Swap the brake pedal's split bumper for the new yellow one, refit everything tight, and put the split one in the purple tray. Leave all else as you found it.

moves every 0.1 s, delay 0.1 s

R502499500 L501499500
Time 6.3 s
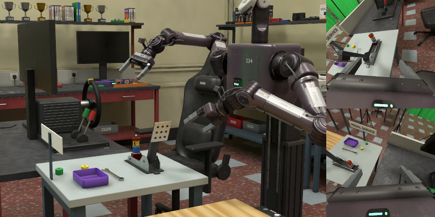C508 R463539786440564452425478563110e575501850 L536584696431557544570538561110e641573626

B499499506
B496498521
L502500499 B492496536
B491495540
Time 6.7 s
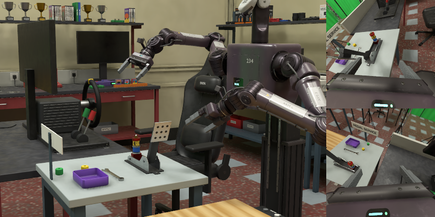C508 R462540779444564448422478559110e570501849 L539584693428557540566538565110e649573630

R503498500 B493496531
B497498514
hold
hold
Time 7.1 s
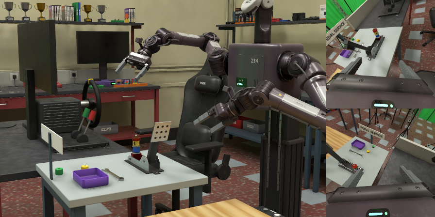C508 R461539772446564445419478554110e564501848 L543584691426557536562538568110e656573634

hold
hold
L503499501
hold
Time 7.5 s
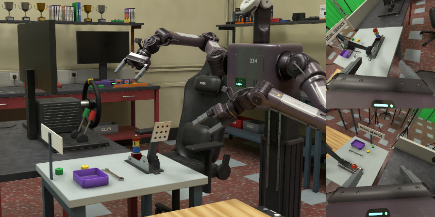C508 R461539772446564445419478554110e565501848 L543584691426557536562538568110e656573633

hold
hold
hold
hold
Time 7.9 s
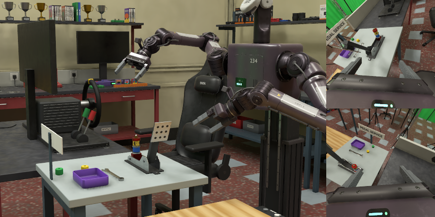C508 R461540772446564445419478554110e565501848 L543584691426557536562538568110e656573633

R502500499499500499500
R502504497497501497500
R501508494495503494500e491508502
R501513491492504491500e486514502
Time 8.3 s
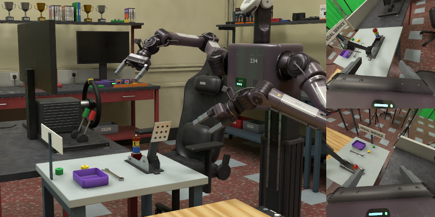C508 R461542771449565444419485557110e563503848 L543584691426557536562538568110e656573633

R501518487490505487500e481518502
R502521482489506484500e477520501
R504524476488506481500e473521499
R506527470488506478500e469522497
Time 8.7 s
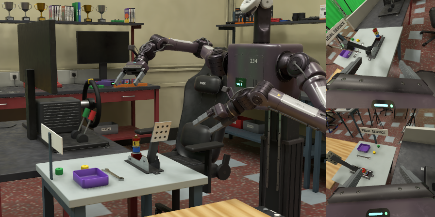C508 R461551763459566437424514563110e553511849 L543584691426557536562538568110e656573633

R508529465490507476500e464523493
R511530461492507474500e461522489
R515530457494506472500e458519484
R519529455497506472500e457516480
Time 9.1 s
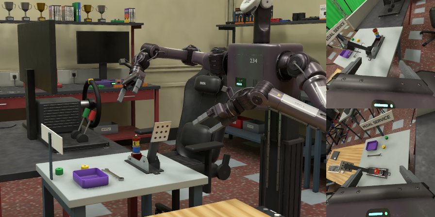C508 R465565746480570431444549566110e537520844 L543584691426557536562538568110e656573633

R521527455500506472500e456512475
R523524457504506473500
R524522461509507475500
R524521466513508478500e462495464
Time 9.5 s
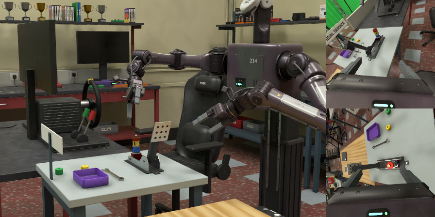C508 R475576728504577437474562574110e519523831 L543584691426557536562538568110e656573633

R521518473515509482500e466487462 Le500499500
R517514481518510486500e471481461
R513511488520511489500e475478461
R508508494520513492500e480477460
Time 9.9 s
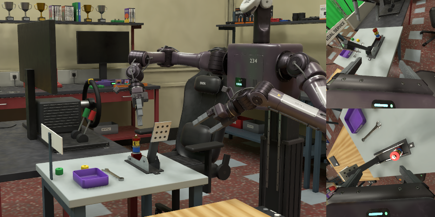C508 R482583718515589457500543590110e506516814 L543584691426557536562538568110e656573633

R503505499520514496500e485474463
R498501504519514500500e490473465
R495497507517514502500e494475469
R493495508515513503500e497476472
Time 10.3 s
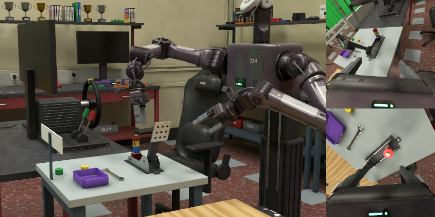C508 R481584719510598481521516596110e502505801 L543584691426557536562538568110e656573633

R492493509513512504500e499478475
R491492508511511505500e501481479
R493493507509509505500e501485483
R495494506506506504500e501489487
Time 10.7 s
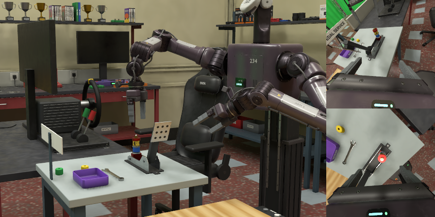C508 R477582723502600497536502593110e502497792 L543584691426557536562538568110e656573633

R498496504503503502500
hold
hold
R501500500500500500500
hold
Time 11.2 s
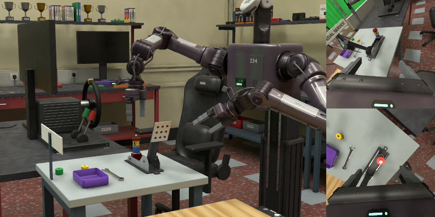C508 R476581724500600500539500592110e503495791 L543584691426557536562538568110e656573633

R501499500
hold
R502498501
hold
hold
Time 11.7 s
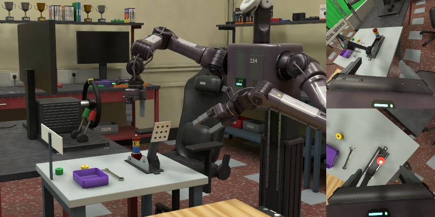C508 R476581724500600500539500592110e503495791 L543584691426557536562538568110e656573633

R502499500
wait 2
R501502500500514500460
R501506500500529500460
R500509501500540500460
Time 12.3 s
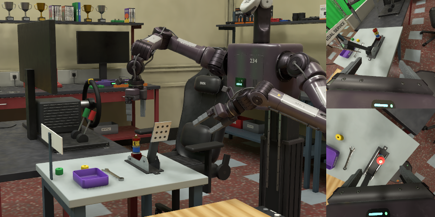C508 R476581723500600500552500585110e502497791 L543584691426557536562538568110e656573633

R500510501500546500500e497507497
R501511501500549500500
R501511501500550500460
R501511501500551500466
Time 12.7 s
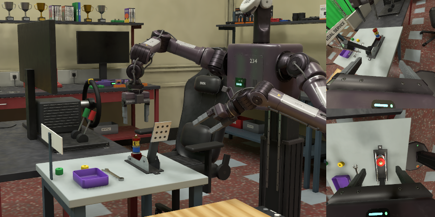C508 R476586724500600500595500532073e501501792 L543584691426557536562538568110e656573633

R501511500500551500500e498503495
R501511500500550500500e499499494
R501510500500550500500e498504495
R501510500500549500500
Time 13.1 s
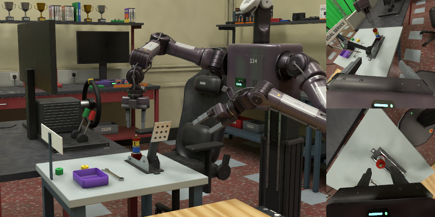C508 R475591724500600500590500457046e500503791 L543584691426557536562538568110e656573633

R500509500500546500500
R500507500500535500500
R501505501500523500500
R502502501500512500500
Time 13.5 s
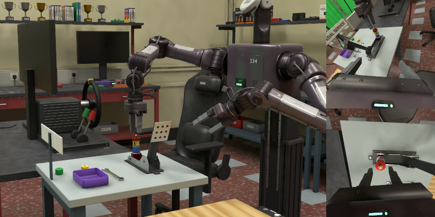C508 R475596724500600500550500414046e499507791 L543584691426557536562538568110e656573633

hold
hold
hold
R501503501500498500480
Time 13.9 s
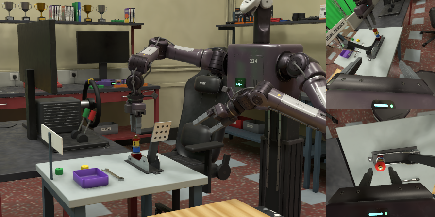C508 R475596724500600500544500410046e499507791 L543584691426557536562538568110e656573633

R501507501500497500500
R502509501
R502508500
R501505500500500501500
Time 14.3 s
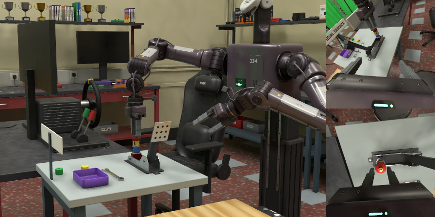C508 R476600724501600500547500412026e498509791 L543584691426557536562538568110e656573633

R501502500
hold
R501500501
hold
hold
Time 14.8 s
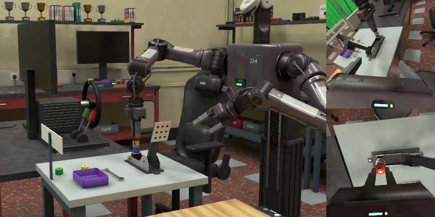C508 R475600724500600500547500412026e498509791 L543584691426557536562538568110e656573633

R501499500500500500474
hold
R502499500
hold
hold
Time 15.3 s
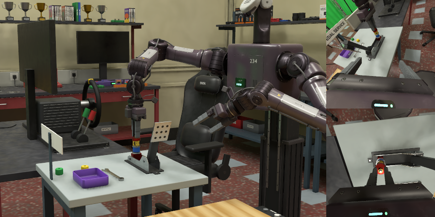C508 R475600724500600500547500412012e498509791 L543584691426557536562538568110e656573633

hold
R501499501500496500500e500496496
R501499501500477500500e500495495
R501499501500456500500
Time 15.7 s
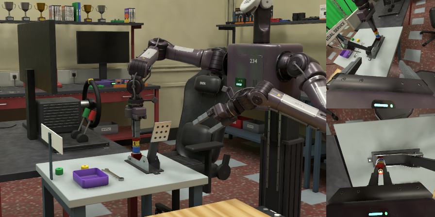C508 R475600724500600500559500419012e499508790 L543584691426557536562538568110e656573633

R501499501500447500500e501492495
R501499501500445500500
R501499501500445500500
R501499501500445500500e501492494
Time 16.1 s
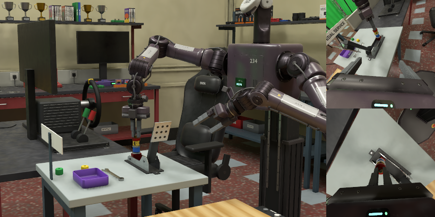C508 R476600724500600500599500488012e499505789 L543584691426557536562538568110e656573633

R501499501500445500500
R501499501500445500500e500499497
R501499501500445500500
R501499501500445500500e499502498
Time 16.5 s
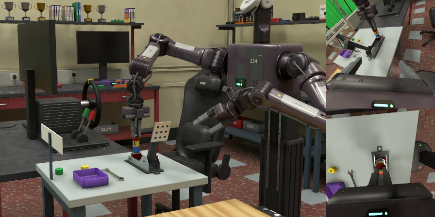C508 R476600724500600500576500565012e500503789 L543584691426557536562538568110e656573633

R501499501500445500500
R501499501500445500500
R501499501500445500500e499502498
R501499500499445500500
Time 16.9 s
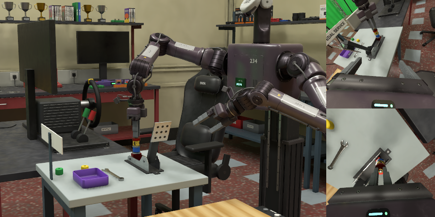C508 R476600724500600500503500600012e499503789 L543584691426557536562538568110e656573633

R501499500499445500500e499502499
R501499500500445500500
R501499500500445500500
R501499500500445500500e500501500
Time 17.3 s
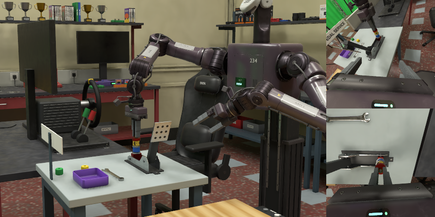C508 R476600724500600500428500569012e500503788 L543584691426557536562538568110e656573633

R501499500500445500500
R501499500500445500500e499502497
R501499500500446500500
R501499500500449500500
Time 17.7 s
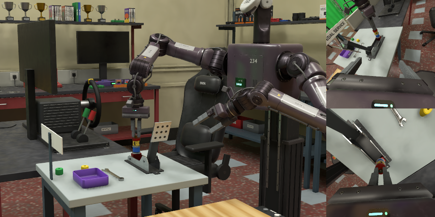C508 R476600724500600500400500494012e500503789 L543584691426557536562538568110e656573633

R501499500500468500500
R501499500500488500500
hold
hold
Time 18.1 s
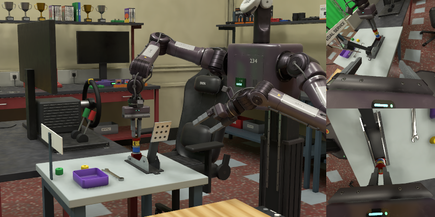C508 R476600724500600500406500465012e500502788 L543584691426557536562538568110e656573633

R501499500500501500510
hold
hold
hold
R502499501500503500500
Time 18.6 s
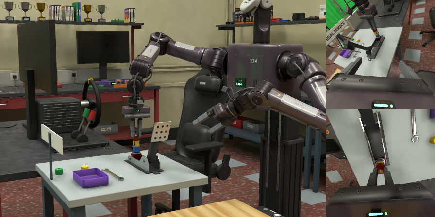C508 R475600724500600500406500466022e500502788 L543584691426557536562538568110e656573633

R502499501500521500500
R501499501500540500500
R501499500500549500500
R501500500500550500500
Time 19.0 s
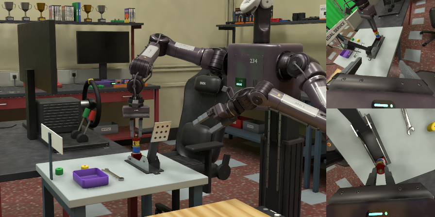C508 R476600724500600500400500506022e499505789 L543584691426557536562538568110e656573633

R501500500500550500500
R501499501500550500500
R501499501500550500500e499504500
R501499500500551501500
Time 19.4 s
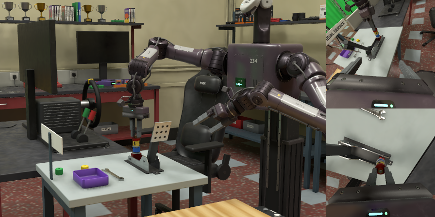C508 R476600724501600500432500573022e499508790 L543584691426557536562538568110e656573633

R501499500500551501500
R502499500500550500500e499504499
R502499501500550500500e500497496
R501499500500550500500
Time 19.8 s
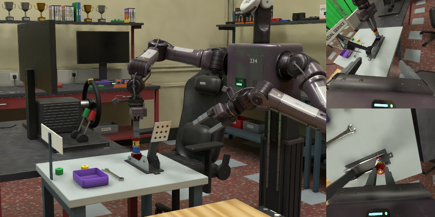C508 R476600724500600500501500600022e498509791 L543584691426557536562538568110e656573633

R501499500500550500500
R501500501500550500500e500497497
R501499500500550500500
R501498500500550500500
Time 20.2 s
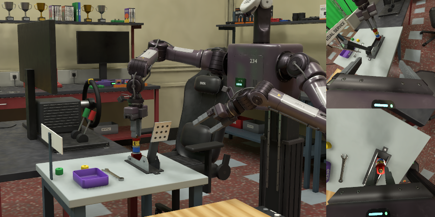C508 R475600724500600500569500572022e498509791 L543584691426557536562538568110e656573633

R502500501500551500500e499501496
R501500500500551500500e500495496
R501498500500550500500
R501499501500550500500
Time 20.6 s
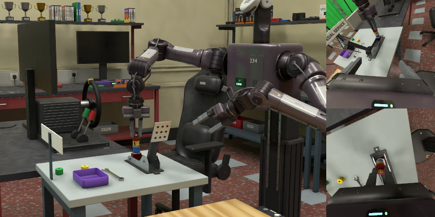C508 R475600724500600500600500504022e498509791 L543584691426557536562538568110e656573633

R501500501500550500500e500498497
R501499500500547500500
R502498499500529500500
R502499501500510500500
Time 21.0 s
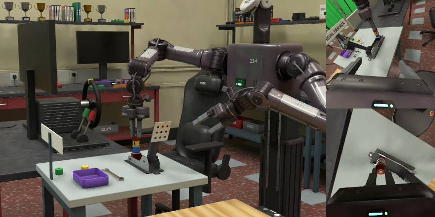C508 R476600724500600500579500438022e498510791 L543584691426557536562538568110e656573633

hold
R501499500500500500500
hold
R501500500500500500478
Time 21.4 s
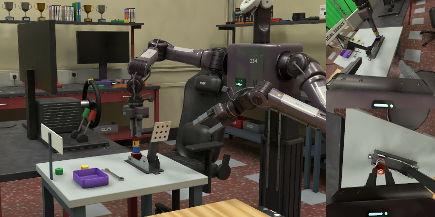C508 R476600724500600500576500436022e498510791 L543584691426557536562538568110e656573633

hold
hold
hold
hold
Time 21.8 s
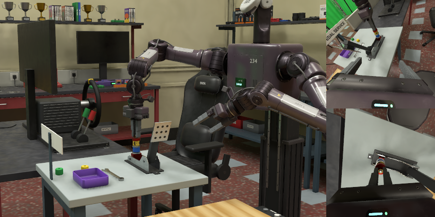C508 R476600724500600500576500436012e498510791 L543584691426557536562538568110e656573633

hold
R501499500500496500500
R501499500500477500500e500495495
R501499500500457500500
R501498500500447501500
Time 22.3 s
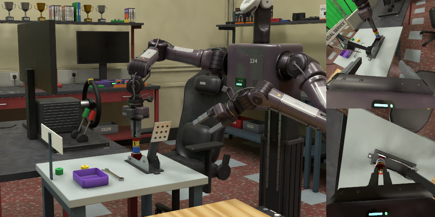C508 R476600724500600500590500456012e498508790 L543584691426557536562538568110e656573633

R501498500500445500500e501491496
R501498500500445500500
R501498500500446500500
R501498500500446500500e502491495
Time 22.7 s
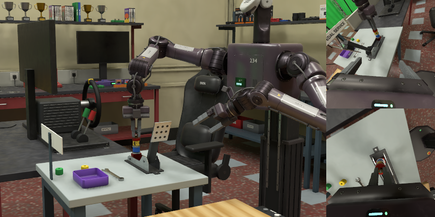C508 R476600724500600500593500536012e499505789 L543584691426557536562538568110e656573633

R501498500500445500500
R501498500500445500500e500499498
R501498500499446500500
R501498500499446500500
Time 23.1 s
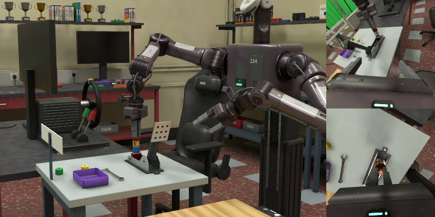C508 R476600724500600500537499593012e500503789 L543584691426557536562538568110e656573633

R501498500500445500500e499501498
R501498500500445500500
R501498500500445500500e499502499
R501498500499445500500
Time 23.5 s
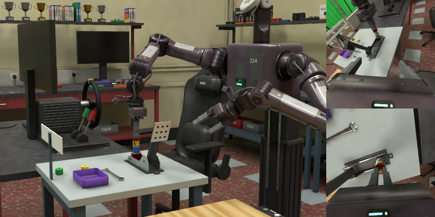C508 R476600724500600500457500590012e499503789 L543584691426557536562538568110e656573633

R501498500499445500500
R501498500500445500500e500500498
R501498500500446500500
R501498500500445500500e499502499
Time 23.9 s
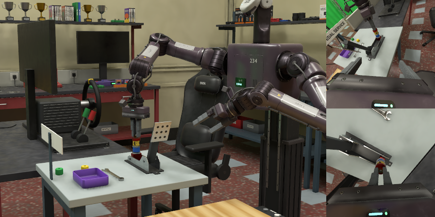C508 R476600724500600500404500529012e500503789 L543584691426557536562538568110e656573633

R501498500500445500500
R501498500500445500500
R501498500500445500500e500500500
R501498500500446500500
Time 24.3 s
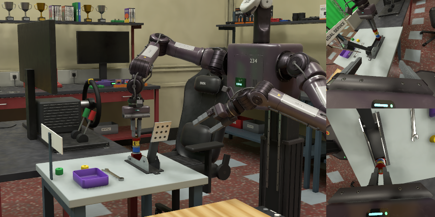C508 R476600724500600500414500449012e500503789 L543584691426557536562538568110e656573633

R501498500500449500500
R501498500500468500500
R501498500500489500500
hold
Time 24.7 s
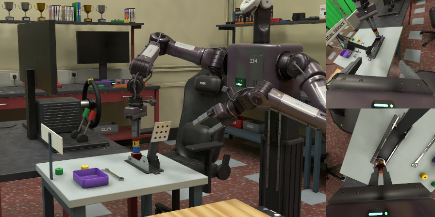C508 R476600724500600500457500410012e500502788 L543584691426557536562538568110e656573633

hold
R501498500500500500510
hold
hold
hold
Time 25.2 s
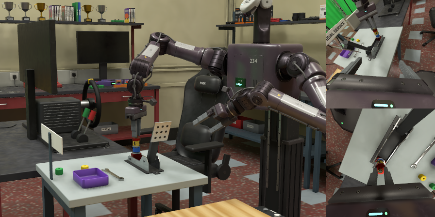C508 R475600724500600500457500410022e500502788 L543584691426557536562538568110e656573633

R502500501500512500500
R502500501500533500500
R501500501500548500500
R501500501500553500500
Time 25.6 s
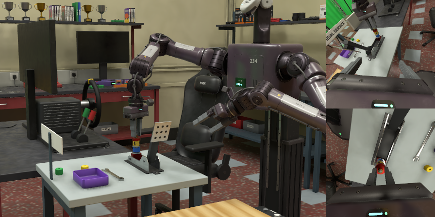C508 R476600724500600500423500436022e499504789 L543584691426557536562538568110e656573633

R501499501500553500500e498507499
R501499501500553500500
R501499500500554501500
R502500501500554500500e499505501
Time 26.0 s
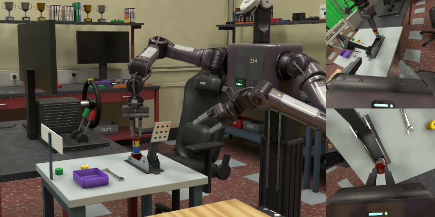C508 R475600724500600500401500511022e499508790 L543584691426557536562538568110e656573633

R502499500500553500500
R501499500500553500500
R501499500500553501500e499502497
R501499501500553500500e500497497
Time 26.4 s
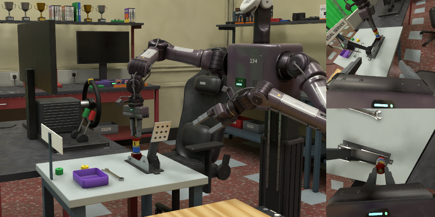C508 R476600724500600500439500579022e498509791 L543584691426557536562538568110e656573633

R501499500500553500500
R501500500500553500500e499502498
R501499501500553500500e500498497
R501498500500553500500
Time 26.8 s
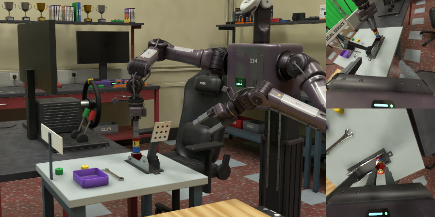C508 R475600724500600500515500599022e498509791 L543584691426557536562538568110e656573633

R502499500500554500500e499502496
R502500501500554500500e500497496
R501499500500553500500
R501499500501553500500
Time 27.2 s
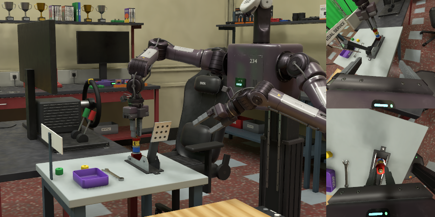C508 R476600724500600500582500558022e499509791 L543584691426557536562538568110e656573633

R501499501501553500500e499499495
R501499501500553500500
R501499500500553501500e500500500
R502500501500554500500e500498497
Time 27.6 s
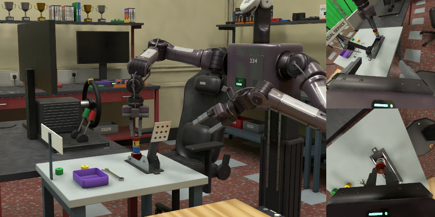C508 R476600724500600500598500481022e498510791 L543584691426557536562538568110e656573633

R501498499500553500500e500496497
R501499500500553500500
R501500500500541500500
R501500501500520500500
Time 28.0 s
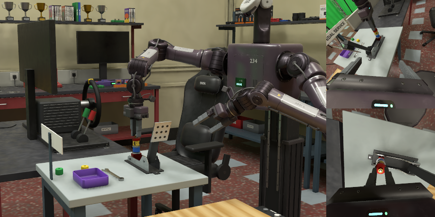C508 R476600724500600500560500420022e498510791 L543584691426557536562538568110e656573633

hold
hold
hold
R502499500500500500478
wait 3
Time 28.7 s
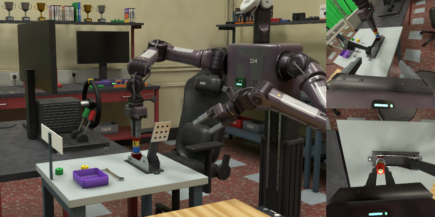C508 R476600724500600500557500418022e498510791 L543584691426557536562538568110e656573633

hold
hold
hold
hold
R501499501500488500500
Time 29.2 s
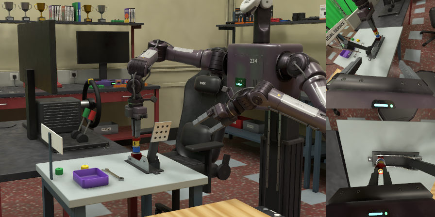C508 R476600724500600500557500418012e498510791 L543584691426557536562538568110e656573633

R501499501500467500500e500495495
R501499500500452500500
R501499500500447500500
R501499500500447500500e501492495
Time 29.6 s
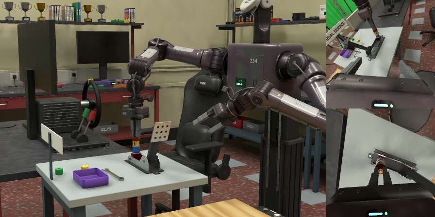C508 R476600724500600500590500457012e498508790 L543584691426557536562538568110e656573633

R501499500500447500500
R501499500500447500500
R501499500500447500500e501492496
R501499500500447500500
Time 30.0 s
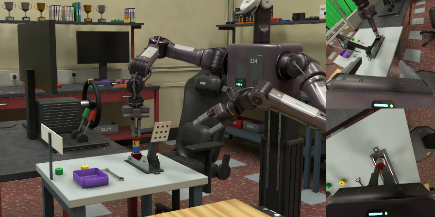C508 R476600724500600500593500536012e499505789 L543584691426557536562538568110e656573633

R501499500500447500500
R501499500500447500500
R501499500500446500500
R501499500500446500500e500500500
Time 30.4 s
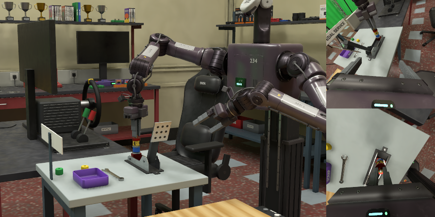C508 R476600724500600500539500592012e500502788 L543584691426557536562538568110e656573633

R501499500500447500500
R501499500500447500500
R501499500500447500500e499503500
R501499500500447500500
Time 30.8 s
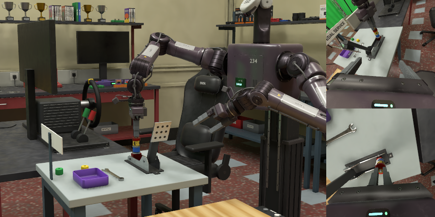C508 R476600724500600500460500592012e500503789 L543584691426557536562538568110e656573633

R501499500500447499500
R501499500500446499500e499502499
R501499500500447500500
R501499500500447500500
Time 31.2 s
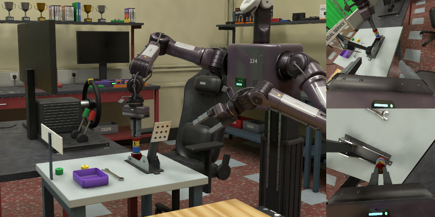C508 R476600724500600500406500535012e500503789 L543584691426557536562538568110e656573633

R501499500500446500500e499502499
R501499500499446500500
R501499500500447500500e499502499
R501499500500447500500
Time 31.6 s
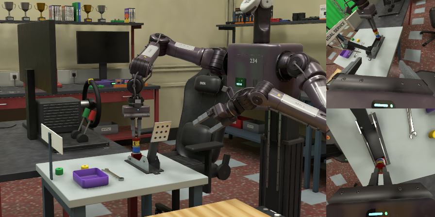C508 R476600724500600500410500456012e500503789 L543584691426557536562538568110e656573633

R501499500500447500500
R501499500500459500500
R501499500500480500500
hold
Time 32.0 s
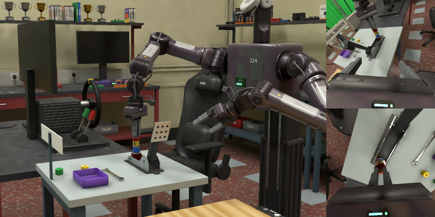C508 R476600724500600500456500410012e500501788 L543584691426557536562538568110e656573633

hold
R501499500500500500510
hold
hold
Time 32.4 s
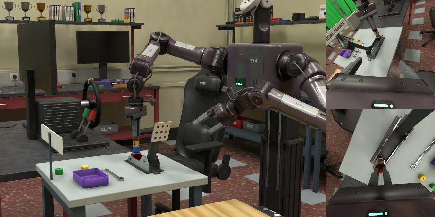C508 R476600724500600500458500409016e500501788 L543584691426557536562538568110e656573633

hold
R502499501500504500500
R502499501500523500500
R501499501500543500500
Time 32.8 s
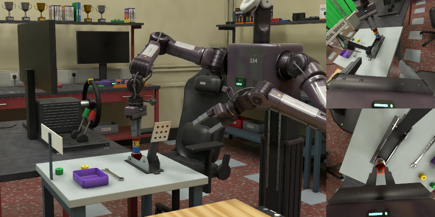C508 R476599724500600500445500417022e500502789 L543584691426557536562538568110e656573633

R501499501500551500500
R501500501500553500500
R501500500500553500500
R501499500500553500500e499505499
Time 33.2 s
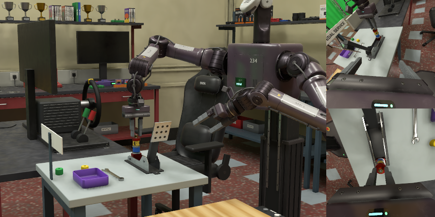C508 R476600724500600500402500481022e499506790 L543584691426557536562538568110e656573633

R501499500500553500500
R501499500500553500500
R501499501500554500500
R501499501500553501500e499503498
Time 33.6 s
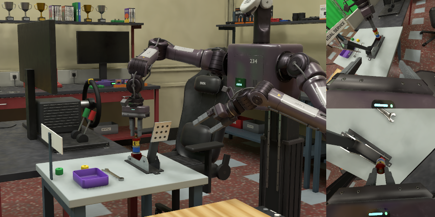C508 R475599724500600500418501557022e498509791 L543584691426557536562538568110e656573633

R501499500500553500500e500496496
R502499500500553500500
R502499500501553500500
R501500500500553500500e499499495
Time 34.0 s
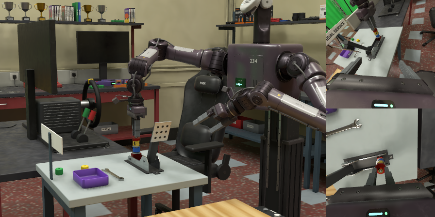C508 R476599724500600500485500599022e498510791 L543584691426557536562538568110e656573633

R501500500500553500500
R501499501500554500500e500499499
R502499501500554500500e500498496
R501498500500553500500e500497496
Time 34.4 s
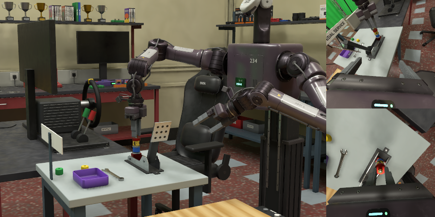C508 R476600724500600500561500579022e499509791 L543584691426557536562538568110e656573633

R501499500500553500500
R501499500500553500500e499502497
R501500501500553500500e500497496
R501499501500553500500
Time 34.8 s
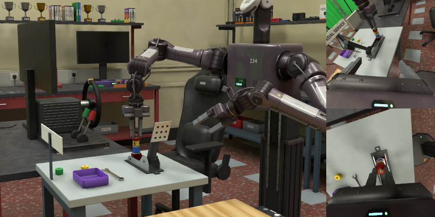C508 R475600724500600500599500512022e499508791 L543584691426557536562538568110e656573633

R501499500500553500500e499503498
R501499500501554500500e499499496
R502499500501553500500
R502499501500549500500e499504498
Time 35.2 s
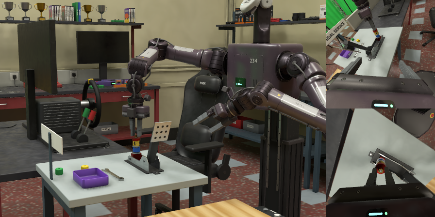C508 R476599724500600500577500436022e498509791 L543584691426557536562538568110e656573633

R501500501500531500500
R501499500500511500500
hold
hold
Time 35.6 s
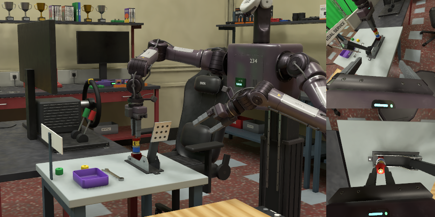C508 R476600724500600500557500418022e498510791 L543584691426557536562538568110e656573633

R501499501500500500478
hold
hold
hold
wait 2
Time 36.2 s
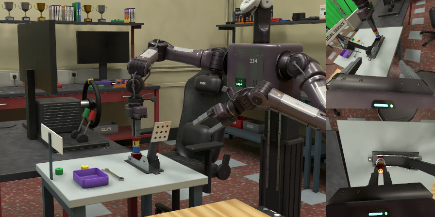C508 R476600724501600500556500417012e498510791 L543584691426557536562538568110e656573633

R501499500500496501500
R501499500500477501500
R501499500500457500500e500495496
R501499500500448500500
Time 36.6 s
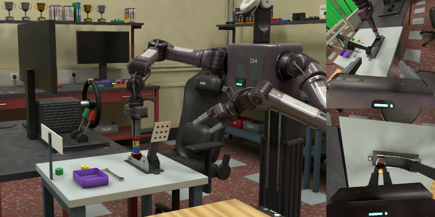C508 R476600724500600500574500433012e498509791 L543584691426557536562538568110e656573633

R501499500500447500500e501492496
R501499500500447500500
R501499500500446500500e501492496
R501499500500446500500
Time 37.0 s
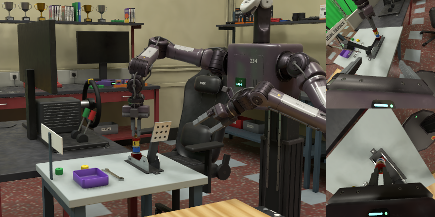C508 R476599724500600500600500507012e499506790 L543584691426557536562538568110e656573633

R501499500500446500500e502490496
R501499500500446500500
R501499500500447500500
R501499500500447500500e499502498
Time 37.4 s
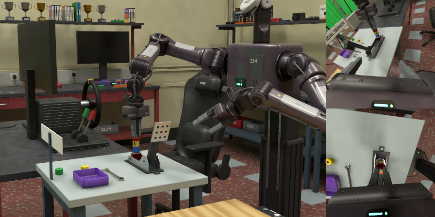C508 R476599724500600500563500578012e500502789 L543584691426557536562538568110e656573633

R501499500500446500500
R501499500500446500500e499502499
R501499500500446500500
R501499500500447500500
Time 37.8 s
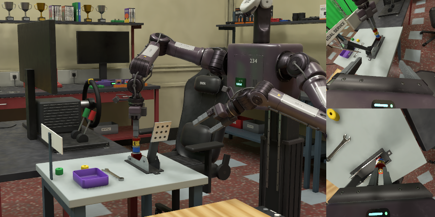C508 R476599724500600500487500599012e500503789 L543584691426557536562538568110e656573633

R501499500500447500500e500500499
R501499500500446500500
R501499500500449500500
R501499500500469500500e499501498
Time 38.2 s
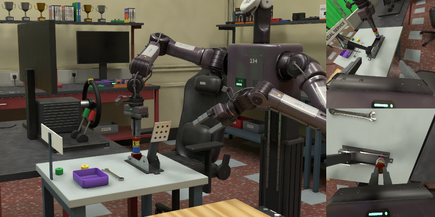C508 R476599724500600500420500559012e500502789 L543584691426557536562538568110e656573633

R501499500500489500500
hold
hold
R501499500500477500500
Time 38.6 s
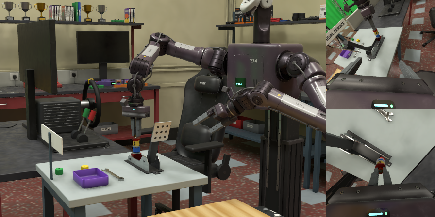C508 R476599724500600500410500544012e500502789 L543584691426557536562538568110e656573633

R501499500500454500500e499502498
R501499500500446500500
R501499500500449500500e499503498
R501497500500468500500
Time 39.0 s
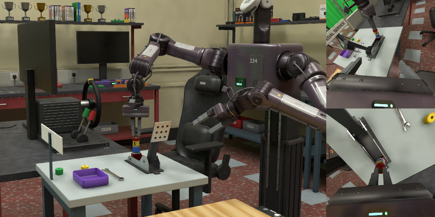C508 R476599724500600500402500481012e500503789 L543584691426557536562538568110e656573633

R501496501500489500500
R501496501500498500500
R502497501
hold
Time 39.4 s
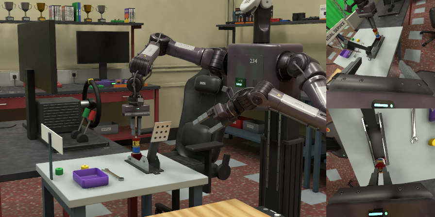C508 R475598724500600500407500463012e500503789 L543584691426557536562538568110e656573633

R501498500
hold
hold
R501491500 L501500500500500500460
R500483500500502500500 L500500501500500500460
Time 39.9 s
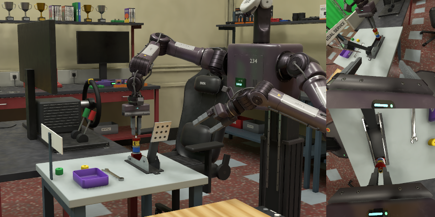C508 R475598724500600500407500463012e500502790 L543584691426557536562538568110e656573633

R492483499500513500500 L496500504501499500460
R482491497500526500500 L489501507502497499500
R472507495500539500500 L476504512503494497460
R465521493500547500500 L466506517505492496464
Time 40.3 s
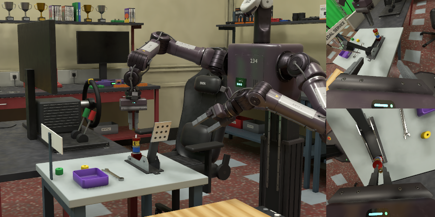C508 R470592723500600500401500489012e499503786 L539585693426557535561536571084e648577636

R462528494500551500500 L459507522506491495500
R463527494500551501500 L456507524507489495500
R466525495500548501500 L455506525507489495500e450513529
R469525495500545501500 L456506525507489495500e454509531
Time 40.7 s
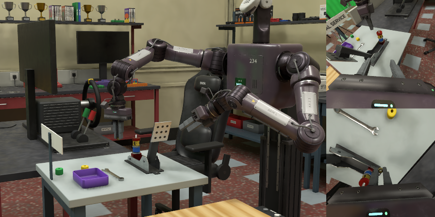C508 R453604719501600500421501561012e496513774 L520588703425560530552524582056e625584646

R475527495500536501500 L455506525507488496500e458504529
R482529496500526501500 L455507524507488496500e460500527
R490528498500516501500 L456507523507489496500e462496526
R497525499500507501500 L458506522507489496500e465492524
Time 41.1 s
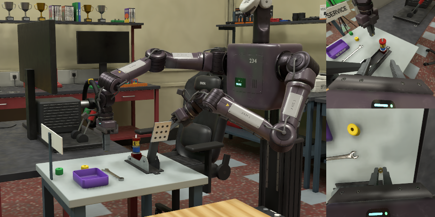C508 R443617718501600500459500591012e497524763 L500591714426563523538511592056e607585658

R501520500500502501500 L464505519506490497500e471491521
R502516500 L472504514505492498500
R503511501 L481502509504495499500
R503506500 L489501505503497500500
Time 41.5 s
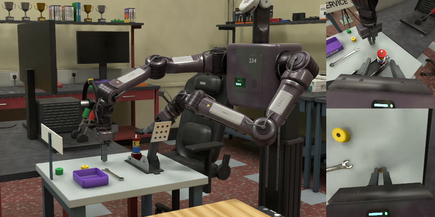C508 R442626717500600500463500593012e497528760 L484594722426565519526502596056e597581666

R503502500 L495500501
hold
hold
hold
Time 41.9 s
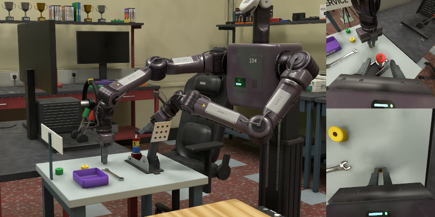C508 R442627717500600500462500593012e498529760 L482594722426564519525500597056e596580667

hold
L502499500
hold
L503499500
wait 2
L501499499
R502500500500500500518 L500500500
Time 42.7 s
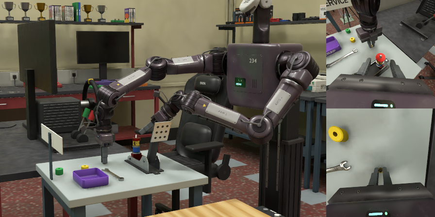C508 R442627717500600500462500593012e498529760 L482594723426564519525500597056e596581666

L495504501500499500500
L489509503
L485512504
R502499501 L484513505
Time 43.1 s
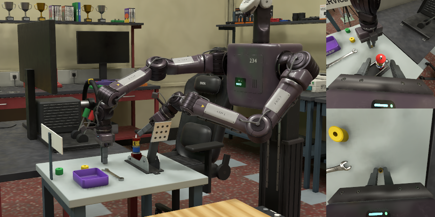C508 R442628717500600500462500593029e498529760 L479597723426564518524500597056e593579667

L488510504
L493505502
hold
L501500500
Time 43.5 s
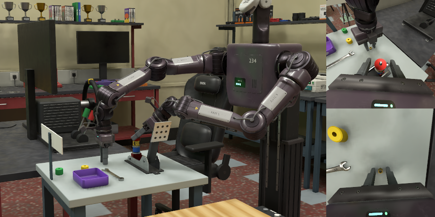C508 R442628717500600500462500593030e498529760 L473602725426564518524500597056e591577669

hold
hold
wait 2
R503498501
R504498501
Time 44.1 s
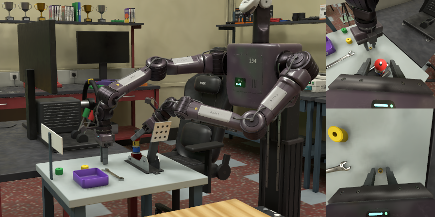C508 R442628717500600500462500593030e498529760 L473602725426564518524500597056e590577669

hold
L502499500
hold
hold
R502499500500500500522 L502499500500500500460
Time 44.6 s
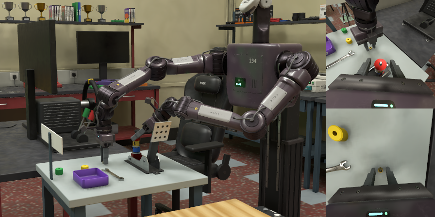C508 R442627717500600500462500593030e497529761 L473602725426564518524500597056e591577669

L502499500500500500460
R503499501 L501499500500500500460
hold
L501498500500500500460
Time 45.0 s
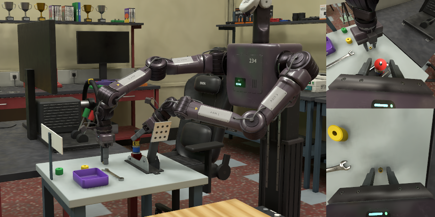C508 R442628717500600500462500593048e497529761 L473602725426564518524500597037e590577669

L502499500500500500463
hold
L502499499
R502496500 L502496499
R502493500 L501492500
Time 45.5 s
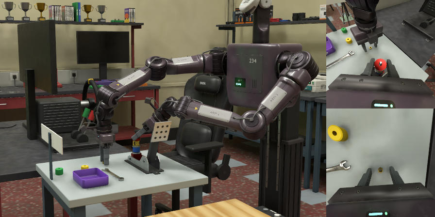C508 R442627717500600500462500593052e497529761 L473601725426565518524500597035e590577669

R503487501 L501484500
R503480501 L502475500e495498507
R506475502499500502500 L508471500
R513470503497500506500 L519473498
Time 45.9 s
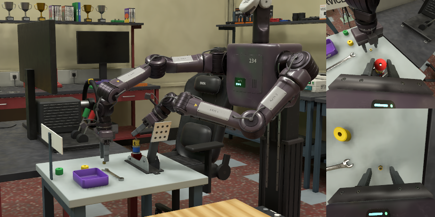C508 R442621717500600499462500593052e496524765 L474594725426565518524500597035e590577671

R519469505496500509500 L530477496
R525473505494500512500e502491555 L540487495
R529479505493500515500e506498555 L548496493
R531482505493500516500 L552500492500501500500
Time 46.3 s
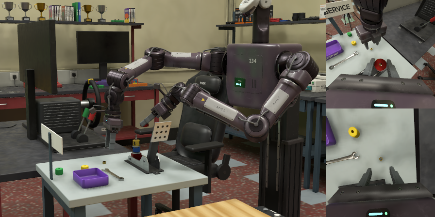C508 R450609720484598492462502593052e497519790 L488586723426564518524500597035e599584669

R533482504492500516500 L555501492e539522499
R535485506493499517500 L556502492
R535487507493499518500 L555501492
R535488507494500517500 L554501493
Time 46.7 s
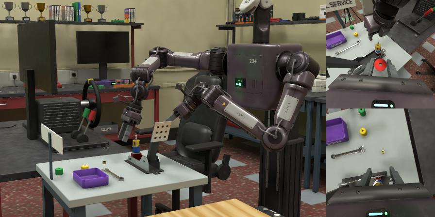C508 R464602722459589481462502592052e503520808 L511586720425564519525500597035e617593668

R534490507495500516500 L552502493
R529493505495500514500 L546502493
R524495505496500512500 L538502495500501499500
R517497504498500509500 L526501497
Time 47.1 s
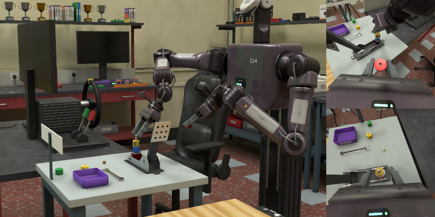C508 R478599725440576474462501592052e506522815 L532586717426564519525500597035e634597670

R512498503499501505500 L517501499
R506499501499501502500 L509501499
hold
hold
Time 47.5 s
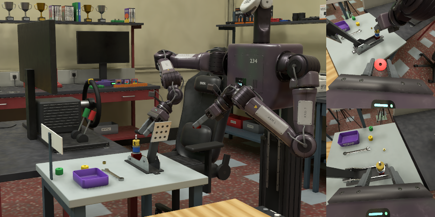C508 R481598726435571473462501593052e506523815 L538587716426565519525500597035e638597672

L502500501
hold
hold
R502499500
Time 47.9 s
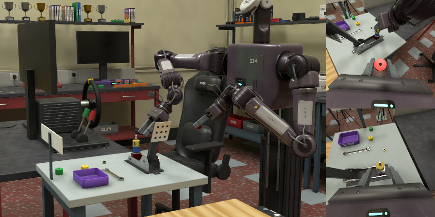C508 R482598726435571473462501593052e506523815 L538587716426565519525500597035e638597671

hold
hold
R501500499
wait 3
R496504498500500501500
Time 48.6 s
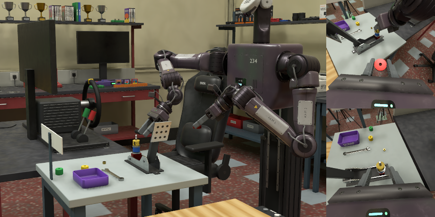C508 R481598726435571473462500593052e506523815 L538587716426565519525500597035e638597671

R490510495
R487514493
R487514493e495499492
R491511495e496499492 Le502499496
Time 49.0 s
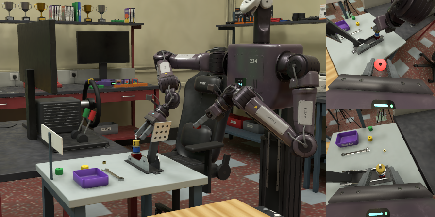C508 R476603724434571473462500593052e505524813 L538587716426565519525500597035e638598673

R495505496
R499502498
hold
R501499501501500501500
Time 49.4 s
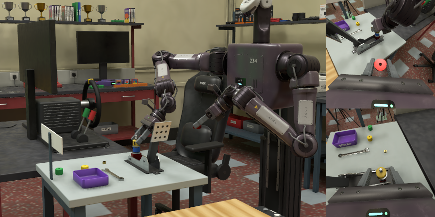C508 R474606723434571473462500593052e504524812 L538587716426565519525500597035e638597671

hold
R501499499500500500500
hold
R502499500500500500460
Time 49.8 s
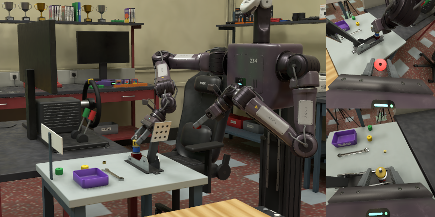C508 R474606723434570474462499593052e504524811 L538587716426565519525500597035e638597671

R502499500500500500460
R501499500500500500460
hold
hold
R501499500500500500461
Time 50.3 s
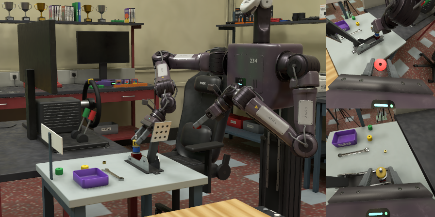C508 R474606723434571474462500593032e504524811 L538587716426565519525500597035e638597671

hold
hold
R502497500
R502491500
R502481500
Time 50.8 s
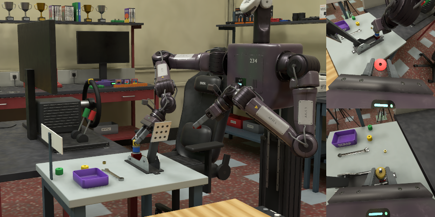C508 R474605723434571474462499593028e504523812 L538587716426565519525500597035e638597671

R502467499
R501458497
R495462486500498500500
R487474472500495501500
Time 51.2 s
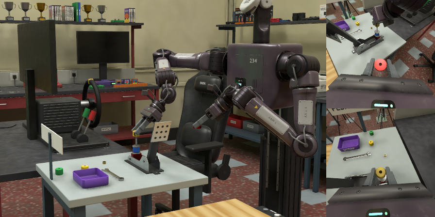C508 R474591722435571473462500592028e504520811 L538587716426565519525500597035e638597671

R481494462500494501500e489493474
R478509457500493500500
R477515456500492500500
R478516456500492500500
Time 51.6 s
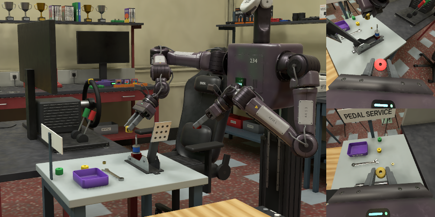C508 R465591705437571468453499588028e499519798 L538587716426565519525500597035e638597671

R479515456499492500500
R478515456499492501500e492503463
R478516456500492501500e495505461
R478515455500493501500e496509458
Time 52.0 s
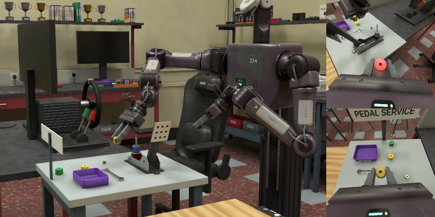C508 R454598686441571460443499582028e496521783 L538587716426565519525500597035e638597671

R478516456500493500500
R478515457499492500500
R479515458499492500500
R480514460500493501500
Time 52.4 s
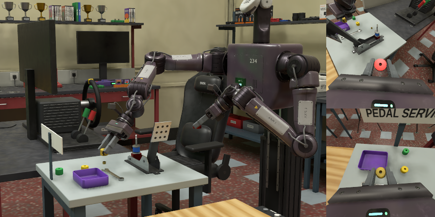C508 R444605666447571454435500576028e496526765 L538587716426565519525500597035e638597671

R483511466500494501500
R487509473500495500500
R491506482
R495504489499498501500
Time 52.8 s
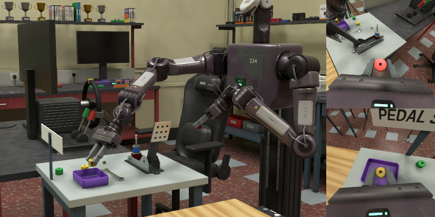C508 R437610652451571450429499570028e501531750 L538587716426565519525500597035e638597671

R498501495
hold
hold
hold
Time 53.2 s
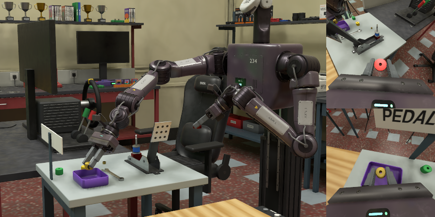C508 R436611650451570449428500569028e501533749 L538587716426565519525500597035e638597671

R504503504
R506508507501501499500
R504516505
R502521502
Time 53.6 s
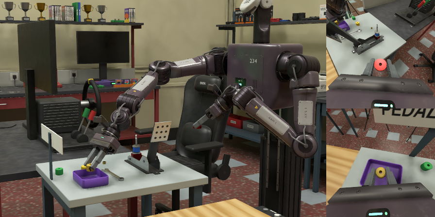C508 R437615652451571450428500570028e501534749 L538587716426565519525500597035e638597671

R502521501
R502516500
R501510501
R501505501
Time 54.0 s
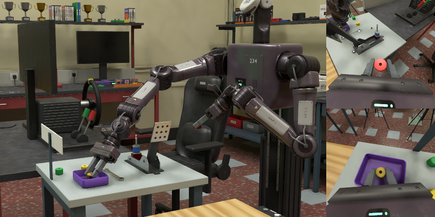C508 R437623652451571450428500570028e503539747 L538587716426565519525500597035e638597671

R502502501
hold
hold
R501500501500500500512
hold
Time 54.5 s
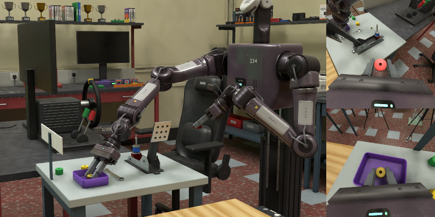C508 R437623652451571449428500570028e503540747 L538587716426565519525500597035e638597671

hold
hold
R502497500
R502493500
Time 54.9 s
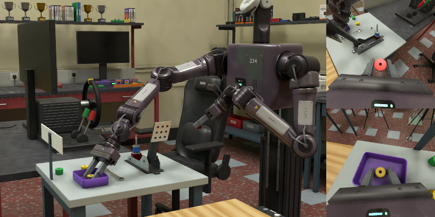C508 R437624652451571450428500570040e503540747 L538587716426565519525500597035e638597671

R501489501
R501483501
R501477502
R497471512499504501500
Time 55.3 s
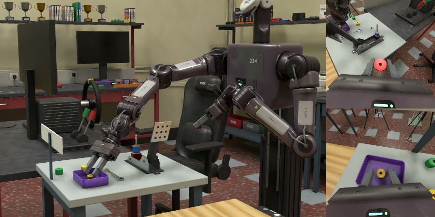C508 R437617652451571450428500570040e502536749 L538587716426565519525500597035e638597671

R493472525499509501500e490482520
R488484539499513502500e491487525 Le500499496
R485497547498515503500
R485505547498516503500
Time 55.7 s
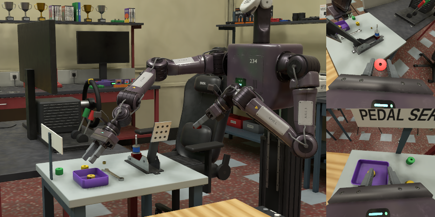C508 R431610667440568458442500581040e497530762 L538587716426565519525500597035e639597670

R486506545498515503500
R489503538499513502500
R492502530500510502500
R495501520500507502500
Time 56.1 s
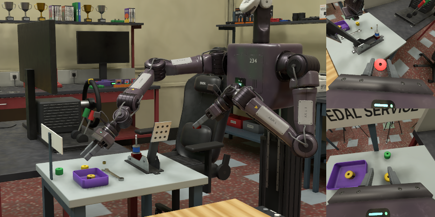C508 R426612684431565469459500591040e496531771 L538587716426565519525500597035e639597671

R497501513500504501500
R499500506500502500500
hold
hold
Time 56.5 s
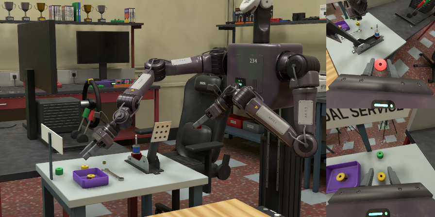C508 R424613688429565472463500593040e496532772 L538587716426565519525500597035e639597671

hold
hold
hold
R501498500
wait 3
R502506499500500501510
R502515499
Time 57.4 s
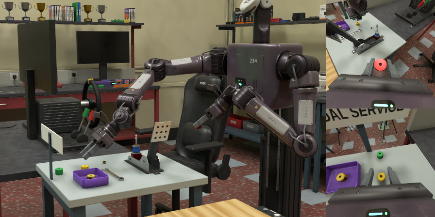C508 R424614687429565472463499593040e496532772 L538587716426565519525500597035e639597671

R502521499
R502521499499500500500
R502516500
R502510500
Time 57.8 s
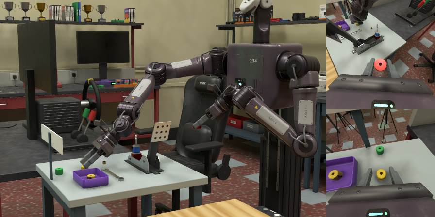C508 R424623687429564471463500593050e497537769 L538587716426565519525500597035e639597671

hold
hold
hold
R501499500500500501460
R501499500500500501460
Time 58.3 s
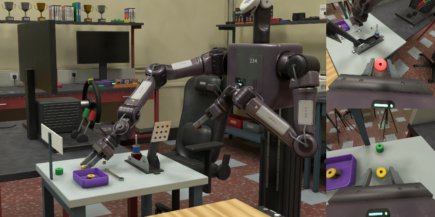C508 R425624687429564471463500593050e497538769 L538587716426565519525500597035e639597671

R502499500500500500460
hold
R501499500500500500460
R501499501500500500471
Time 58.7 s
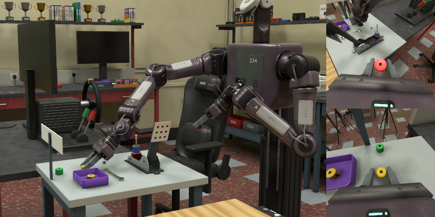C508 R425624687429564471463500593028e497538769 L538587716426565519525500597035e639597671

hold
hold
R502494500
R502484500
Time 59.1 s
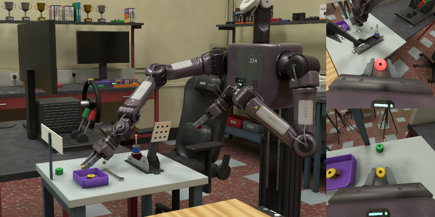C508 R425624687429564471462500593027e497537769 L538587716426565519525500597035e639597671

R504473502e497484507
R510464505 Le499500498
R520464513
R530469521
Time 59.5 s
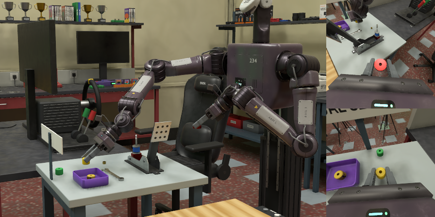C508 R427612689429564471463500593027e496529777 L538587716426565519525500597035e638597670

R537474525
R539477527
R539479527
R539478526
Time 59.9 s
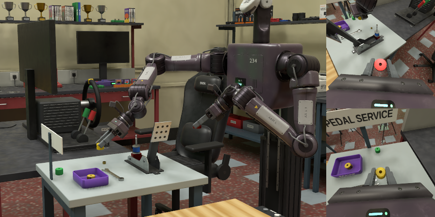C508 R443601701429564471462500593027e498525794 L538587716426565519525500597035e638597671

R540477526e509492529
R540478527e510492527
R538480526 Le499500499
R535481524
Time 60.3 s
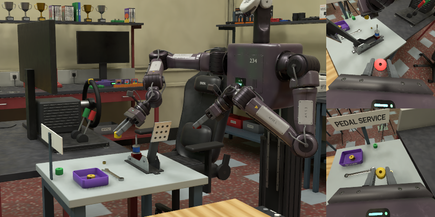C508 R460592712429564471462500593027e502522808 L538587716426565519525500597035e639597670

R532485522
R528491519
R521501514
R512511508
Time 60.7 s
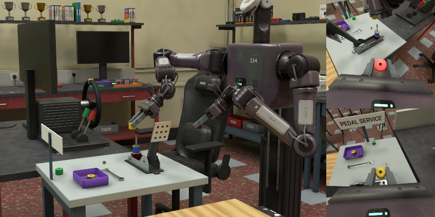C508 R472587721429564471462500593027e506522815 L538587716426565519525500597035e638597671

R505515503
R502512500
R501506500
hold
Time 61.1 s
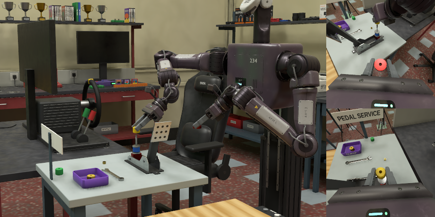C508 R474592723429564471463500593027e506524816 L538587716426565519525500597035e638597671

hold
hold
hold
R501500499
R501501499
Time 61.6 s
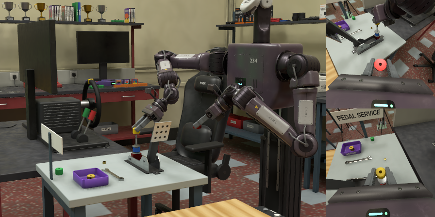C508 R474593723429564471463500593027e507524816 L538587716426565519525500597035e638597671

R501503500
R502504500
R502505500
R501504500
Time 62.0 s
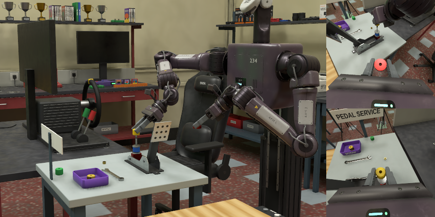C508 R474595723429564471463500593027e507524816 L538587716426565519525500597035e638597671

R501502500
hold
hold
hold
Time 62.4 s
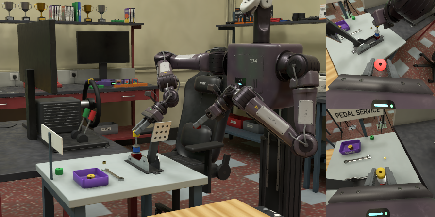C508 R474596723429564471463500593027e507524816 L538587716426565519525500597035e638597671

R502502500
R502505500
R502510500
R502513500
R501515500
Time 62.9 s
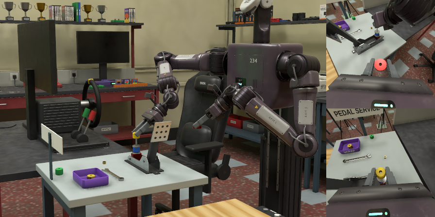C508 R474599723429564471463500593027e507526816 L538587716426565519525500597035e638597671

R501515500e498501497
R502512500e497499496
R502507500e498500497
Le499499495
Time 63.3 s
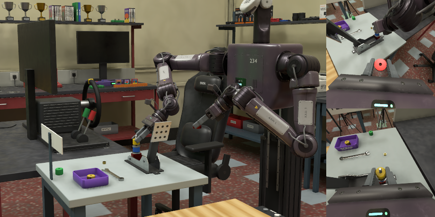C508 R474605723429564471463500593027e506526815 L538587716426565519525500597035e639597672

R501500500
hold
hold
R501500500500500500521
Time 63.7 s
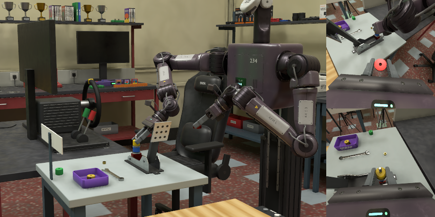C508 R474606723429564471463500593027e506526815 L538587716426565519525500597035e638597671

hold
hold
hold
hold
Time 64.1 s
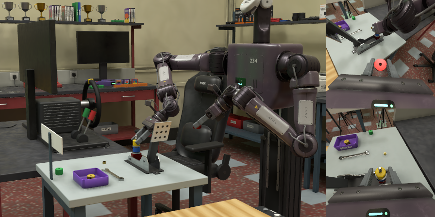C508 R474606723429564471463500593048e506526815 L538587716426565519525500597035e638597671

hold
hold
Le490497487
Le483494479
Le482493479
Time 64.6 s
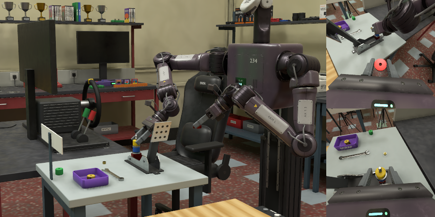C508 R474606723429564471463500593048e506526815 L538587716426564519525500597035e635595666

Le483492480
R502499500 Le476486470
Le478485471
Le482484473
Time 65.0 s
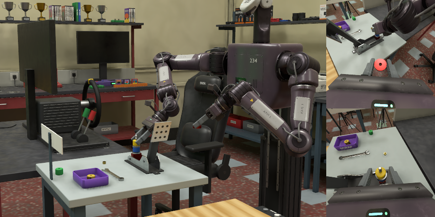C508 R474606723429564471463500593048e506526815 L538587716426565519525500597035e627590656

L501499500e482482472
Le482479472
Le483476472
Le483474473
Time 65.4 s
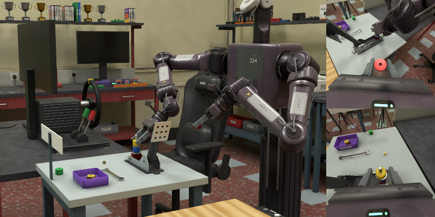C508 R474606723429564471463500593048e506526815 L538587716426565519525500597035e621583646

Le478464467
Le482466472
Le484470479
L502499500e481462476
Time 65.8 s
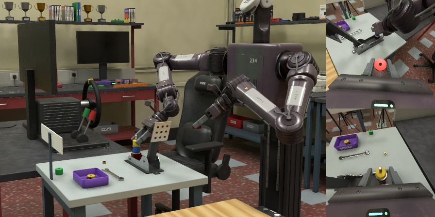C508 R474606723429564471463500593048e506526815 L538587716426565520525500597035e613569635

Le484463480
Le485466485
L501498500e485466488
R505497502 L499494500e487474494
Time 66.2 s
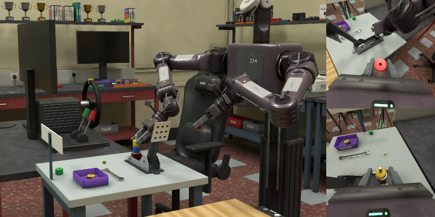C508 R474606723429564471463500593048e506526815 L538587716426565519526500597035e606553628

R510495504 L496488500e487484500
R519493507 L491479502e479481505
R525490509 L486470503e473468506
R516489505501499496500 L482463503500499501500e473452506
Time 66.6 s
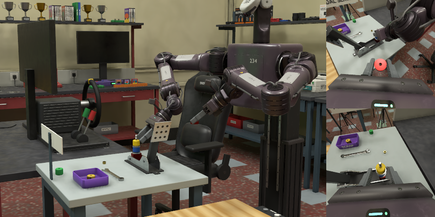C508 R481603726429564471463500593048e508526818 L533578717426565520526500597035e597543630

R500489501503499491500 L480461503e479443505
R486492499505500487500e494498490 L475462503e486444507
R475496495505501484500 L468464504e489460509
R470501493506500483500 L462469506e488479512
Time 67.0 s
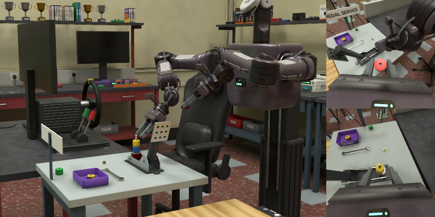C508 R476600725442577475462502592048e506524815 L521562718426565519525500597035e589520633

R468502492506500483500 L457478506
R469506492506500483500 L453488506
R470509492506500484500 L452498507
R472512492507500484500 L453508507
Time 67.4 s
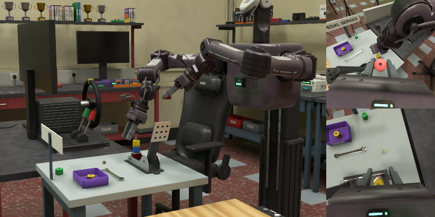C508 R461603722464592483463503593048e501522804 L501557721426565519525500597035e582518640

R473515493507500484500 L456519506e486518518
R474517493507500485500 L462529504
R475519494507500486500e490502446 L469537504
R479519495506500487500e494501442 L475541504
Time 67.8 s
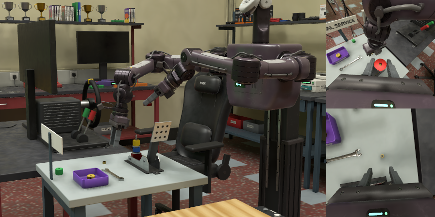C508 R449612718487599493463502593048e496523784 L482568724426565519525500597035e577525648

R482514497505501490500e498504444 L479541503500499501500
R487510498504501493500 L484538502
R492506499503500496500 L490535502
R496502500502500498500 L495530501
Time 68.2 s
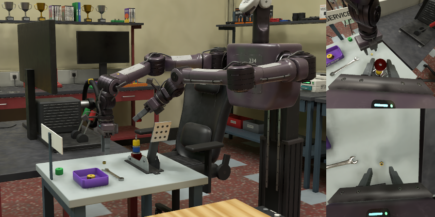C508 R442617717499600499463500593048e497525765 L474585725426564518524500597035e574532653

R500500501 L499524500
L502518500
L502512501
L502507500
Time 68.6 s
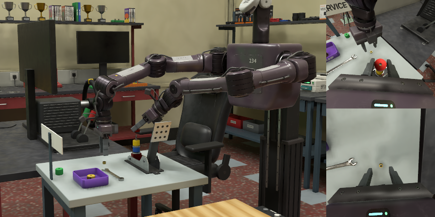C508 R442617717500600500463500593048e497526762 L473594725425564518524500597035e574536654

hold
hold
hold
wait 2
R504499501
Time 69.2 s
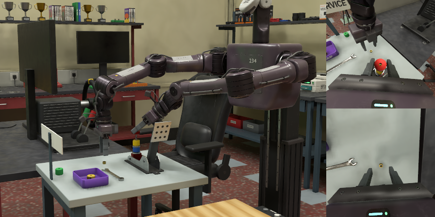C508 R442617717500600500463500593048e497526762 L473594725426564518524500597035e574536654

hold
hold
hold
R502506501500499500480 L502500500
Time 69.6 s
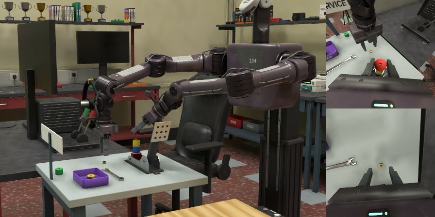C508 R442617717500600500463500593048e497526763 L473594725426564518524500597035e574536654

R502513501 L502501500
R502518501500499500500 L502503500
R502518501 L502504499
R502514501 L502505500
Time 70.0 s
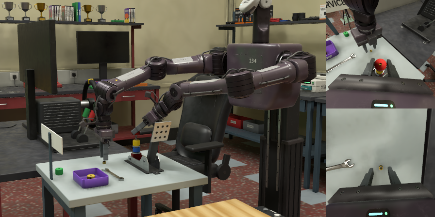C508 R442625717500600500462500592028e498530760 L473596725426564518524500597035e574537654

R503508501 L502505500
R502503501
hold
R503499501
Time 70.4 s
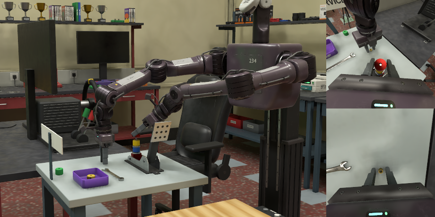C508 R442628717500600500462500592028e498532759 L473597725426564518524500597035e574538654

hold
R503498501500500500472
L501502500
L501505500
R503499500 L502507500
L502507499
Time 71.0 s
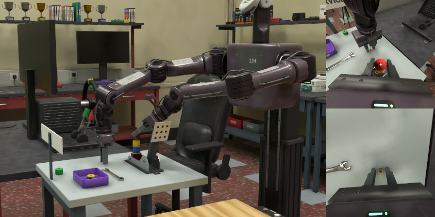C508 R442627717500600500462500592024e498532759 L473599725426564519524500597035e574538655

L502506499
L501504500
L501502500
hold
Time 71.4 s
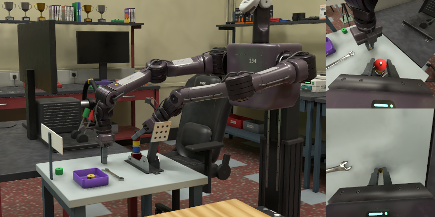C508 R442627717500600500462500592012e498532759 L473602725425564518524500597035e574539655

hold
L502500499500500500519
hold
hold
hold
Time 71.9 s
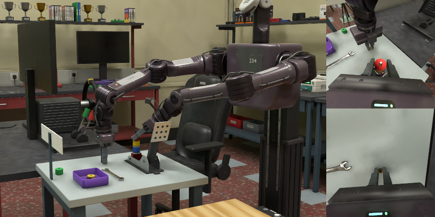C508 R442627717500600500462500592012e498532759 L473602725425564518524500597049e575540655

hold
hold
R503494501 L504497500
R503484501 L507496499
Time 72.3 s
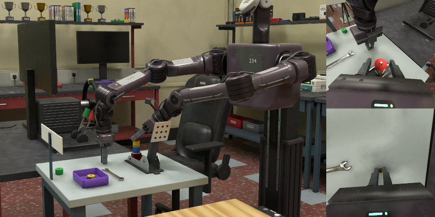C508 R442627717500600500462500592012e498531760 L474602725426564519524500597054e575539654

R506472501500498501500 L514494497
R511463502500495500500 L521491495
R520460504500489500500 L531488493
R532461506500482500500e499469530 L543486491
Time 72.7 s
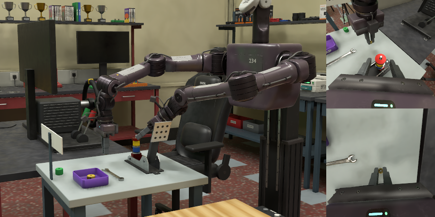C508 R446613718500600500454500589012e496522770 L482599723425564518524500597054e578538648

R539464507500478500500e501467529 L552486491
R542466508501477499500e504470526 L556487492500501500500
R540468507501477499500e505476521 L556488493
R538472507501478499500e507477518 L556491494
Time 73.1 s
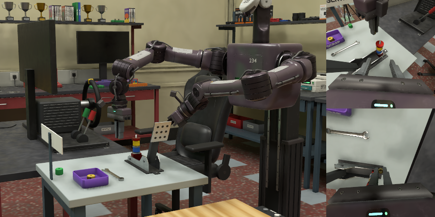C508 R462598721499600500427499568012e497509784 L506593719425564519525500597054e588536635

R533475506500480499500e507480515 L554489494
R530482505500482499500e505488513 L553490494
R523494504500487499500 L549491495500501499500
R513507502500493500500 L542493496
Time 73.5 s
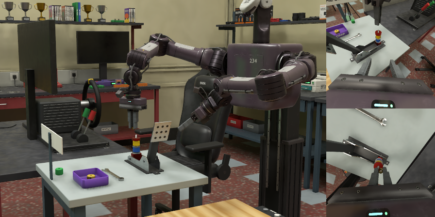C508 R475591724500600500412500547012e500503791 L528589717426564520526500597054e597535627

R505514501500497500500 L531495496
R502512500 L520496497
R501506500 L512498499
L506499500
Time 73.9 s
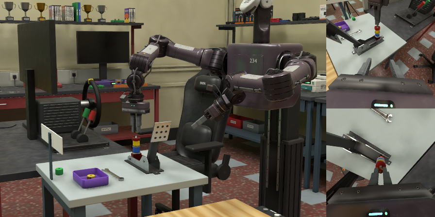C508 R476596724500600500410500544012e499505791 L537587716426564520526500597054e601535625

R502499500
hold
hold
hold
hold
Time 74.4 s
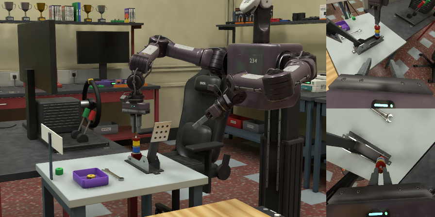C508 R476596724500600500410500544012e499505791 L538587716426564520526500597054e601535625

R500500499
hold
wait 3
R502500501
R502502501
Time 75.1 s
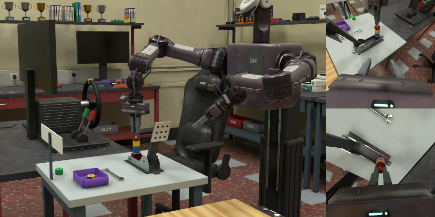C508 R475596724500600500410500544012e499505790 L538587716426564520526500597054e601535625

R502503500
R502503500
R502502500
R502501500
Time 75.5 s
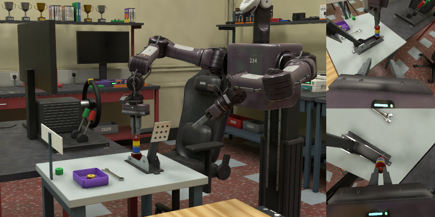C508 R475598724500600500410500544012e499506790 L538587716426565520526500597054e601535625

hold
hold
R501501500
R501503500
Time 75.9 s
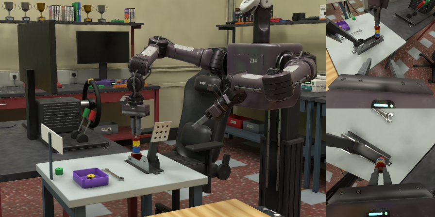C508 R475598724500600500410500544012e499506790 L538587716426564520526500597054e601535625

R501504500
R502503500500504500500
R502501500500523500500
R502500500500543500500
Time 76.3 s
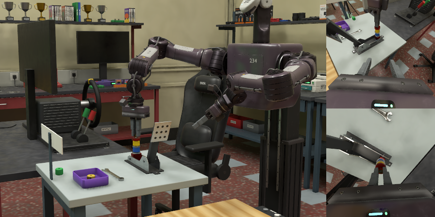C508 R475600724500600500418500557012e499507790 L538587716426564520526500597054e601535625

R502500500500553501500e499505499
R502500500500555501500
R502500500500555500500e499501495
R502500500500555500500
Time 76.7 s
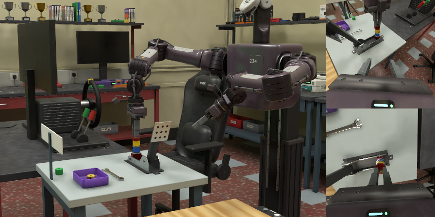C508 R475600724500600500484500599012e498509791 L538587716426564520526500597054e600535625

R502500500500555500500e499502497
R502500499500554500500e500496496
R502500499500554500500
R502500499500554500500e499503499
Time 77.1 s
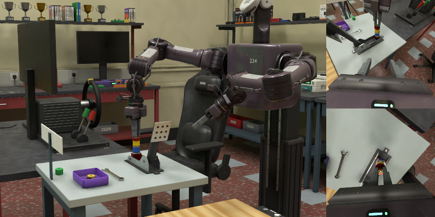C508 R475600724500600500562500579012e498509790 L538587716426564520526500597054e600535625

R502500499500554500500e499501496
R502500499500554500500e500497497
R502501499500555501500
R501501499500555501500e499502497
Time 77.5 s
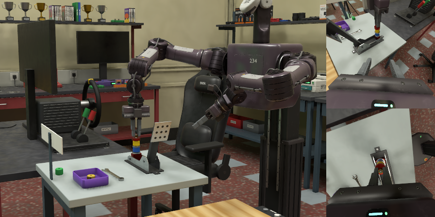C508 R476600724500600501600500508012e498509790 L538587716426565520526500597054e601535625

R501501499499554500500e500498498
R501501498499554500500
R501501498500554501500e499503498
R501501499499554501500e500499497
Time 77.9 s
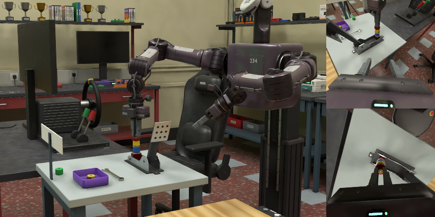C508 R476600724500600501574500433012e498509790 L538587716426565520526500597054e601535625

R500501499499554500500
R500501499500551500500
R500500499500532501500
hold
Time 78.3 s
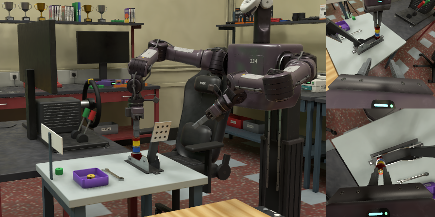C508 R476600724500600501516501401012e498510791 L538587716426564520526500597054e600535625

L501499500
hold
R500500499499500501510
hold
hold
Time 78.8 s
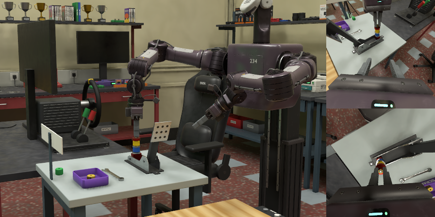C508 R476600724500600500514500401012e498511791 L538587716426564520526500597054e600535625

hold
R501500500500496500500
R502499500500478500500e500494495
R502498500500458500500
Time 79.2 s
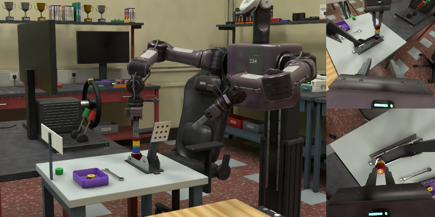C508 R475600724500600500520500402022e498510791 L538587716426565520526500597054e600535625

R502498500500448500500
R502499501500447500500e501492495
R501499500500447500500
R501498499500447500500
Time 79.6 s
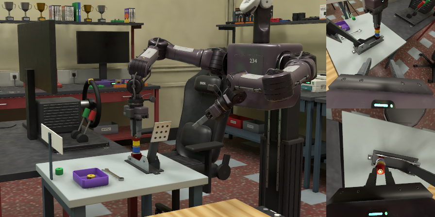C508 R475600724500600500583500444022e499506790 L538587716426565520526500597054e600535625

R502499499500447500500
R501499500500447501500e501492494
R501499500500447501500
R502499500500447500500
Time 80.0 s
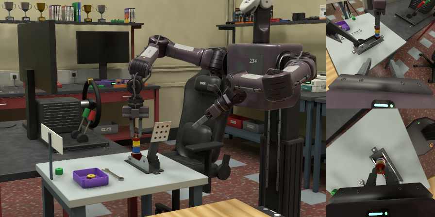C508 R475600724500600500598500521022e499503789 L538587716426564520526500597054e600535625

R502499500500447500500e500499498
R501499500500447500500
R502499500500446500500e499503497
R502498500500446500500
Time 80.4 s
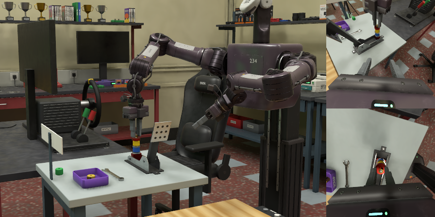C508 R475600724500600500553500585022e500503789 L538587716426565520526500597054e600535625

R501499501500447500500
R501499500500447500500e499501498
R502499499500447500500
R502499500500447500500e499502497
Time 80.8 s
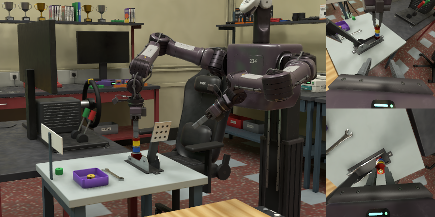C508 R476600724500600500475500597022e500503788 L538587716426564520526500597054e600535625

R501499500500447501500
R501499501500447500500
R502499500500447500500e499502498
R501499499500447500500
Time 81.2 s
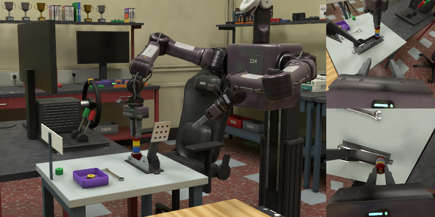C508 R475600724500600500413500549022e500502788 L538587716426564520526500597054e600535625

R501499500500447500500
R501498500500446500500e499502498
R502498500500447500500
R502499500500451500500
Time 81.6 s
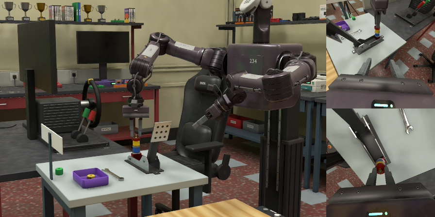C508 R475600724500600500404500471022e500502789 L538587716426564520526500597054e600535625

R502499500500469500500e499501497
R501499500500489500500
hold
R502500500500500500500
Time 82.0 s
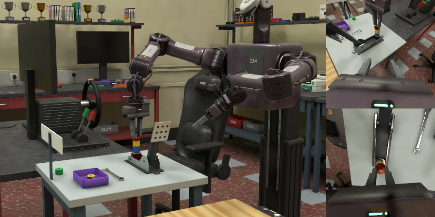C508 R475600724500600500421500438022e500503789 L538587716426565520526500597054e600535625

R502499500500500500478
hold
hold
hold
hold
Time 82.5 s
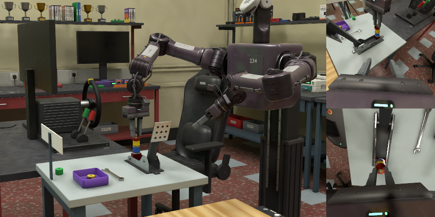C508 R476600724500600500421500438012e500503789 L538587716426564520526500597054e600535625

hold
R501499500500504500500
R501499500500522500500
R501499500500542501500
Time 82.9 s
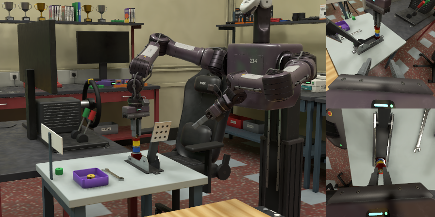C508 R476600724500600500413500450012e499503789 L538587716426564520526500597054e600535625

R501499500500551501500
R501499500500553500500
R501499500500553500500e498506497
R501499500500553501500
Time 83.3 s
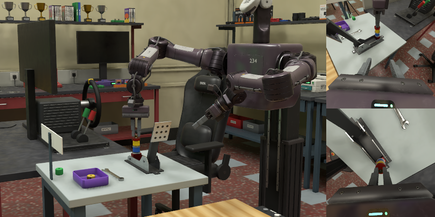C508 R476600724500600500403500526012e499507790 L538587716426564520526500597054e600535625

R501499500500554501500
R501499500500554501500
R501499499500553500500e499501495
R501499499500553500500e500495495
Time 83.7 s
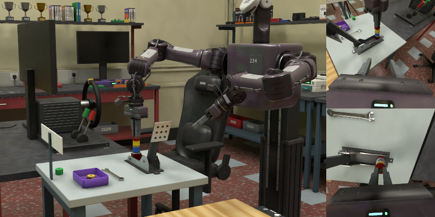C508 R476600724500600500452500588012e498509791 L538587716426565520526500597054e600535625

R501499499500553501500
R501499500500553501500e499503497
R501499500500553500500e500498496
R501499500500554500500
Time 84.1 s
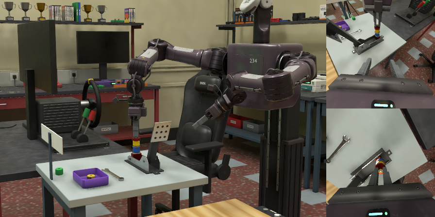C508 R476600724500600500530500595012e498509791 L538587716426564520526500597054e600535625

R501500499500553501500
R501500499500553501500e499499495
R501500499500553500500e500495495
R501500499500553500500
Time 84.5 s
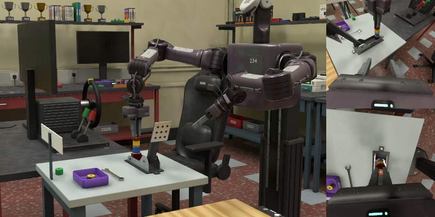C508 R476600724500600500590500544012e498509790 L538587716426564520526500597054e600535625

R501500499500553500500e500498498
R501500499500554500500
R501500499500553501500e499502498
R501500499500553501500e500499499
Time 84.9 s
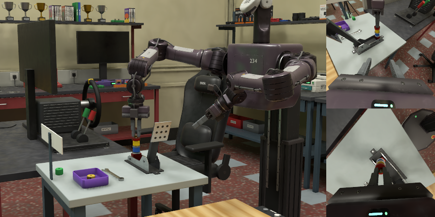C508 R476600724500600500594500466012e498509790 L538587716426564520526500597054e600535625

R501500499500553501500e500497497
R501500499500553500500
R501500499500553500500
R501500499500549501500e499504500
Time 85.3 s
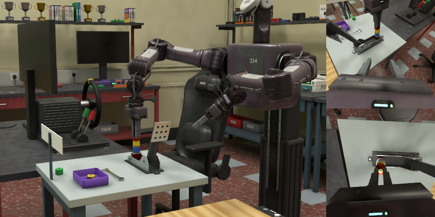C508 R476600724500600500541500409012e498510791 L538587716426564520526500597054e600535625

R501500499500531501500
R501500499500511501500
hold
hold
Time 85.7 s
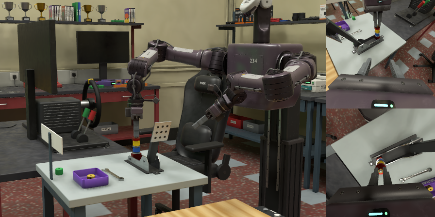C508 R476600724500600500514500401012e498510791 L538587716426565520526500597054e601535625

R501499499500500500510
hold
hold
hold
hold
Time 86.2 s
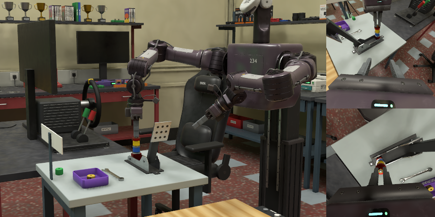C508 R475600724500600500513500401022e498510790 L538587716426565520526500597054e601535625

hold
R502499501500496500500
R502499501500477500500
R502500500500457500500
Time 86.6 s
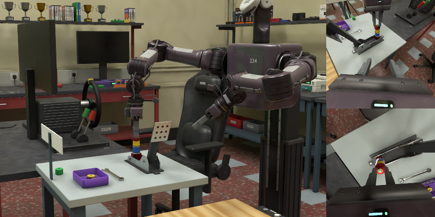C508 R475600724500600500528500404022e498510791 L538587716426564520526500597054e600535625

R502500500500448500500
R501499500500447500500e501492496
R501498500500447500500
R502498500500447500500
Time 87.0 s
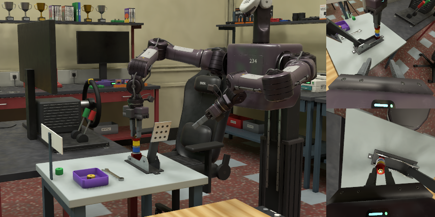C508 R475600724500600500588500452022e499508790 L538587716426564520526500597054e600535625

R502499499500447500500e501492495
R501500500500447500500
R501499500500446500500
R501499500500447500500e501492495
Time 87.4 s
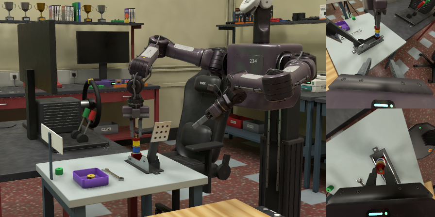C508 R475600724500600500595500531022e499505789 L538587716426564520526500597054e600535625

R502499500500447500500
R502499500500447500500e499501497
R502499500500447500500
R501499501500447500500e499502498
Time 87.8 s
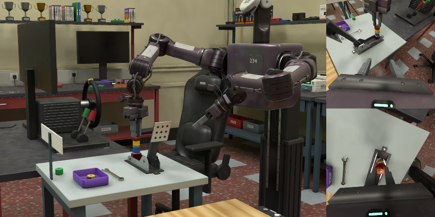C508 R476600724500600500544500590022e499503789 L538587716426565520526500597054e600535625

R501498500500446500500
R502499500500446500500
R502499499500447500500e499502498
R502499500500447500500
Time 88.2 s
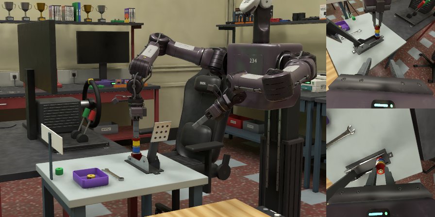C508 R476600723500600500465500594022e499503788 L538587716426565520526500597054e600535625

R501500501500447500500
R501499500500447500500e500500499
R502499500500447500500
R502499500500447500500e499503498
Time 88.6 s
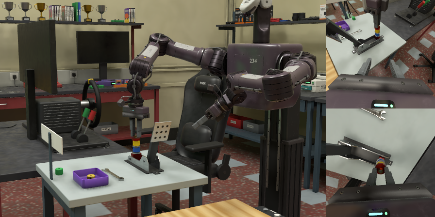C508 R476600724500600500409500541022e500503788 L538587716426564520526500597054e600535625

R501498499500447500500
R501499500500447500500
R501499500500447500500e499502498
R502499500500450500500
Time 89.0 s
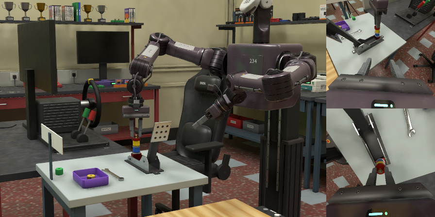C508 R475600724500600500407500462022e500503788 L538587716426564520526500597054e600535625

R502499500500469500500
R502499500500489500500
hold
R501499500
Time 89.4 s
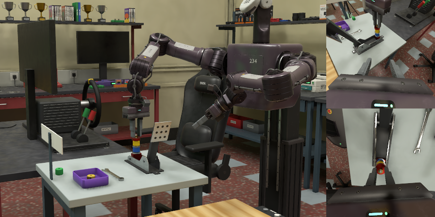C508 R475600724500600500421500438022e500503789 L538587716426564520526500597054e600535625

R501499500500500500478
hold
hold
hold
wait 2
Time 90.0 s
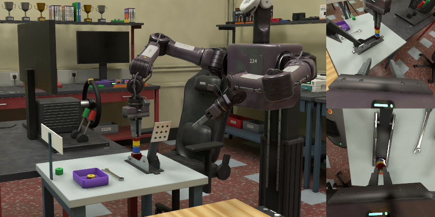C508 R476600724500600500422500438012e500503788 L538587716426564520526500597054e600535625

R501499499500504500500
R501499500500523500500
R501499500500542501500
R501499500500551501500
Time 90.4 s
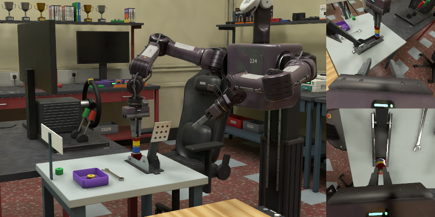C508 R476600724500600500409500458012e499504789 L538587716426564520526500597054e600535625

R501499500500553500500
R501499500500554500500e498506499
R501499500500554501500
R501499499500553501500
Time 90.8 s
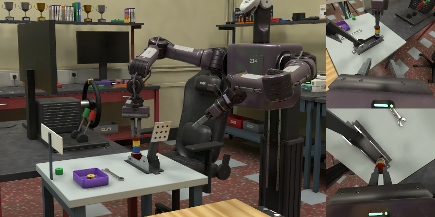C508 R476600724500600500407500536012e499508790 L538587716426565520526500597054e601535625

R501499499500553501500
R501499499500553501500e499503498
R501499500500553500500e500497496
R501499500500553501500
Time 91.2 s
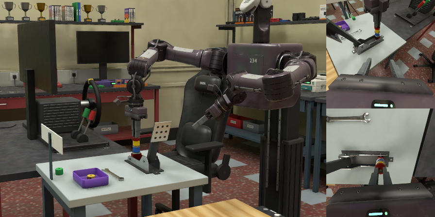C508 R476600724500600500461500592012e498509790 L538587716426565520526500597054e601535625

R501499499500553501500e499502497
R501499499500553500500e500496496
R501499499500554500500
R501499499500554501500
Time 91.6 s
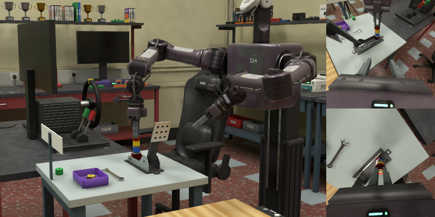C508 R476600724500600500539500592012e498509790 L538587716426564520526500597054e600535625

R501499499500553501500e500498497
R501499499500553500500
R501499499500553500500e499502497
R501499499500553501500e499500497
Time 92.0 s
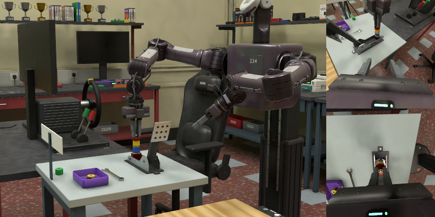C508 R476600724500600500594500535012e498510790 L538587716426564520526500597054e600535625

R501499499500553501500e500497497
R501499499500553501500
R501499499500553501500e500499498
R501499499499553501500e500496497
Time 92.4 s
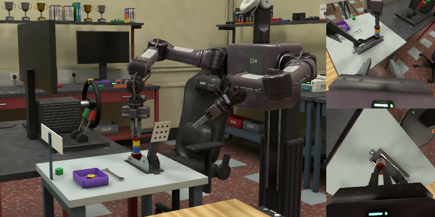C508 R476600724500600501590500457012e498509790 L538587716426564520526500597054e600535625

R501499499500553501500
R501499499500553500500
R501499499499549500500e499506500
R501499499499531501500
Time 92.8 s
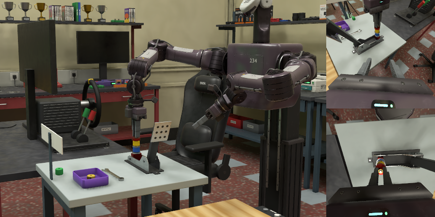C508 R476600724500600501532500405012e498511791 L538587716426565520526500597054e601535625

R501499499500511501500
hold
hold
R501499499500500500510
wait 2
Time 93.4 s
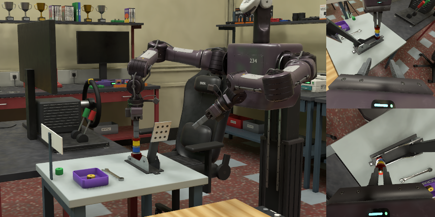C508 R476600724500600500513500401012e498511791 L538587716426564520526500597054e601535625

hold
hold
hold
R502499501500487501500
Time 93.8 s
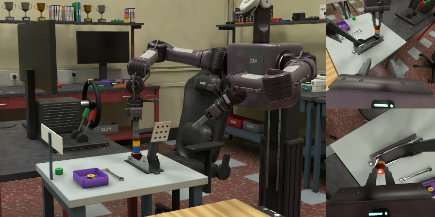C508 R475600723500600500514500401022e498511791 L538587716426565520526500597054e601535625

R502499501500466500500
R502499500500452500500e501493497
R501499500500448500500
R501499500500447500500
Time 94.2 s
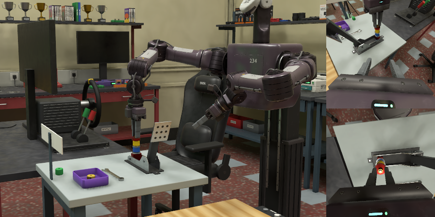C508 R475600724500600500562500422022e498509790 L538587716426564520526500597054e600536625

R502499500500446500500e500494494
R502499500500447500500
R501499500500447500500e501491494
R501499500500447500500
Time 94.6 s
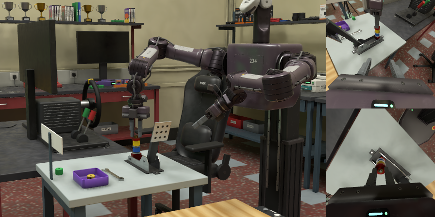C508 R476600724500600500600500491022e499506789 L538587716426564520526500597054e600535625

R502499499500447500500
R502499500500447500500
R502499500500446500500
R502499500500447500500
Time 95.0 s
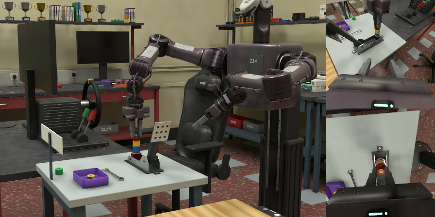C508 R475600724500600500576500565022e499503788 L538587716426564520526500597054e600535625

R501499500500447501500e499501497
R501499500500447501500
R502499500500447500500
R502499500500446500500e499503498
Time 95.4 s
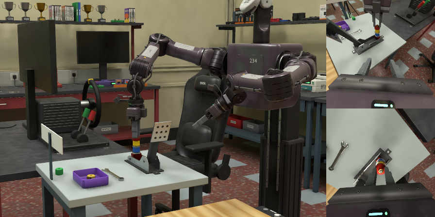C508 R475600724500600500506500600022e500502788 L538587716426565520526500597054e600535625

R501499500500446500500
R501499501500447500500
R501498500500447500500e499502498
R502499500500447500500
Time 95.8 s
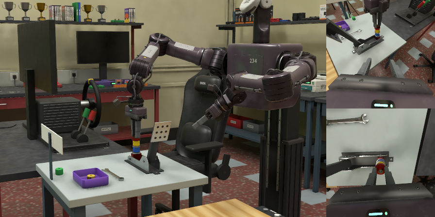C508 R475600724500600500432500573022e500503789 L538587716426565520526500597054e600535625

R502500500500447500500
R501499499500447500500e499501497
R501499500500447500500
R502499500500447500500e499502498
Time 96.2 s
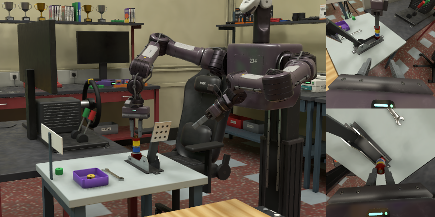C508 R475600724500600500400500502022e500503789 L538587716426564520526500597054e600535625

R502499500500446500500
R502499500500459500500
R501498500500481500500
R501499500500495500500
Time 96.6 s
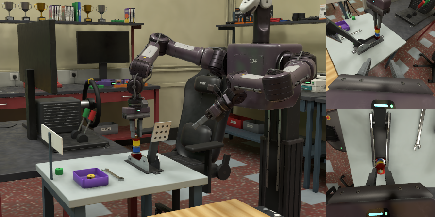C508 R476600724500600500421500439022e500502788 L538587716426565520526500597054e600535625

hold
hold
R502499500500500500478
hold
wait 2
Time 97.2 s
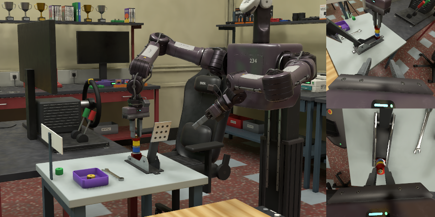C508 R476600724500600500422500438022e500502788 L538587716426565520526500597054e600535625

hold
hold
R501499500500513501500
R501499500500534501500
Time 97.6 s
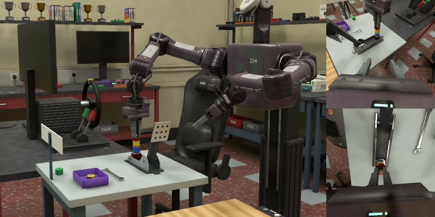C508 R476600724500600500420500440012e500503789 L538587716426564520526500597054e600535625

R501499500500549500500
R501499500500553500500
R501499500500554500500
R501499500500554500500
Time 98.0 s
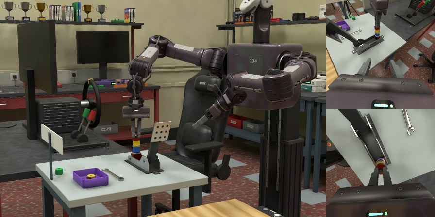C508 R476600724500600500400500507012e499507790 L538587716426565520526500597054e600535625

R501499500500554500500
R501499500500553500500e499504499
R501499500500554500500
R502499500500554500500e499501496
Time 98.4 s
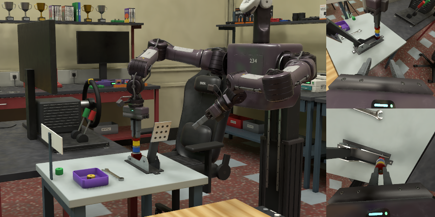C508 R475600724500600500437500578012e498510791 L538587716426564520526500597054e600535625

R502499500500554500500e500497497
R502499500500554500500
R502499500500554500500e499501495
R502499499500554500500e499499495
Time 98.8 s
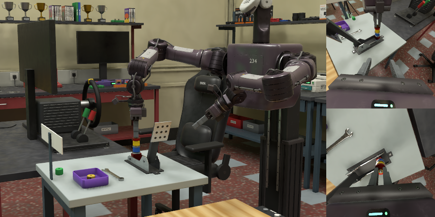C508 R475601724500600500514500599012e498509791 L538587716426565520526500597054e600535625

R502499499500553500500
R502499499500554500500e499503497
R501499499500554500500e500497495
R501499499500554500500
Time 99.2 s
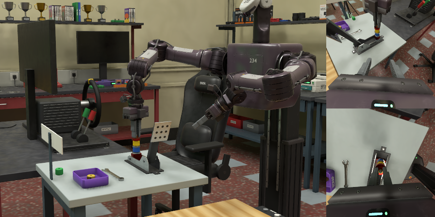C508 R475601724500600500581500558012e498509791 L538587716426565520526500597054e601535625

R501499499500554500500e499501496
R501499499500554500500e500497496
R501499499500554500500
R501499499500554501500e499503498
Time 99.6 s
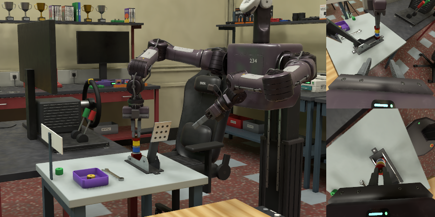C508 R476601724500600500598500481012e498509791 L538587716426564520526500597054e600536625

R501499499500554501500e499499495
R501499499500554500500
R501499499500543500500e499503497
R501499500500522500500
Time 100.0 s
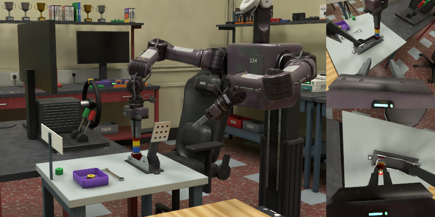C508 R475601724500600500556500417013e498510790 L538587716426565520526500597054e601535625

hold
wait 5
R503499500
hold
hold
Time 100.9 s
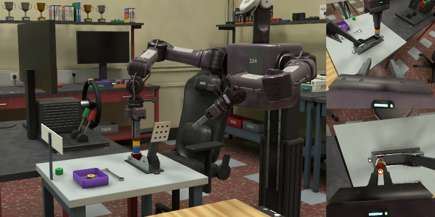C508 R475601724500600500547500412013e498510790 L538587716426565520526500597054e600535625

R503499501500500500527
hold
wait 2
R502499500
hold
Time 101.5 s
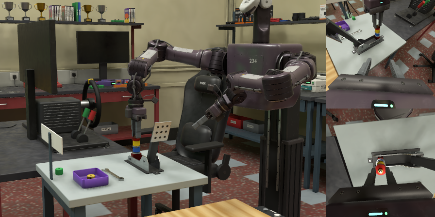C508 R476601724500600500547500412040e498510791 L538587716426564520526500597054e600535625

R500495499
R501488500
R504478501499495503500e504487505
R508468503497486506500e508480513
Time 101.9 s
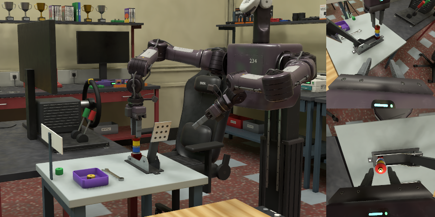C508 R476597724500600500548500412040e499507792 L538587716426565520526500597054e600536625

R512465505496475510500e511483524
R515471508497466515500e512492531
R515479509498465517500e512500531
R514482507499468516500e511503527
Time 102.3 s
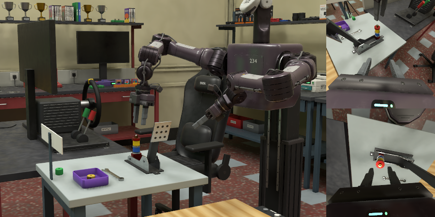C508 R481584727483598491578508438040e505503806 L538587716426564520526500597054e600536625

R511486504500475513500
R507490502501483509500
R505495501501491505500
hold
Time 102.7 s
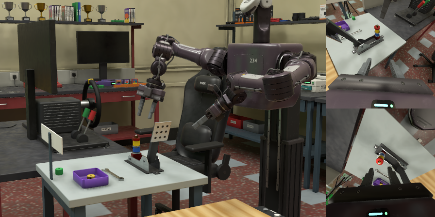C508 R484579729471594483592523467040e507505813 L538587716426565520526500597054e601535625

R502499500
hold
hold
hold
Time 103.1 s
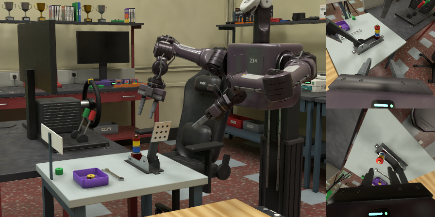C508 R484579729470594483592524468040e507505813 L538587716426565520526500597054e601535625

hold
hold
hold
hold
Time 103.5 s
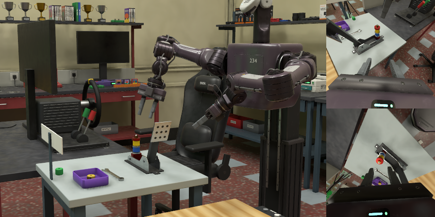C508 R484579729470594483592523468040e507505813 L538587716426565520526500597054e601535625

hold
hold
hold
hold
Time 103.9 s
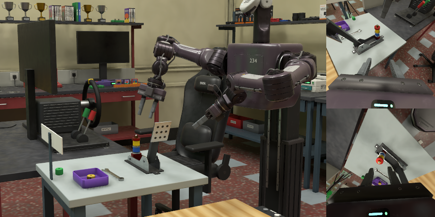C508 R484579729470594483592523468040e507505813 L538587716426565520526500597054e601535625

done
